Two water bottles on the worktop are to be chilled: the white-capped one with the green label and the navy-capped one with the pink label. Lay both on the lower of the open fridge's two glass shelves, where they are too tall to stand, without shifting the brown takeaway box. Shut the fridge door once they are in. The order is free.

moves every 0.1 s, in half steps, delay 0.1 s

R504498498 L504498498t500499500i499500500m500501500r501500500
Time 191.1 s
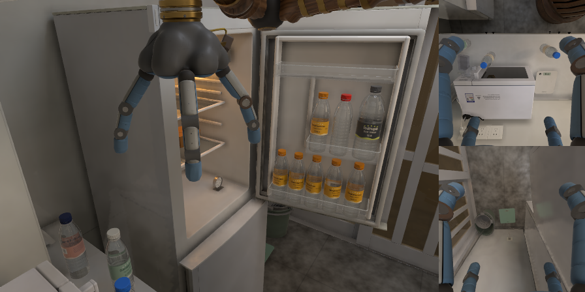C523 R641542562500600500401500485195t500390679i609500679m500609679r391500679e732482510 L488545364500600500599500515195t500610679i610500679m500390679r390500679e533492455

L495508504502502504500t500494500i494500500m500506500r506500500e507490510
L483524513504506508500t500488500i488500500m500512500r512500500e509474514
L471540523506512512500t500489500i489500500m500511500r511500500e513478517
L462552532508514516500t500498501i495500502m500505502r505500502e515498516
L457560535511514518500t500490502i483500503m500517503r517500503
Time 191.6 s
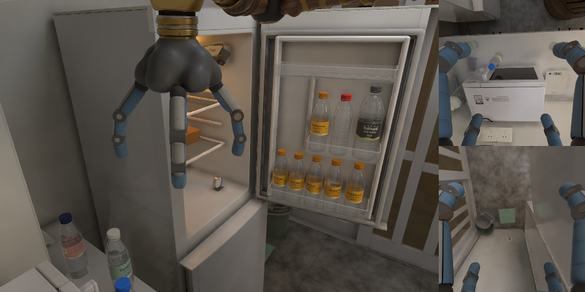C523 R641542562500600500401500485195t500390679i609500679m500609679r391500679e731481510 L481553370492600505599507507176t500598679i598500679m500402679r402500679e534488457

L454562536511516518500t500501499i499500499m500501499r501500499
L455560534510516520500t500500499
L458556534510516520500t500498500i498500500m500502500r503500500
L467546528508512516500t500499499i503500499m500497499r497500499e508518503
L476536520506508512500t500500499e504512501
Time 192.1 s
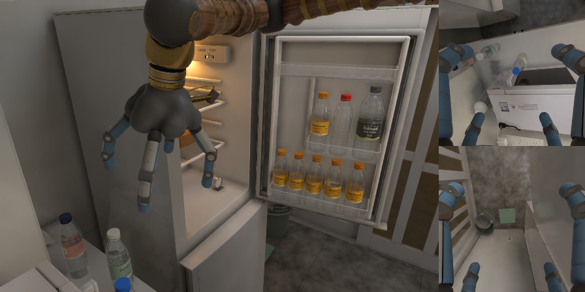C523 R641542562500600500401500485195t500390679i609500679m500609679r391500679e732481510 L469569380478596516597523495166t500594680i592500680m500408680r409500680e535494457

L487520511504506508500
L498506503
L501498498
hold
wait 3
L505496496
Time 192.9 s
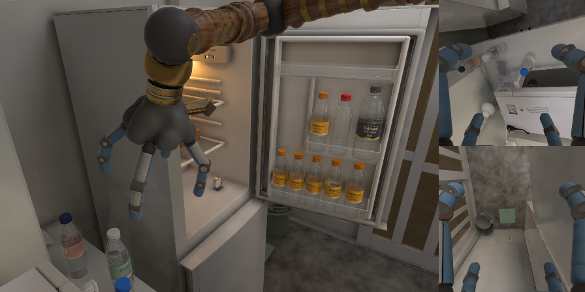C523 R641542562500600500401500485195t500390679i609500679m500609679r391500679e732481510 L466572381476595518596526493172t500596679i596500679m500404679r404500679e535496457

hold
hold
hold
R510502483496500509500t500505500i495500500m500495500r505500500 L486518509503502500500t500493500i494500500m500506500r506500500
R518506469490500517500t500511500i489500500m500489500r511500500 L466542523506506499500t500487500i489500500m500511500r511500500
R523508462486500527500t500511500i489500500m500489500r511500500 L455560534506508499500i488500500m500512500r512500500e495522489
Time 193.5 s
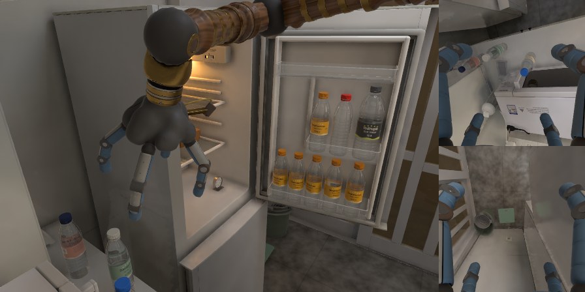C523 R642543560496600498401496485193t500394679i606500679m500606679r394500679e737485510 L464575383476595520596526492165t500592679i593500679m500407679r407500679e535498456

R519508460482500531500t500509500i489500500m500489500r511500500 L448568541506508499500t500493500i488500500m500512500r512500500e492524484
R519508464481500533500t500506500i489500500m500489500r511500500 L443572545506508499500t500497500i488500500m500512500r512500500e491528481
R514506468479500532500t500505500i489500500m500489500r511500500 L440574545507510500500t500497500i488500500m500512500r512500500e489532475
R506504472479498532500t500506500i491500500m500491500r509500500 L439574547506510502500t500494500i495500500m500505500r505500500e488534472
R500506476479498532500t500507500i496500500m500496500r504500500 L440576545504508501500t500492500i495500500m500505500r505500500e490532473
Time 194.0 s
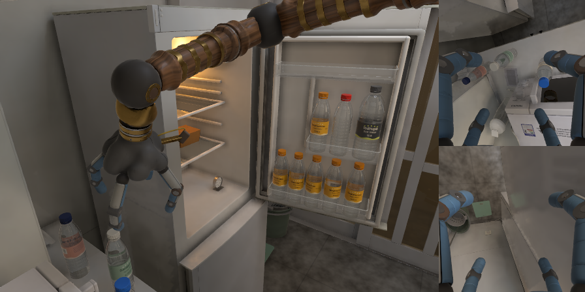C523 R644545550469593481407466488161t500408679i588500679m500588679r412500679e753500506 L448595395480594527596524485135t500581679i574500679m500426679r426500679e531505448

R496506482479500532500t500508500i497500500m500497500r503500500 L442576546504508501500t500491500i496500500m500504500r504500500e487538466
R493502490479500532500t500502500i490500500m500490500r510500500 L442574546503508502500t500500501i494500500m500506500r506500500e485536462
R487500493479500532500t500498500i499500500m500499500r501500500 L443570545502508504500t500492500i482500498m500518498r518500498e485534459
R482502497481500533500t500499500i500500499m500500499r500500499 L447566543502508504500t500499500i499500500m500501500r501500500e485534457
R476500502481500533500t500503500i504500500m500504500r496500500 L458554534t500490499i493500499m500507499r507500499e487530461
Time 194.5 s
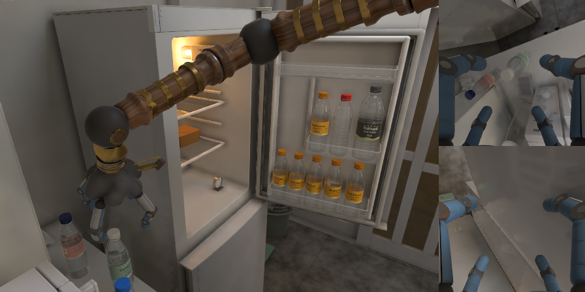C523 R640545547443575465421439497148t500413679i581500679m500581679r419500679e755515501 L431616408483594531594524478113t500570679i562500678m500438678r438500678e526514437

R473498507479500532500i502500500m500502500r498500500 L470538525500502503500t500501500i509500501m500491501r491500501
R466498513479500532500 L485518511500502503500t500501500
R463498517480500530500 Lm500493501r493500501
R458494521480502530500
R456494523482502529500
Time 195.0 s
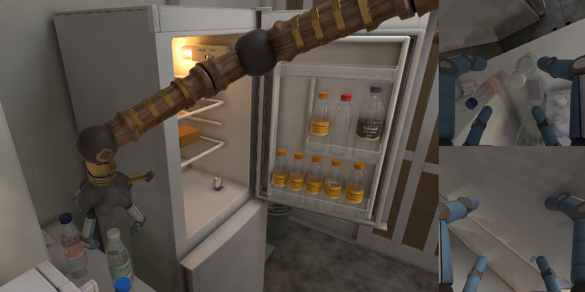C523 R630544551425547453442419511148t500416679i583500679m500583679r417500679e742523499 L426623413483593532594525476119t500570679i569500679m500431679r431500679e524517432

R462494522485502524500
R471494516490502517500
R485496507
R498496499499500502500
hold
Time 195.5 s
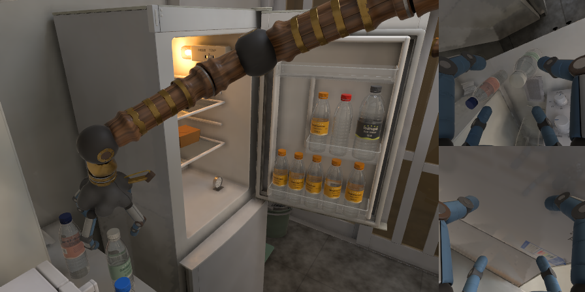C523 R621543555419529449456413520148t500416679i583500679m500583679r417500679e731522500 L425623413483593532594526476120t500570679i570500679m500430679r430500679e524517433

hold
hold
hold
R504498495
R505496494
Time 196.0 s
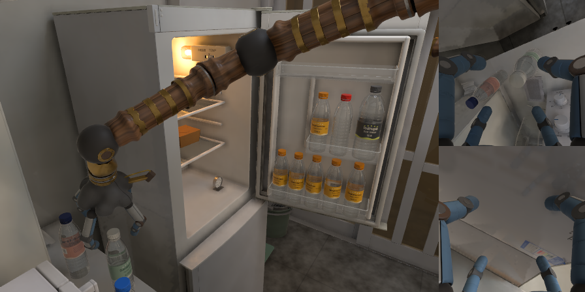C523 R621542555419529449456413520148t500416679i583500679m500583679r417500679e731522500 L426623413483593532594526476120t500570679i570500679m500430679r430500679e524517432

R506496495
hold
hold
hold
L503520500t500495500i495500500m500505500r505500500
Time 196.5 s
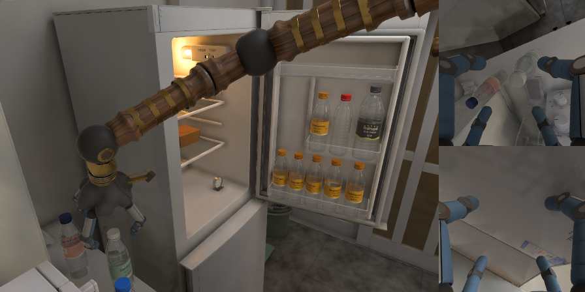C523 R622542555419529449456413520148t500416679i583500679m500583679r417500679e732522500 L426623413483593532594526476120t500570679i570500679m500430679r430500679e524517433

L501544498
L502558497t500495500i495500500m500505500r505500500
L502560497t500495500i495500500m500505500r505500500e497530466
L504562501t500495500i495500500m500505500r505500500e497530463
L503560500t500495500i495500500m500505500r505500500e499534457
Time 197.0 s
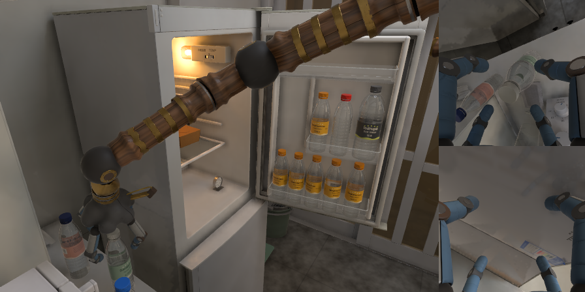C523 R621542555419529449456413520148t500416679i583500679m500583679r417500679e732522500 L425639413483593532594525476105t500562679i563500679m500437679r437500679e524525424

L504560501t500495500i495500500m500505500r505500500e500536453
L503560500t500495500i495500500m500506500r506500500e498534449
L504550498t500495500i495500500m500506500r506500500e498530452
L504538498t500495500i495500500m500506500r506500500e498524459
L504520501t500495500i495500500m500506500r506500500
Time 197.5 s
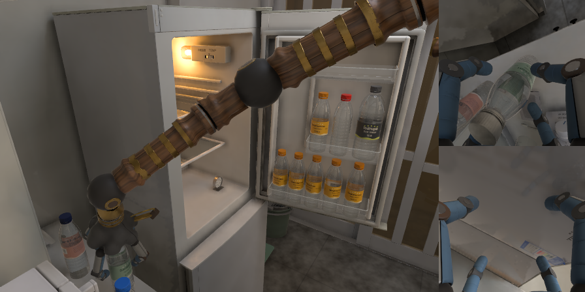C523 R622542555419529449456413520148t500416679i583500679m500583679r417500679e732522500 L425654414483593532594525476089t500554679i556500679m500446679r446500679e524533412

Lt500495500i495500500m500506500r506500500
L503494500t500495500i495500500m500506500r506500500
Lt500495500i495500500m500506500r506500500
Lt500495500i495500500m500506500r506500500
Lt500495500i495500500m500506500r506500500
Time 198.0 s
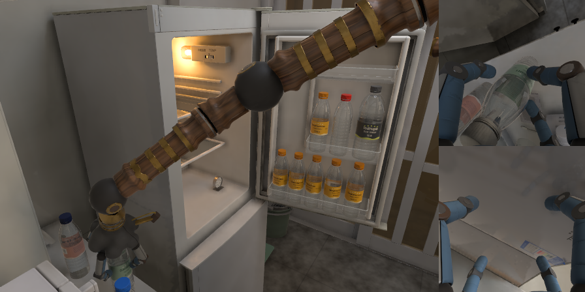C523 R622542555419529449456413520148t500416679i583500679m500583679r417500679e732522500 L425655414483593532594526476072t500546679i548500679m500455679r455500679e524533412

Lt500495500i495500500m500506500r506500500
Lt500495500i495500500m500506500r506500500
Lt500495500i495500500m500506500r506500500
Lt500501500i495500500m500502500r501500500
Lt500499500i499500500m500503499r503500499
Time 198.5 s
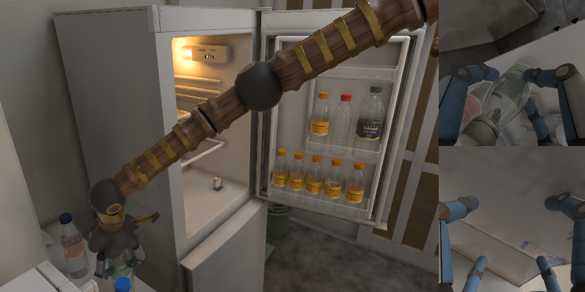C523 R622542555419529449456413520148t500416679i583500679m500583679r417500679e732522500 L425655413483593532594526476062t500541679i542500679m500460680r460500680e524533412

Lt500491497i489500496m500513495r514500495
Lt500482493i479500491m500524490r525500489
Lt500478490i471500486m500531484r532500484
Lr531501485
Lm498531485
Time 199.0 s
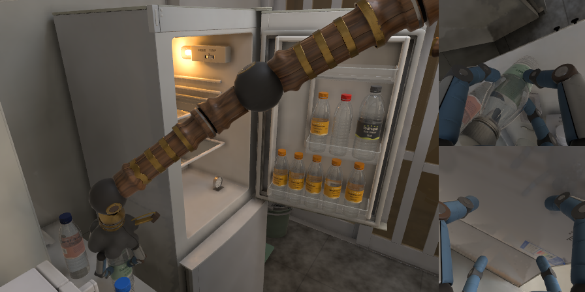C523 R622542555419529449456413520148t500416679i583500679m500583679r417500679e732522500 L425655414483593532594525476058t500539679i540500678m501462679r462499679e524533412

Lm498530485
hold
hold
hold
hold
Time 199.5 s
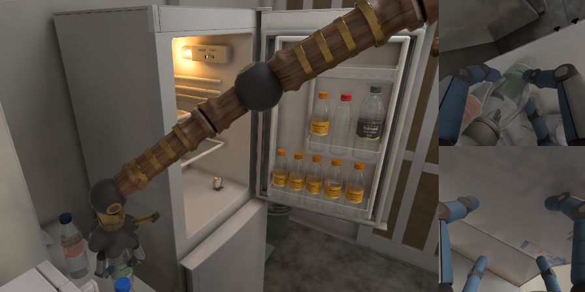C523 R622542555419529449456413520148t500416679i583500679m500583679r417500679e732522500 L425655414483593532594526476058t500539679i540500678m501462679r462499679e524533412

L505494496
hold
hold
hold
Rt500506500i495500500m500495500r505500500 L504464498500502500500
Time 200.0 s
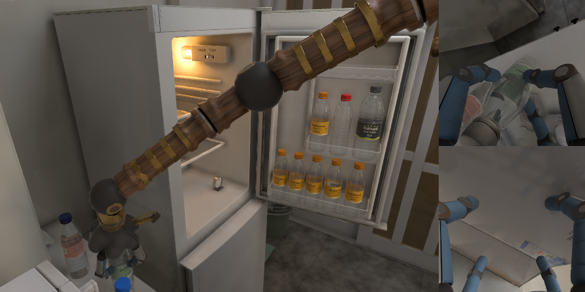C523 R622542555419529449456413520148t500416679i583500679m500583679r417500679e732522500 L426655413483593532594526476058t500539679i540500678m501462679r462499679e524533412

Rt500512500i489500500m500489500r511500500 L510434500499504502500
Ri489500500m500489500r511500500 L525428503496516505500
Rt500507500i488500500m500488500r512500500 L546442504493528507500
Rt500504500i488500500m500488500r512500500 L554466504490532510500i472499488m498530486r530502486e535496567
Rt500504500i488500500m500488500r512500500 L556490504490534510500e537508551
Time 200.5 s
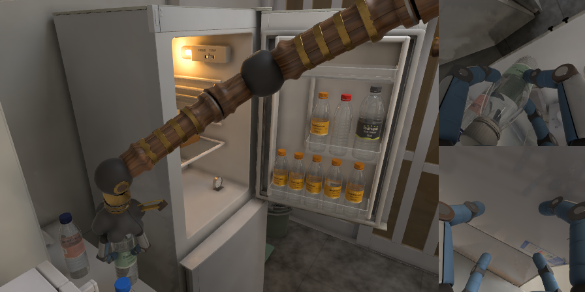C523 R622542555419529449456413520119t500429679i568500679m500568679r432500679e732522500 L433642415483594530586529459058t500539679i540500678m500462679r462500679e530528432

Rt500508500i488500500m500488500r512500500 L559504504491536509500e539520538
Rt500512500i488500500m500488500r512500500 L556504504491536509500e543524536
Rt500512500i488500500m500488500r512500500 L556502504490536510500e546524538
Rt500513500i487500500m500487500r513500500 L559504503490536510500e549526535
Rt500513500i487500500m500487500r513500500 L558502505491536509500e551526532
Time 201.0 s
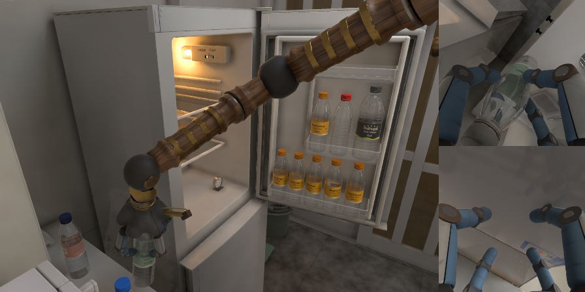C523 R621542555419529449456413520085t500445679i550500679m500550679r450500679e732522500 L449644416484595527564531430058t500539679i539500678m500462679r461500679e543534443

Rt500513500i487500500m500487500r513500500 L558502505491536509500e552528528
Rt500513500i487500500m500487500r513500500 L556502504492536511500e556530526
Rt500513499i487500499m500487499r513500499 L558504505492534511500e558530525
Rt500514499i488500499m500488499r512500499 L556504504490534510500e561530522
Rt500511500i494500500m500494500r506500500 L556502504490536510500e563532519
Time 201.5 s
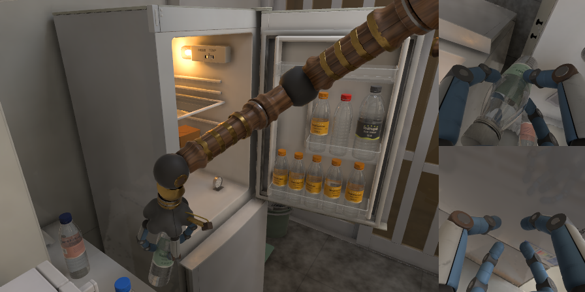C523 R622542555419529449456413520044t500467679i530500679m500530679r470500679e732522500 L464646418483596524533529410058t500539679i539500678m500462679r461500679e559543451

Rt500505500i496500500m500496500r504500500 L557500507492536511500e567532517
Ri497500499m500497499r503500499 L556500511492534511500e571532515
Rt500504498i491500497m500491497r509500497 L555498513492534511500e573530511
Rt500502499i498500499m500498499r502500499 L554496514491534513500e576530511
Rt500504498i495500498m500495498r505500498 L551494515491534513500i473500488r531501485e579528508
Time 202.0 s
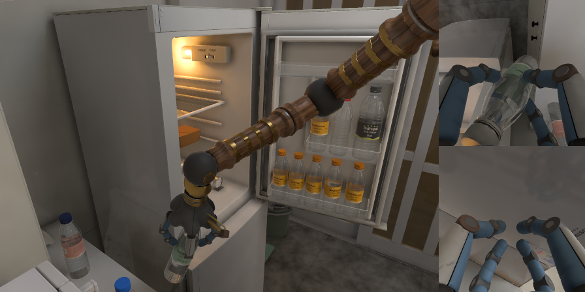C523 R622542555419529449456413520029t500474678i522500677m500522677r478500677e732522500 L478647421480596522499522402058t500539679i539500678m500462679r461500679e580552455

Rt500499501i504500502m500504502r496500502 L550494519491534516500e581526504
L548492522491532516500
L550490524491532516500
L546488529493532517500
Ri501500500m500501500r499500500 L545486530491532519500e585516495
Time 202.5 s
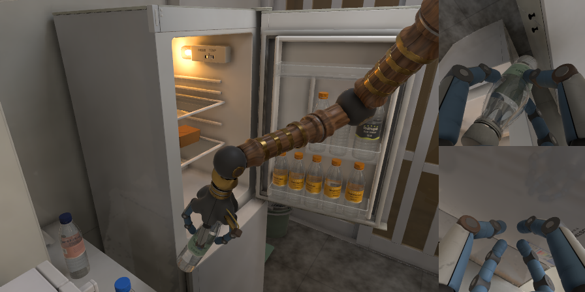C523 R622542555419529449456413520033t500473679i526500679m500526679r474500679e732522500 L491646428473594520466510407058t500539679i539500678m500462679r462500679e603559454

L543484533491532519500e585510495
L540482537492530521500e584508490
L537478541494530523500e584506487
L536476546494530523500e583506484
L534474549495528524500e580504482
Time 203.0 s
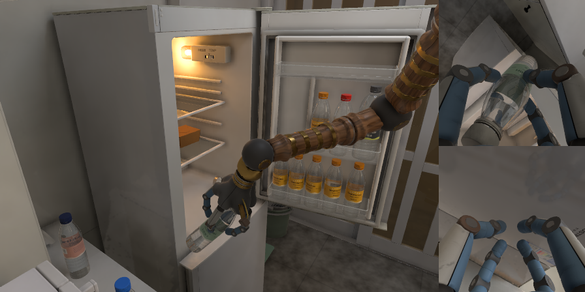C523 R622542555419529449456413520034t500473679i526500679m500526679r474500679e731522500 L500641440461589523439494421058t500539679i539500678m500462679r462500679e627562451

L531472552494528525500e577500479
L528468557496528526500e574500477
L525466560497526528500e569500473
L520462564499524529500e564500470
L517458569498524530500e556502467
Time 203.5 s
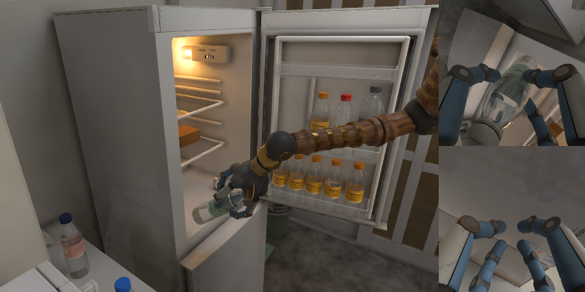C523 R622542555419529449456413520034t500473679i526500679m500526679r474500679e731522500 L506633457447579531425473439058t500539679i540500678m500462679r462500679e646562443

L513456574499524532500e549506464
L508454577502522531500e537514455
L503450581504520532500e525534424
L499450583505520534500e507552399
L491456577506516529500e482554405
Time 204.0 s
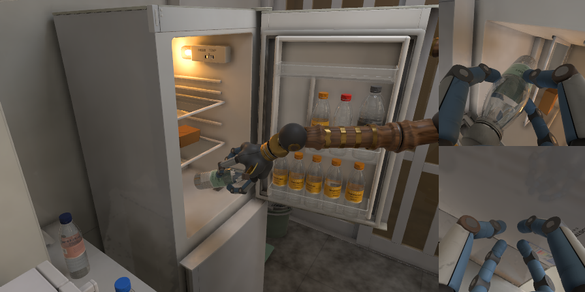C523 R622542555419529449456413520034t500473679i526500679m500526679r474500679e732522500 L507621480434561543425451455058t500539679i540500678m500462679r462500679e655569426

L486464567505512524500e464546424
L486474547503508517500e461536442
L490484530503506512500e465526457
L495490514e478516476
Le490506493
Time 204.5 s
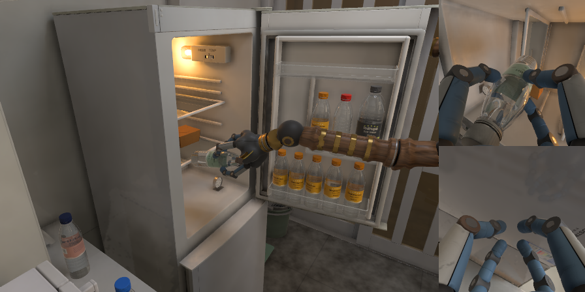C523 R622542555419529449456413520034t500473679i526500679m500526679r474500679e731522500 L504615493429551549430442459058t500539679i540500678m500462679r462500679e647577412

L502496494
hold
hold
hold
hold
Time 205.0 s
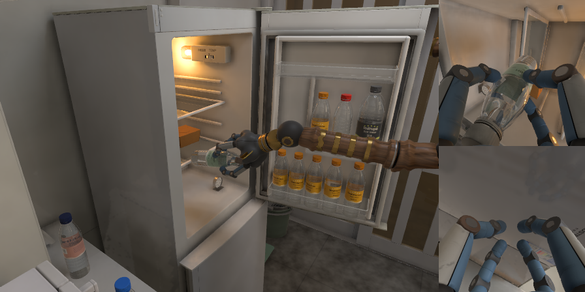C523 R622542555419529449456413520034t500473679i526500679m500526679r474500679e732522500 L504615492429551549430442459058t500539679i540500678m500462679r462500679e647578412

R502498494 L500498497
hold
hold
hold
L481484516506494499500e472504512
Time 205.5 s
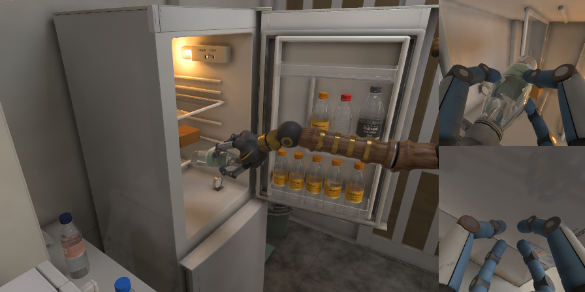C523 R622542555419529449456413520034t500473679i526500679m500526679r474500679e732523500 L503615492429551549429442459058t500539679i540500678m500462679r462500679e647578412

L459474532511486495500i474501488r531500484e443510518
L450472535512486494500e433512518
R500498497 L455476534511488495500e437508519
L459478532508488496500e442502522
L459478532508490499500e446498530
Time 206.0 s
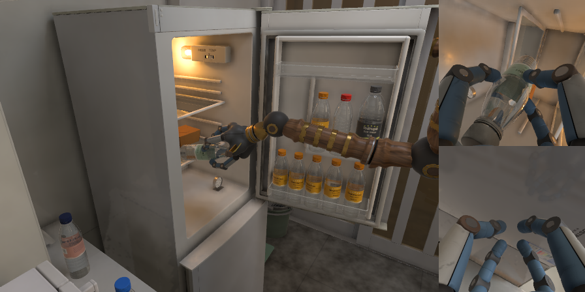C523 R621542555419529449456413520034t500473679i526500679m500526679r474500679e732522500 L491610502427552544432450446058t500539679i540500678m501462679r462500679e632580416

L458482534507494500500e454490543
L459486537506496502500e465480559
L458486541506496502500
L450494548505500506500
L440500558502506511500
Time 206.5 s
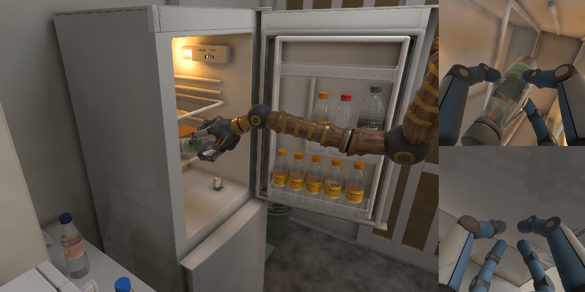C523 R622542555419529449456413520034t500473679i526500679m500526679r474500679e732522500 L477608514425550543434453441058t500539679i540500678m501462679r462500679e621575431

L440510558498512516500
L446520557495518521500t500479490i473500488m497530486r530501485e430484528
L452528549492522521500e427488516
L457526545492522521500e423490508
L457522543494518518500e418486507
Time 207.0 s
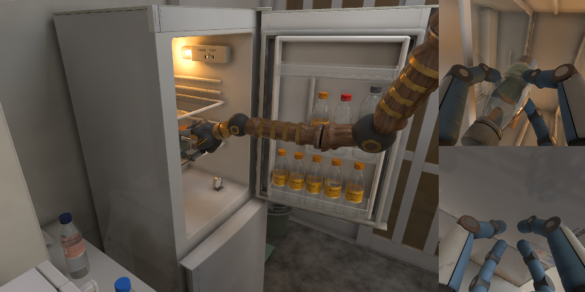C523 R621542555419529449456413520034t500473679i526500679m500526679r474500679e732523500 L462615530426542552434439456058t500539678i540500678m501462679r462500679e602571437

L451514544497510510500e413472518
L449506540e412464525
L462506529500502503500e430468521
L479508515e452476515
L494500505
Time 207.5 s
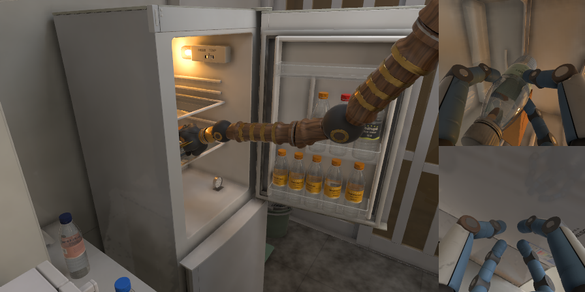C523 R621542555419529449456413520034t500473679i526500679m500526679r474500679e732523500 L450621539426540554435435460057t500539678i540500678m500462679r462500679e584565440

hold
hold
hold
hold
hold
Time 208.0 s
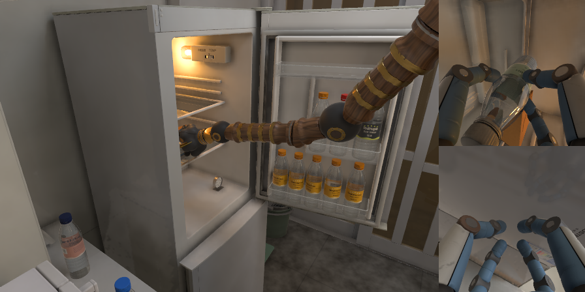C523 R621542555419529449456413520034t500473679i526500679m500526679r474500679e732523500 L450621539426540554435435460057t500539678i540500678m500462679r462500679e583564440

L504492498
hold
L504492498
Lm496530486r530502485
hold
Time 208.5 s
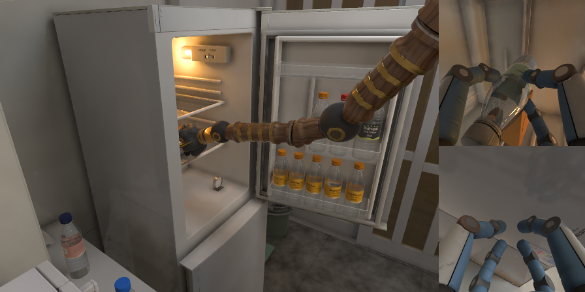C523 R621542555419529449456413520034t500473679i526500679m500526679r474500679e732523500 L450620540426540554435435460057t500539678i540500678m500462679r462500679e584564441

hold
hold
L502492497t500481492i476500490m497527488r528501487
Lt500491497i489500496m498513495r513501495
L502490497t500501500i500500501m500500501r499500500
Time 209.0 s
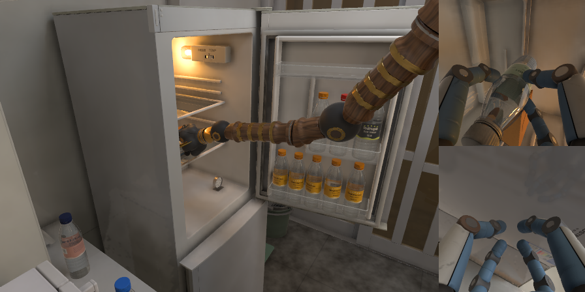C523 R621542555419529449456413520034t500473679i526500679m500526679r474500679e732523500 L450620540427540554435435460058t500539679i540500678m500462679r462500679e583564441

Li501500500m500499500
L504492498t500502500i501500500m500499500r498500500
L504494498t500502500i501500499m499499499r498500500
L502492497t500504500i502501499m499498499r496500500
Lt500509500i508501499m499491498r489500500
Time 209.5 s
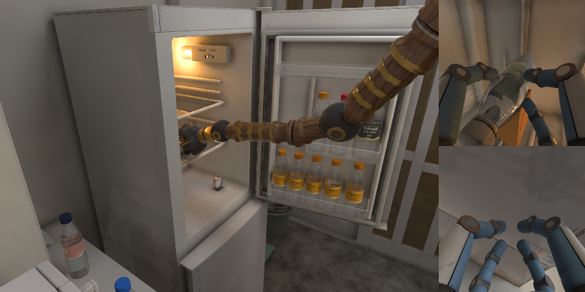C523 R622542555419529449456413520034t500473679i526500679m500526679r474500679e732523500 L450619540426540555435435460067t500542679i546499679m501456680r459500679e584564441

L502492497t500514500i514501499m499485498r485500500
L504492495t500517500i520501499m499479498r482500500
L504494495t500518500i522501498m500481499r482500499
L507496493t500514500i514500500m500487500r485500499
L527498480t500508500i510499500m501492501
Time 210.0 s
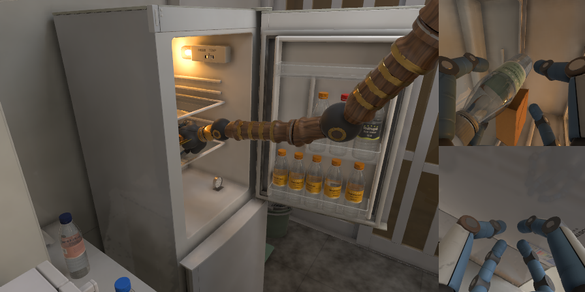C523 R622542555419529449456413520034t500473679i526500679m500526679r474500679e732522500 L450617540426539555436435460115t500567679i569502678m499433678r435500679e584565440

L550498462i506498501m501494501r495500500
L569496446
L579494439
L585492433i502498500m501500500e573546430
L587488432500500500500i500499500m500502500e567544418
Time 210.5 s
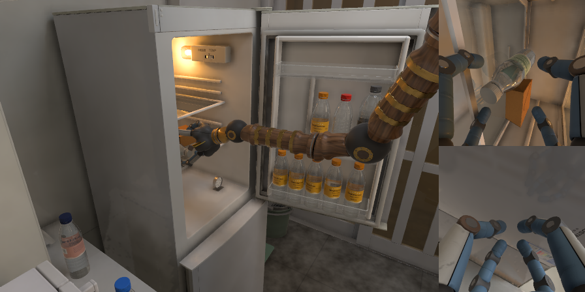C523 R622542555419529449456413520034t500473679i526500679m500526679r474500679e732522500 L468616527426540555435435460123t500570679i575500679m500427679r430500679e603578424

L584488432i496500500m500503500
L579488432
L570482427500498497500i496501500
L561474423496496495500
L547466415496496492500
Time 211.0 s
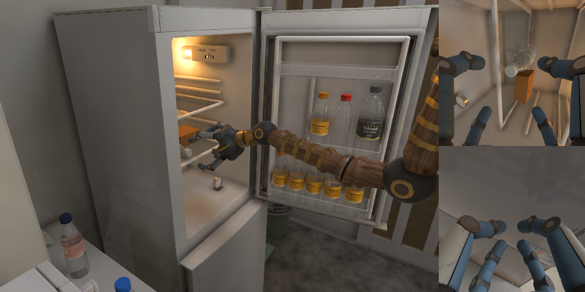C523 R622542555419529449456413520034t500473679i526500679m500526679r474500679e731522500 L488611508426542553434436460120t500570679i570500679m500430679r430500679e609587391

L534458406494496488500
L518452400492494484500
L506448400493494483500
L500446401491492481500
L498444400491492481500e488494472
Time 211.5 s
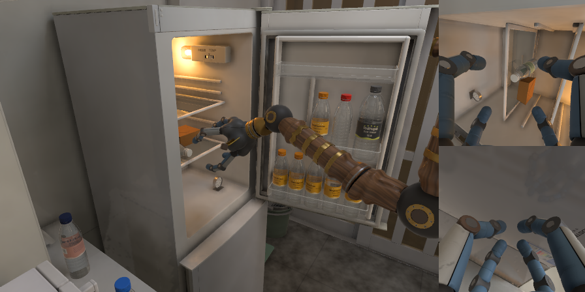C523 R622542555419529449456413520034t500473679i526500679m500526679r474500679e731522500 L493599482430555546428444459120t500570679i570500679m500430679r430500679e602586368

L494444399491492481500e492496484
L490446399491492481500
L484446399490492483500
L480444401489490482500
L479452413490490483500
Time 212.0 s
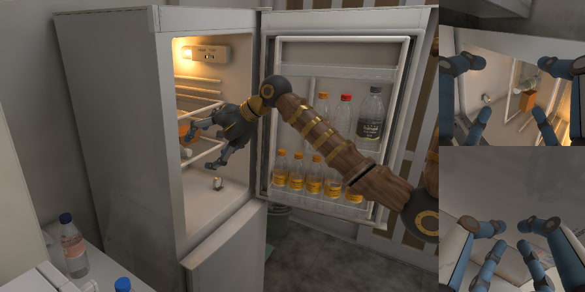C523 R622542554419529449456413520034t500473679i526500679m500526679r474500679e731522500 L489584455438569537423453458120t500570679i570500679m500430679r430500679e602586370

L482464433493492485500
L484472444494494488500e522498640
L482472447494494491500
L474470444494492491500
L468470445493492490500
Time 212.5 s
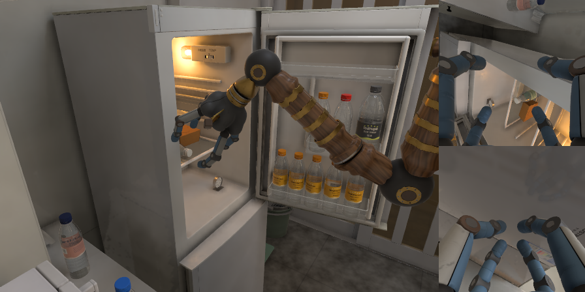C523 R622542555419529449456413520034t500473679i526500679m500526679r474500679e731522500 L483577439444577530420459455120t500570679i570500679m500430679r430500679e605585403

L466470445494492488500
L456468445494492488500
L447468444493490490500e421448588
L436470446493490490500e413444573
L421472452493490490500e402440557
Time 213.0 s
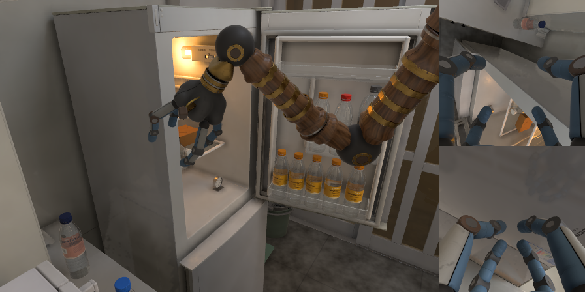C523 R621542555419529449456413520034t500473679i526500679m500526679r474500679e732522500 L470569425451584522419466452120t500570679i570500679m500430679r430500679e585572429

L407476457494490491500e398436545
L399480469495490494500e404436534
L395486481495490496500e413440521
L394492492496490499500e423444514
L394498502496492499500e431446507
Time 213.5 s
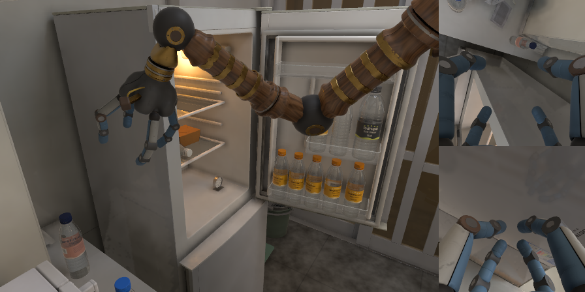C523 R621542555419529449456413520034t500473679i526500679m500526679r474500679e732523500 L442565417456589515421470446120t500570679i570500679m500430679r430500679e558554436

L394504510496494502500e437448501
L394508517498494503500e443450500
Re494488505 L396510524499494504500e445450497
L399512530501494506500e449450492
L399514533500494507500e449448488
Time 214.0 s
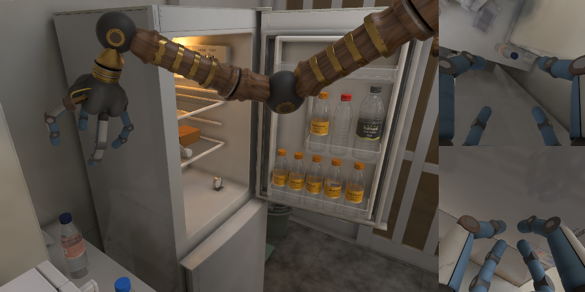C523 R622542555419529449456413520034t500473679i526500679m500526679r474500679e733522500 L412568422456589511424469443120t500570679i570500679m500430679r430500679e540539435

L403516535500496507500e447446484
L407518536501496508500e446444478
L414518537501496508500
L432514529
L456508520501498506500
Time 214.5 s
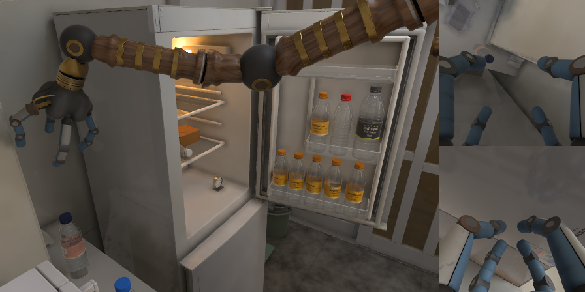C523 R621542555419529449456413520034t500473679i526500679m500526679r474500679e733522500 L387573431452588508427466441120t500570679i570500679m500430679r430500679e524522427

L482502511
hold
hold
hold
hold
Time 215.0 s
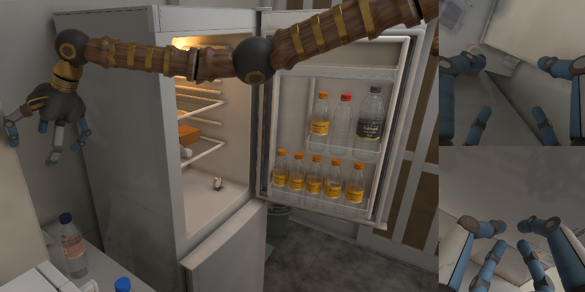C523 R622542555419529449456413520034t500473679i526500679m500526679r474500679e733522500 L384573432451587508428465440120t500570679i570500679m500430679r430500679e523521426

hold
L502500497
hold
L505498496
hold
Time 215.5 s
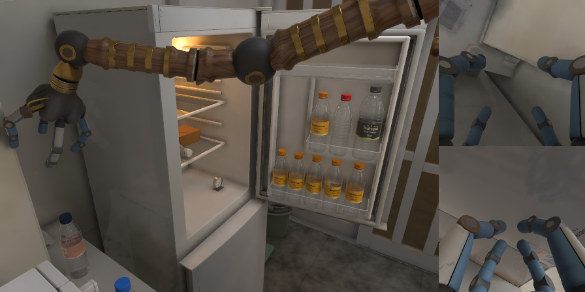C523 R621542555419529449456413520034t500473679i526500679m500526679r474500679e733522500 L384574432451587508428465440120t500570679i570500679m500430679r430500679e523521426

hold
hold
R504502495 L504500498
R504510495e486506502 L502508497e496504499
R502520497e488518503 L504520498e496518499
R502532497e486528505 L504530498e496530499
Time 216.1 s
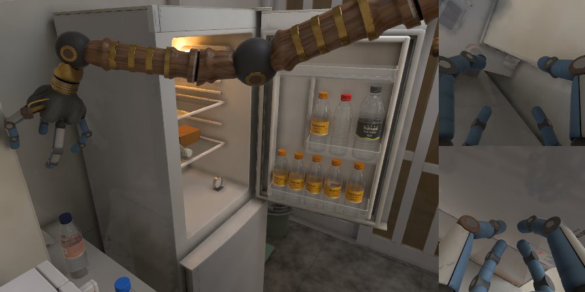C523 R622544555419529449456413520034t500473679i526500679m500526679r474500679e733525500 L384576432451587508428465440120t500570679i570500679m500430679r430500679e523524426

R504540498e486534502 L503538500e495536496
R504548498e484538501 L503546500e496540495
R502552497e484540501 L504552498e496542495
R504546495e486538502 L505546496e496540495
R504540495e486534502 L505538496e497536498
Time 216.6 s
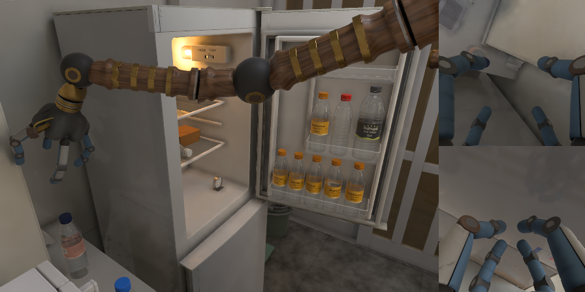C523 R621557555419529449456413520034t500473679i526500679m500527679r474500679e732537500 L384589432451587508428465440120t500570679i570500679m500430679r430500679e523536426

R505538496e486532502 L504536498e497534498
R502536497e488532503 L504536498e495534496
R502536497e488532503 L504536498e495536496
R502538497e488534503 L504538498e495536496
R504540498e486536502 L504540498e495536496
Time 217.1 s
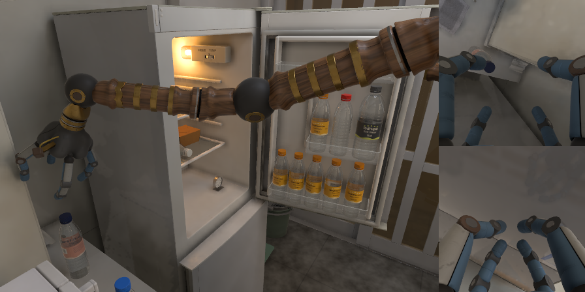C523 R622568555419529449456413520034t500473679i526500679m500527679r474500679e732548500 L384600432451587508428465440120t500570679i570500679m500430679r430500679e523547426

R504540498e486534502 L504538498e495536496
R504538495e488534503 L504536498e495534496
R504538495e488532503 L502536497e495534496
R502538497e488532503 L502538497e495534496
R502538497e488534503 L504536498e497536498
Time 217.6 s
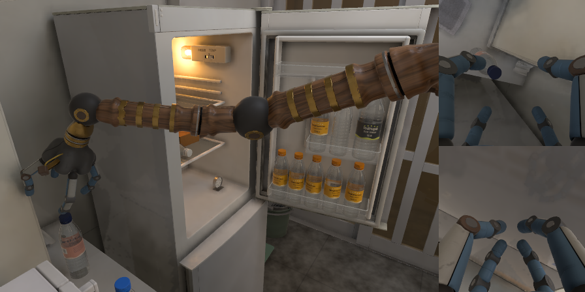C523 R622580555419529449456413520034t500473679i526500679m500527679r474500679e732559500 L384611432451587508428465440120t500570679i570500679m500430679r430500679e523559426

R502538497e488534503 L504536498e497536498
R504540498e488534503 L504538498e497536498
R504536498e488534503 L504534498e497536498
R502526497e490532503 L503526500e496532499
R502516497e492518504 L503514500e496520499
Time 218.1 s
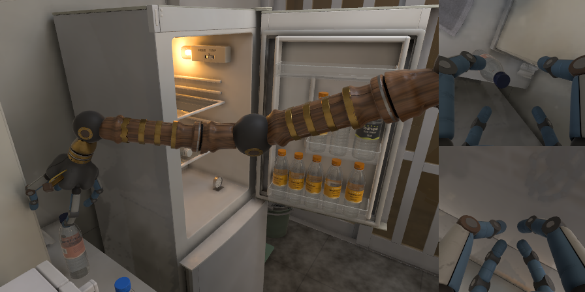C523 R622591555419529449456413520034t500473679i526500679m500527679r474500679e732571500 L384622432451587508428465440120t500570679i570500679m500430679r430500679e523570426

Re490502503
L502496497
hold
hold
hold
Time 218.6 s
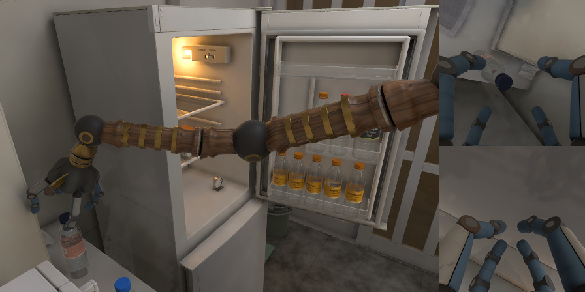C523 R622592555419529449456413520034t500473679i526500679m500527679r474500679e732572500 L384624432451587508428465440120t500570679i570500679m500430679r430500679e523571426

L500520503t500497500i497500500m500503500r503500500
L500542507t500495500i495500500m500505500r505500500
L501558506500502500500t500495500i495500500m500505500
L500562503t500495500i495500500m500505500r505500500
L501564498t500495500i495500500m500505500r505500500
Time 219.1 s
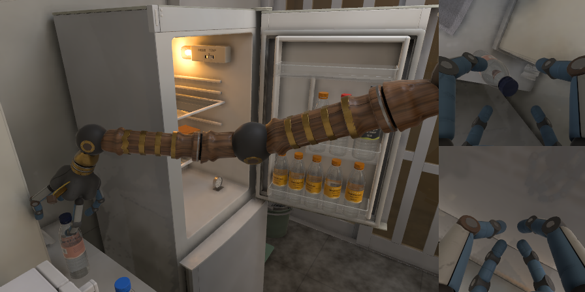C523 R622592555419529449456413520034t500473679i526500679m500527679r474500679e732572500 L383634434451587508428465441111t500565679i566500679m500435679r434500679e522573422

R504498495 L503562500t500495500i495500500m500505500r505500500
L504560498t500495500i495500500m500505500r505500500
L505556496t500495500i495500500m500505500r505500500
L504548498t500495500i495500500m500505500r505500500
L504536498t500495500i495500500m500505500r505500500
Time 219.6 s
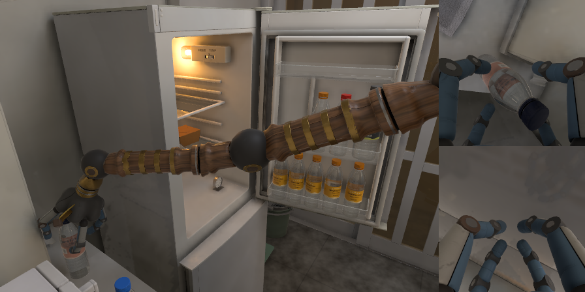C523 R622592555419529449456413520034t500473679i526500679m500527679r474500679e733572500 L383651434451587508428465441096t500557679i559500679m500442679r442500679e520574416

L504516498t500495500i495500500m500506500r505500500
Lt500495500i495500500m500506500r505500500
Lt500495500i495500500m500506500r505500500
L507496497t500495500i495500500m500506500r505500500
Lt500495500i495500500m500506500r505500500
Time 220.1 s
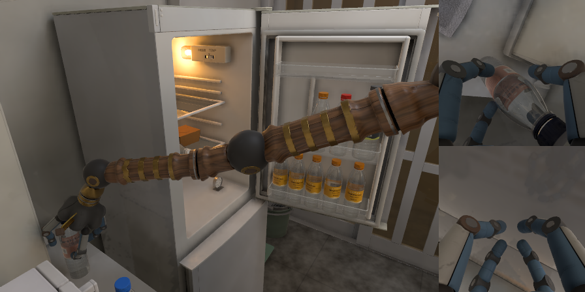C523 R622592555419529449456413520034t500473679i526500679m500527679r474500679e733572500 L382655434451587509428465441079t500549679i551500679m500450679r449500679e519574415

Lt500495500i495500500m500506500r505500500
Lt500495500i495500500m500506500r505500500
Lt500495500i495500500m500506500r505500500
Lt500495500i495500500m500502500r505500500
Lt500495500i500499500m500500499r505500500
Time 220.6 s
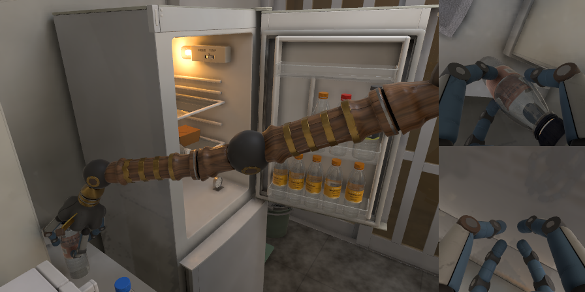C523 R622592555419529449456413520034t500473679i526500679m500527679r474500679e732572500 L382655434451587509428465441065t500541679i545500679m500457680r456500679e519574415

Lt500500499i501500500r505500500
Lt500501499r505500500
Lr505500500
Li498500499r501500500
Lt500492498i487500496m500511497r511500496
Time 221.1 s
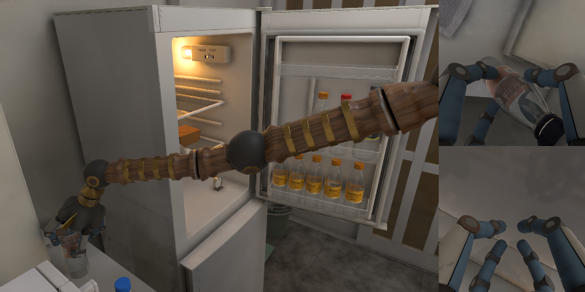C523 R622592555419529449456413520034t500473679i526500679m500527679r474500679e732572500 L382655434451587509428465441066t500542679i546500679m500456679r462500679e519574415

Lt500484494i476500491m500522492r521500490
Lt500479491i470500487m500529487r529500485
L506496499
Rt500503500i497500500m500497500r503500500 L506492499t500481492
Rt500508500i495500500m500495500r505500500 L507466497r527500487
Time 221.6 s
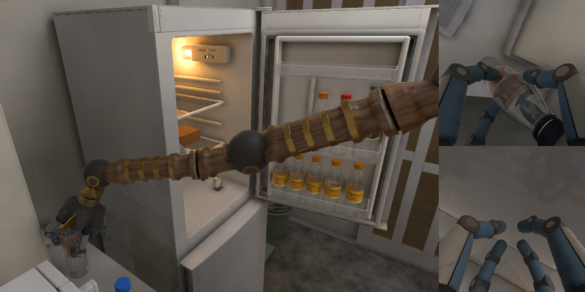C523 R622592555419529449456413520034t500473679i526500679m500526679r474500679e733572500 L382655434451587509428465441060t500539678i543500678m500459678r464500678e519574415

Rt500505500i495500500m500495500r505500500 L511440495502496501500t500482492i471500487e519504536
Rt500505500i494500500m500494500r506500500 L526434492502490504500
Rt500504500i494500500m500494500r506500500 L543444489503486507500
Rt500503499i496500498m500496498r504500498 L548454488503484507500
Rt500509496i487500493m500487493r513500493 L558466485504478508500
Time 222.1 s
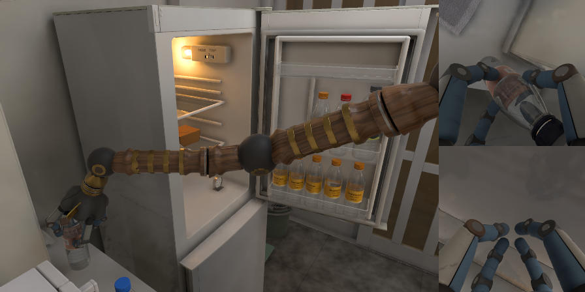C523 R622592555419529449456413520017t500482679i519500679m500519679r481500679e733572500 L388643432448585507433464435060t500538678i543500678m500459678r465499678e532584428

Rt500502499i495500498m500495498r505500498 L574482480506470509500
Rt500504498i493500497m500493497r507500497 L588488475506466512500i471499487r526502487e593572538
L592488473506466512500e596566531
Rt500497502i504500503m500504503r496500503 L592488475506464512500e595560522
Ri505500503m500505503r495500503 L592490475506464512500e591556514
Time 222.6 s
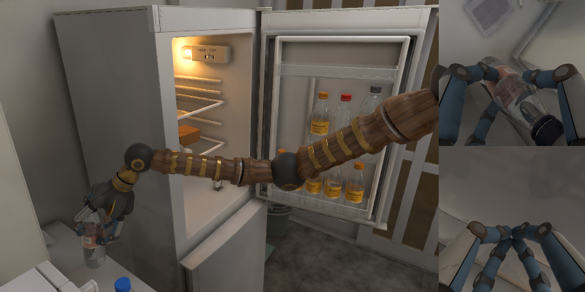C523 R622592555419529449456413520006t500487677i512500676m500512676r488500676e732572500 L409640426439579496458463417060t500538678i543500678m499459678r465499678e557604437

L592492475506464512500e590552509
L592492475506464512500e588546502
L592490478509464511500e587542496
L594490479509464511500e583538491
L596490483509464511500e581536487
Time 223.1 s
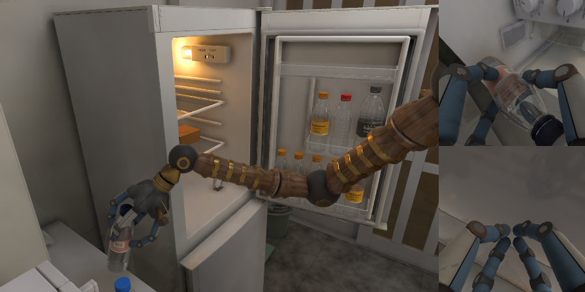C523 R622592555419529449456413520014t500483679i516500679m500516679r484500679e732572500 L434638420434573480492467406059t500538678i543500678m499459678r465499678e582617435

L598488487510464510500m502527488r526503488e579532483
L597488492512466511500e576528481
L598488495513466512500e574526477
L599490500515466511500e570522475
L599488507516468509500e559526456
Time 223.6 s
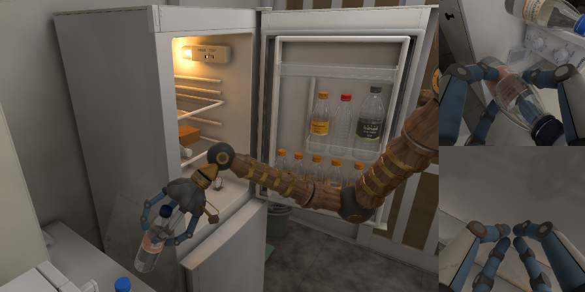C523 R622592555419529449456413520014t500483679i516500679m500517679r484500679e732571500 L460636418434568468525479405059t500538678i543501678m500460678r466499678e604626427

L600486516519470509500e539536422
L601486521522470511500i470498487r524503488e521538396
L601488531525474510500e514528406
L600488543527478510500
L595488557529482508500
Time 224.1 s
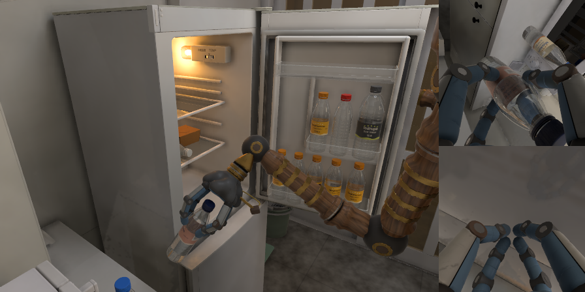C523 R622592554419529449456413520014t500483679i516500679m500517679r484500679e732571500 L486634425436568465549502413058t500538678i542501678m501461678r466499678e611635400

L586488565531486508500i472497487r523504489
L579486572533492509500
L571486579533496509500
L562486582534498507500
L551484579537498507500
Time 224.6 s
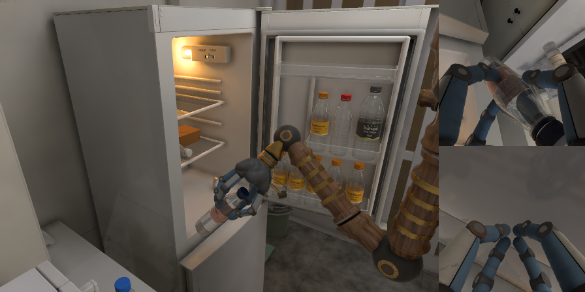C523 R621592555419529449456413520014t500483679i516500679m500517679r484500679e732571500 L507631446432571480555531422057t500538677i542501678m500462678r467500678e609637389

L542482572538498505500
L531480562538496505500
L520480554539494504500
L510478544539492501500
L503478537537492500500
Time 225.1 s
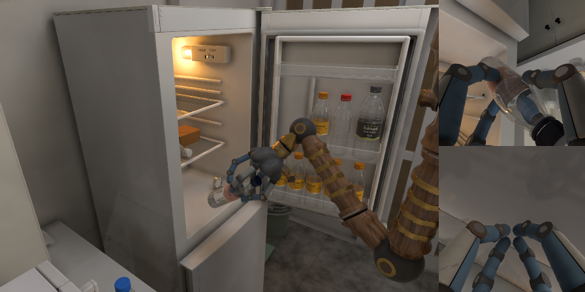C523 R622592555419529449456413520014t500483679i516500679m500517679r484500679e732571500 L515628465429571502556558441056t500538677i542501678m500462677r467500678e610637391

L496478532537492500500
L488478526538492498500r522505489
L483476520538492498500
L479476515537490497500
L475476511537490497500
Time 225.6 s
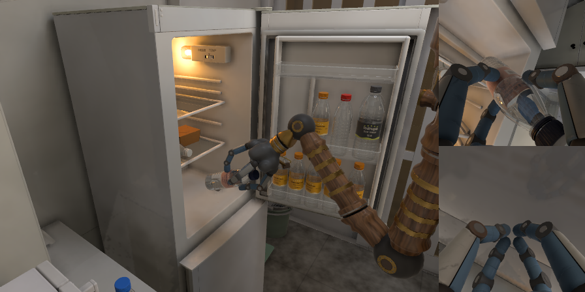C523 R622592555419529449456413520014t500483679i516500679m500517679r484500679e732572500 L511623474430569520562572469056t500538678i541501678m499462677r467500678e611636393

L471476509538490495500
L468476504536488494500
L467478501534490495500
L467480498531492495500
L472482497525492496500
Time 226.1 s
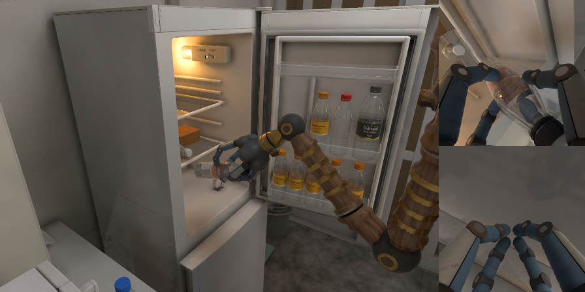C523 R622592555419529449456413520014t500483679i516500679m500517679r484500679e732572500 L502618476432565534569573499057t500538678i541501678m499462677r466501678e612636397

L482486497517494497500t500481492m504523489
L492490497510498500500
L500492497i473498488m506524489
hold
hold
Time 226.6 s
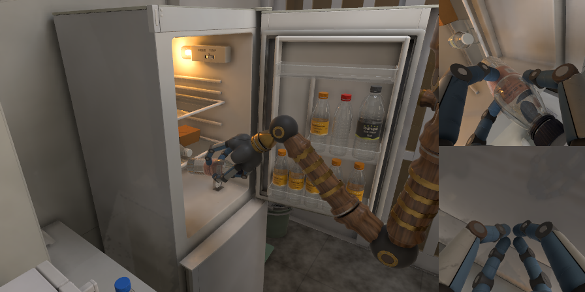C523 R622592555419529449456413520014t500483679i516500679m500517679r484500679e732572500 L498616476433563539571570509058t500539678i542501678m498461678r465501678e612636399

hold
L479490512509494504500
L450486528515490506500e524482582
L429486543517488507500e522470612
L419486550520486507500i471497487m507524488e506464611
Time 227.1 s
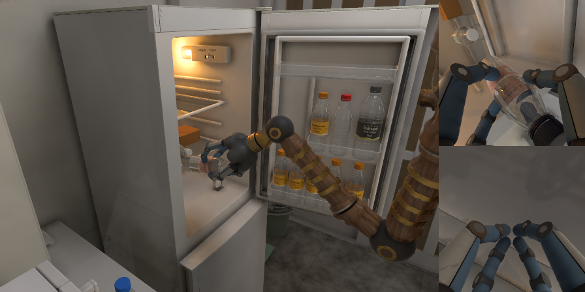C523 R622592554419529449456413520014t500483679i516500679m500517679r484500679e732572500 L491615481429559540569571517058t500539678i543501679m498461678r465501678e615632414

L414486551521486508500
L411486551521488508500
L411490551519492504500
L412496553519496501500
L414504554517502500500
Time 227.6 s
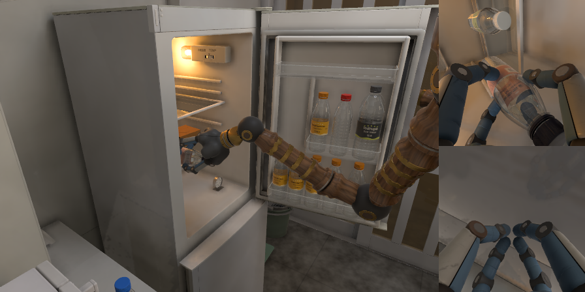C523 R622592555419529449456413520014t500483679i516500679m500517679r484500679e732572500 L465613496424550541564568536058t500539678i543501679m498461678r465501678e607620439

L416508555514508498500
L417514553511510495500
L422516552508512496500m508525488
L432510549
L442504542503504502500
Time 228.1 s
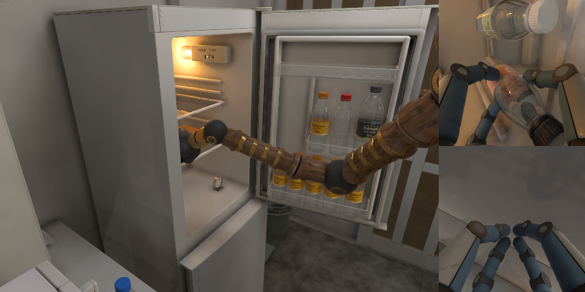C523 R621592555419529449456413520014t500483679i516500679m500517679r484500679e733572500 L442618511430550551570561537058t500539678i543501679m499461678r465501678e588608451

L462504532
L479508519
L493504507
L500496500502500501500
hold
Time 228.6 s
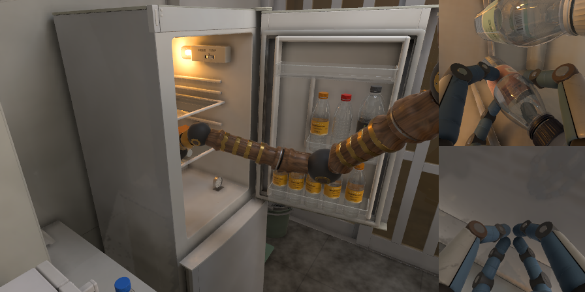C523 R622592555419529449456413520014t500483679i516500679m500517679r484500679e733572500 L433621517430549551570562536058t500539678i543501679m499461678r465501678e582604453

Li471497486m509525487r523505489
hold
hold
hold
L504492498
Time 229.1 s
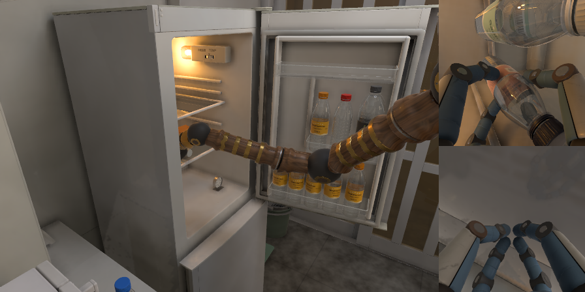C523 R622592555419529449456413520014t500483679i516500679m500517679r484500679e733572500 L433621518430549551570561536058t500539678i543502679m499461678r465501678e582604453

hold
L504492498
hold
hold
L501494498500500500500t500490496i484498494m504513495r512503496
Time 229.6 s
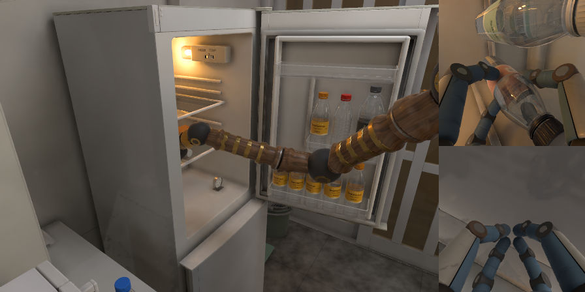C523 R622592555419529449456413520014t500483679i516500679m500517679r484500679e733572500 L433621518430549551570561536058t500539678i543502679m499461678r465501678e582604453

L501492498t500501500i499500500m500501500r501500500
L504490498i501500500m500499500r499500500
Lt500501500i502500500m500498500r499500500e503494507
L504494498t500501499m501498499r499500499
Lt500501499i503500500m501497500r499499499
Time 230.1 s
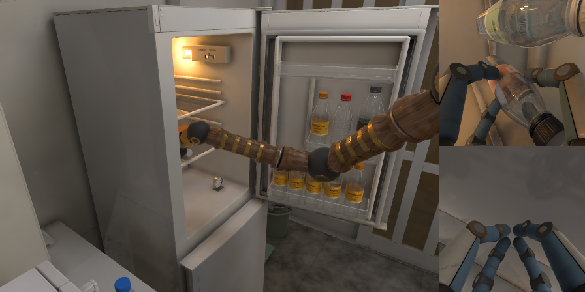C523 R622592555419529449456413520014t500483679i516500679m500517679r484500679e733572500 L433620518430550551570561536064t500543679i545502679m499460678r461501679e582603454

L502494497t500507499i508499500m501491500r489499499
L502492497t500514500i513499500m500485501r481498499
Lt500520500i516498500m500482501r475498499
L502494497t500514500i511499500r482499499
L502494497t500504500i505499500r494500500
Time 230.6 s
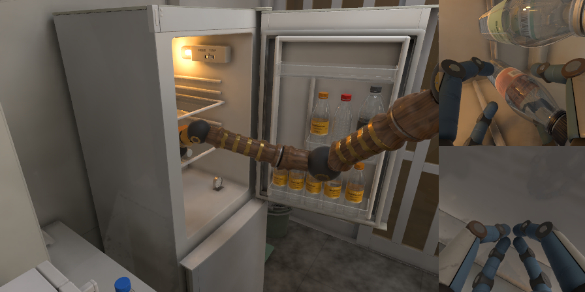C523 R622592555419529449456413520014t500483679i516500679m500517679r484500679e732572500 L433619518430549551570562536098t500561678i559500679m499443679r439499678e582602455

L506498495r500501501
L526496482t500498500i496500499m501503499r503501500
L549494464t500495499i490500498m501510498r508501499
L565490451t500499500i501500500m500499500r502501500
L576488444i504500501r500500501
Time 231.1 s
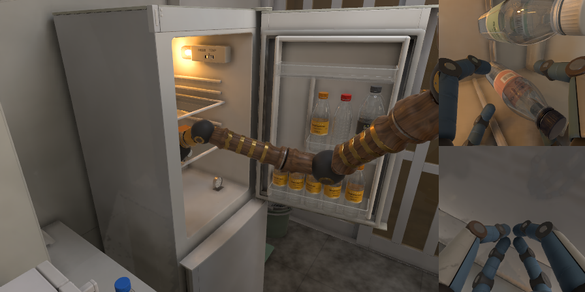C523 R621592555419529449456413520014t500483679i516500679m500517679r484500679e732572500 L440618513430550551570561536096t500560678i556500678m500444678r440500678e590609450

L580488437t500502501
L584488435
L585488433e558548441
L585486438e554544436
L577488442e544540433
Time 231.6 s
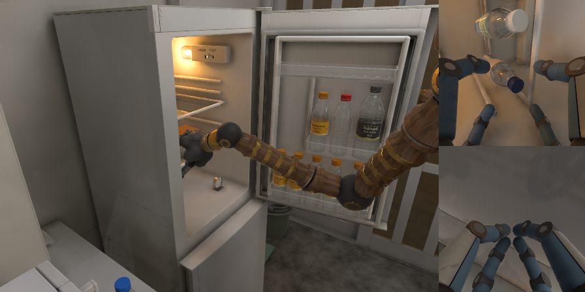C523 R622592555419529449456413520014t500483679i516500679m500517679r484500679e732572500 L462615496430549552570562536103t500562679i562500679m500439679r438500679e606623434

L565492451497500500500
L547494465
L531496478498498499500
L515496489
L506498495
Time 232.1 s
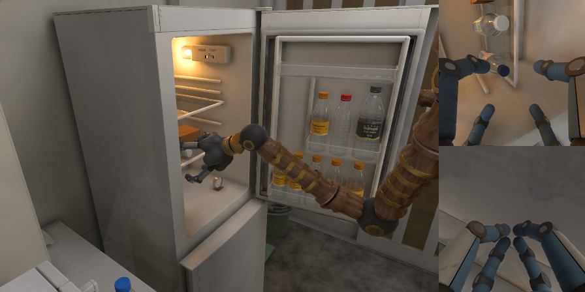C523 R622592555419529449456413520014t500483679i516500679m500517679r484500679e732571500 L476614487429550550569562536103t500562679i562500679m500439679r438500679e611630421

hold
hold
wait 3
L502500497
hold
hold
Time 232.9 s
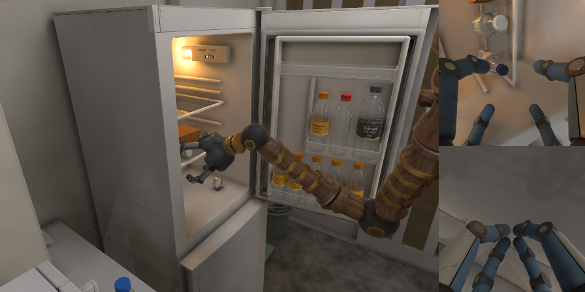C523 R622592555419529449456413520014t500483679i516500679m500517679r484500679e732572500 L476614486429550550570562536103t500562679i562500679m500439679r438500679e611630421

hold
R484498474 L518496489496500502500
R468498449 L534496477492498501500
R464498437 L545496469490496500500
R471496442502502501500 L549494464490494503500
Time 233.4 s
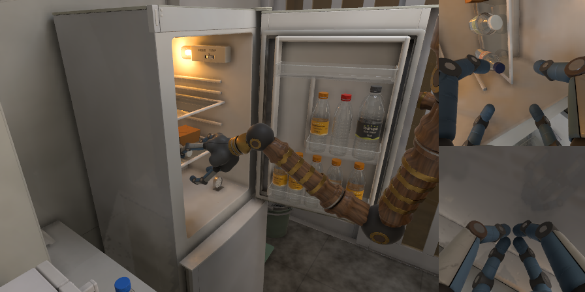C523 R616592546419529449456413520014t500483679i516500679m500517679r484500679e734577497 L482614482428552547569564534103t500562679i562500679m500439679r438500679e613632413

R481498459 L538496458489494505500
R492498474499502502500 L524496453491494506500
R495500479499502502500 L518498451492494504500
R492500477500504500500i505501502e512510494 L512496449493494507500
R489498467500508500500i505500503 L497494439496494509500e453504392
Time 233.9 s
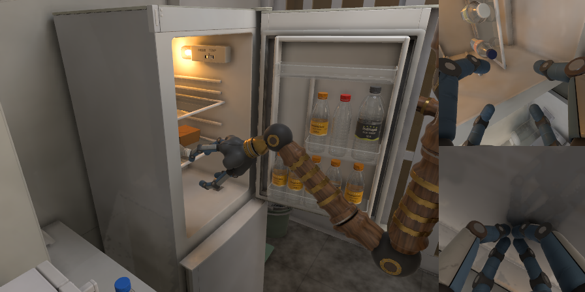C523 R612592539418529451457412521014t500483679i513500677m500517679r484500679e738583494 L488613470423551538563571533103t500562679i562500679m500439679r438500679e607637387

R487498456500512500500i506500503 L480494421496492512500e462496393
R483500445500516500500i508501504 L466492411498492513500
R479500438500518500500 L452490413502496514500
R475500435500520500500i510500505 L439490414505496516500
R473500438500520500500i511500506 L433490415505496516500e490484426
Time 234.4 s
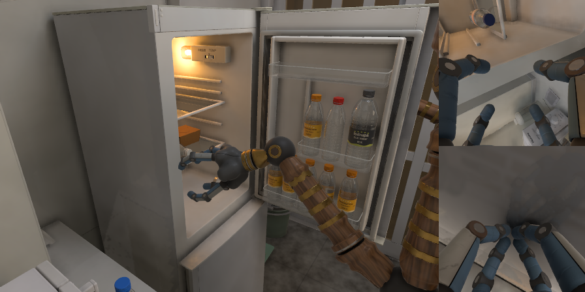C523 R607592526411530465460413528014t500483679i513501677m500517679r484500679e747595485 L477610448415540533551578536103t500562679i562500679m500439679r438500679e599634359

R471498442499520502500i511500505 L433490419507498515500e492484440
R470498443499520502500i508500504 L428488423508498516500e495486452
R468500445500520500500 L426488424509498519500e494488461
R466500448500520500500i502499501 L425488426510498517500e490490466
R462498450499522502500i495499498 L424488428510498517500e484488471
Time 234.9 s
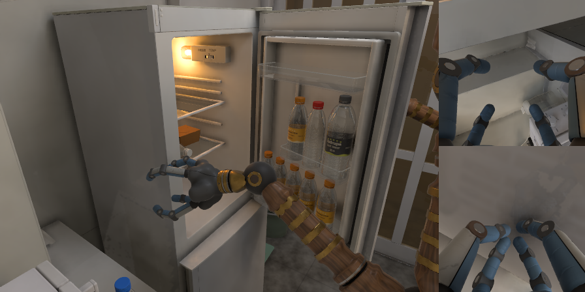C523 R598592511406530482466413535014t500483679i523500682m500517679r484500679e750605476 L456607426409525533538582543103t500562679i562500679m500439679r438500679e597630345

R461498452499522502500i494500497 L422488431510498517500
R460498453500520500500 L422490434508500516500
R456498455500520500500i497500498 L424490435509500514500
R453498459500520500500 L434490442509500514500
R453498463499520502500 L450492456506500512500
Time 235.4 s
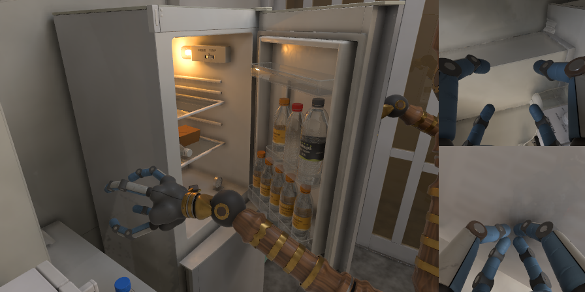C523 R585592500404530501473413542014t500483679i516500678m500517679r484500679e743612469 L435604409407510534527582550103t500562679i562500679m500439679r438500679e589625336

R451498465499522502500 L470494473504500508500
R447500467500522500500 L488496489
R445500467502522501500i504501502
R442500470502522501500i505501503e434516472
R443500473500522500500e433510476
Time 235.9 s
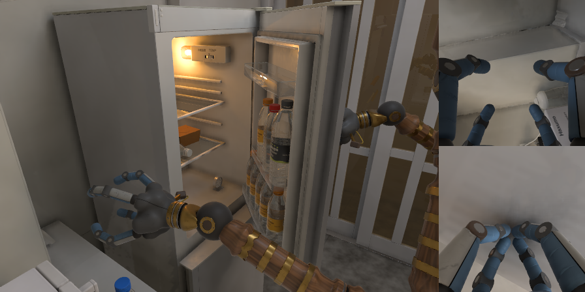C523 R570592492406529519483413546014t500483679i514500677m500516679r484500679e727619459 L431604406406506534524582552103t500562679i562500679m500439679r438500679e587624335

R442498478500520500500i506500503
R442500480500520500500i505500503
R445500484500522500500
R447500488500520500500
R448500490502520501500i501500500 L502496497
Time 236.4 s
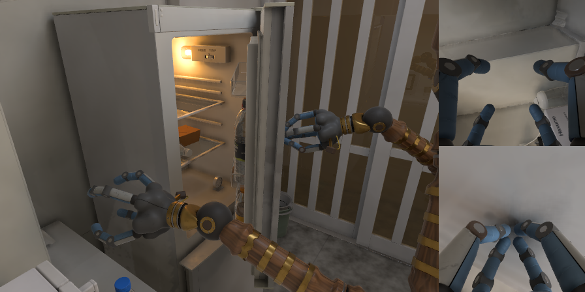C523 R554592488411529536491414549014t500483679i519500681m500516679r484500679e709619455 L431604406406506534524582552103t500562679i562500679m500439679r438500679e587624336

R450500494502518501500i498500499
R454500496500518500500i498500498
R456500500500516500500i498500499
R458500499500516500500e445476504
R462498502500516500500
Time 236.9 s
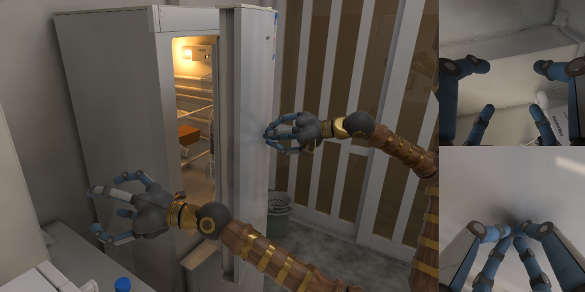C523 R541592488418529550500414550014t500483679i517500679m500517679r484500679e694614454 L431604405406506534524582552103t500562679i562500679m500439679r438500679e587624335

R463498503500514500500
R465498504500512500500
R468498504500512500500
R470498503500510500500
R474498506500510500500
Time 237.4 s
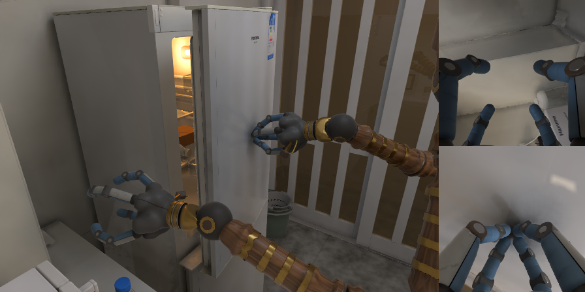C523 R531592490424529559506414550014t500483679i516500679m500517679r484500679e682609453 L431604405406506534524582552103t500562679i562500679m500439679r438500679e587625335

R476498505500510500500
R480498503500508500500i501500500
R483498503502506501500
R485496504502506501500
R486496502500506500500
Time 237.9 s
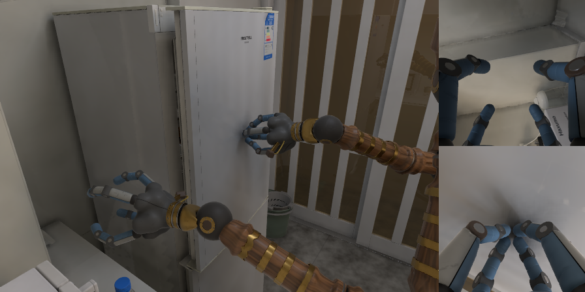C523 R525592492429529564510413549014t500483679i517500679m500517679r484500679e675604452 L431604405406506534524582552103t500562679i562500679m500439679r438500679e587625335

R489498502500506500500
R489498502500504500500
R490496503500504500500
R496498502
hold
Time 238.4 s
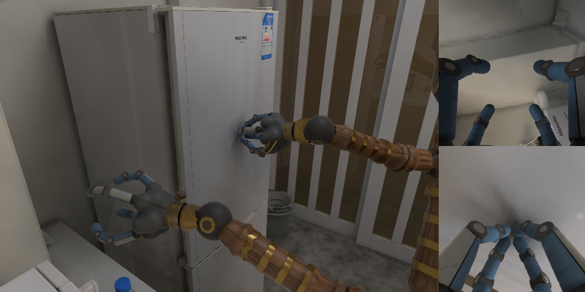C523 R522592493432529567511414549014t500483679i517500679m500517679r484500679e670601451 L431604405406506534524582552103t500562679i562500679m500439679r438500679e587625335

hold
hold
hold
R501498498
R503498500
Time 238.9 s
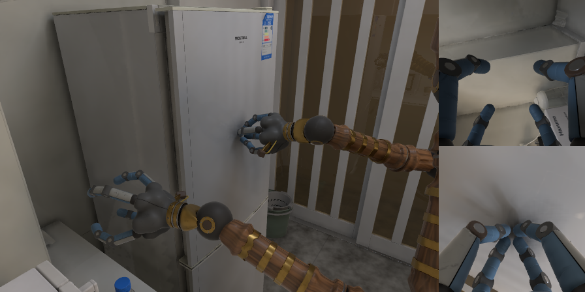C523 R522592493432529567511414549014t500483679i517500679m500517679r484500679e670601451 L431604405406506534524582552103t500562679i562500679m500439679r438500679e587624335

hold
hold
hold
hold
hold
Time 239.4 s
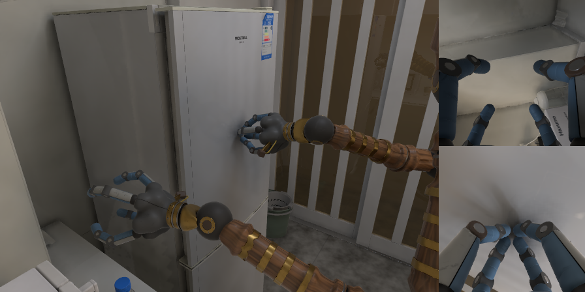C523 R522592493432529567511414549014t500483679i517500679m500517679r484500679e670601451 L431604405406506534524582552103t500562679i562500679m500439679r438500679e587624335

hold
hold
R522498484t500495500i505500500m500505500r494500500
R544498467t500489500i511500500m500511500r489500500e525522493
R560498455t500485500i515500500m500516500r484500500e535534489
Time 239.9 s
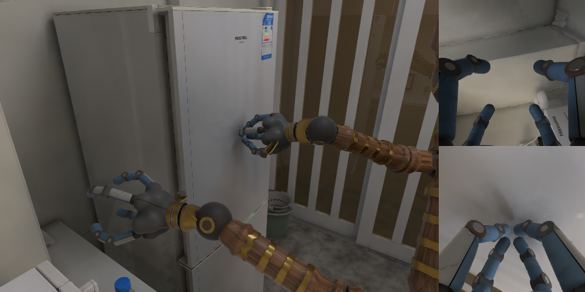C523 R526593490432529567511414549023t500478679i521500678m500521678r479500678e674604450 L431604406406506534524582552103t500562679i562500679m500439679r438500679e587624335

R571496450t500487500i514500500m500514500r486500500e541540481
R572498446e542544476
R568498451e539538474
R553500457e529530477
R538498471
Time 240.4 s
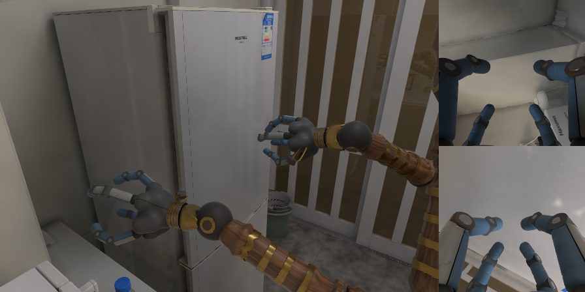C523 R544592477431529567511414549050t500465679i535500678m500534678r465500678e686615444 L431603405406506534524582552103t500562679i562500679m500439679r438500679e587624335

R522498484
hold
hold
hold
hold
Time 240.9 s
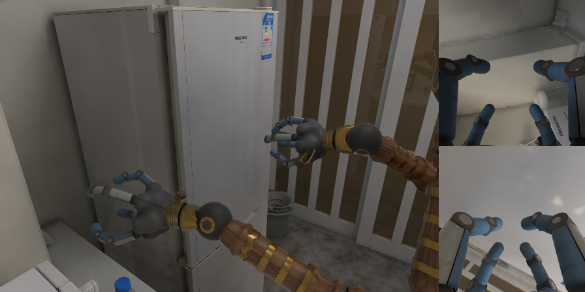C523 R546592475432529567511414549050t500465679i535500678m500534678r465500678e687617443 L431604406406506534524582552103t500562679i562500679m500439679r438500679e587624335

hold
hold
hold
hold
hold
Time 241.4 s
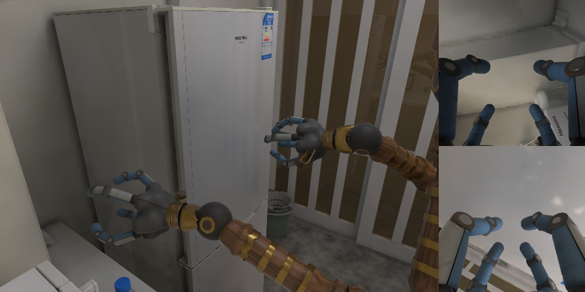C523 R546592475432529567511414549050t500465679i535500678m500534678r465500678e687617443 L431604405406506534524582552103t500562679i562500679m500439679r438500679e587624335

hold
hold
hold
hold
hold
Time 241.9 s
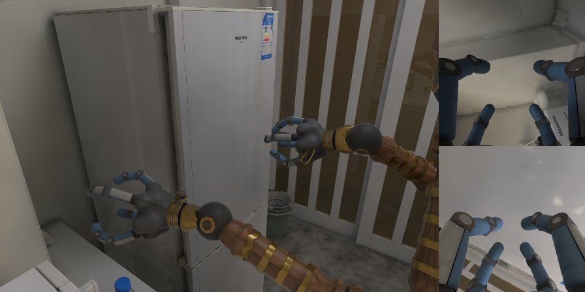C523 R546592475432529567511414549050t500465679i535500678m500534678r465500678e687617443 L431604405406506534524582552103t500562679i562500679m500439679r438500679e587624335

done
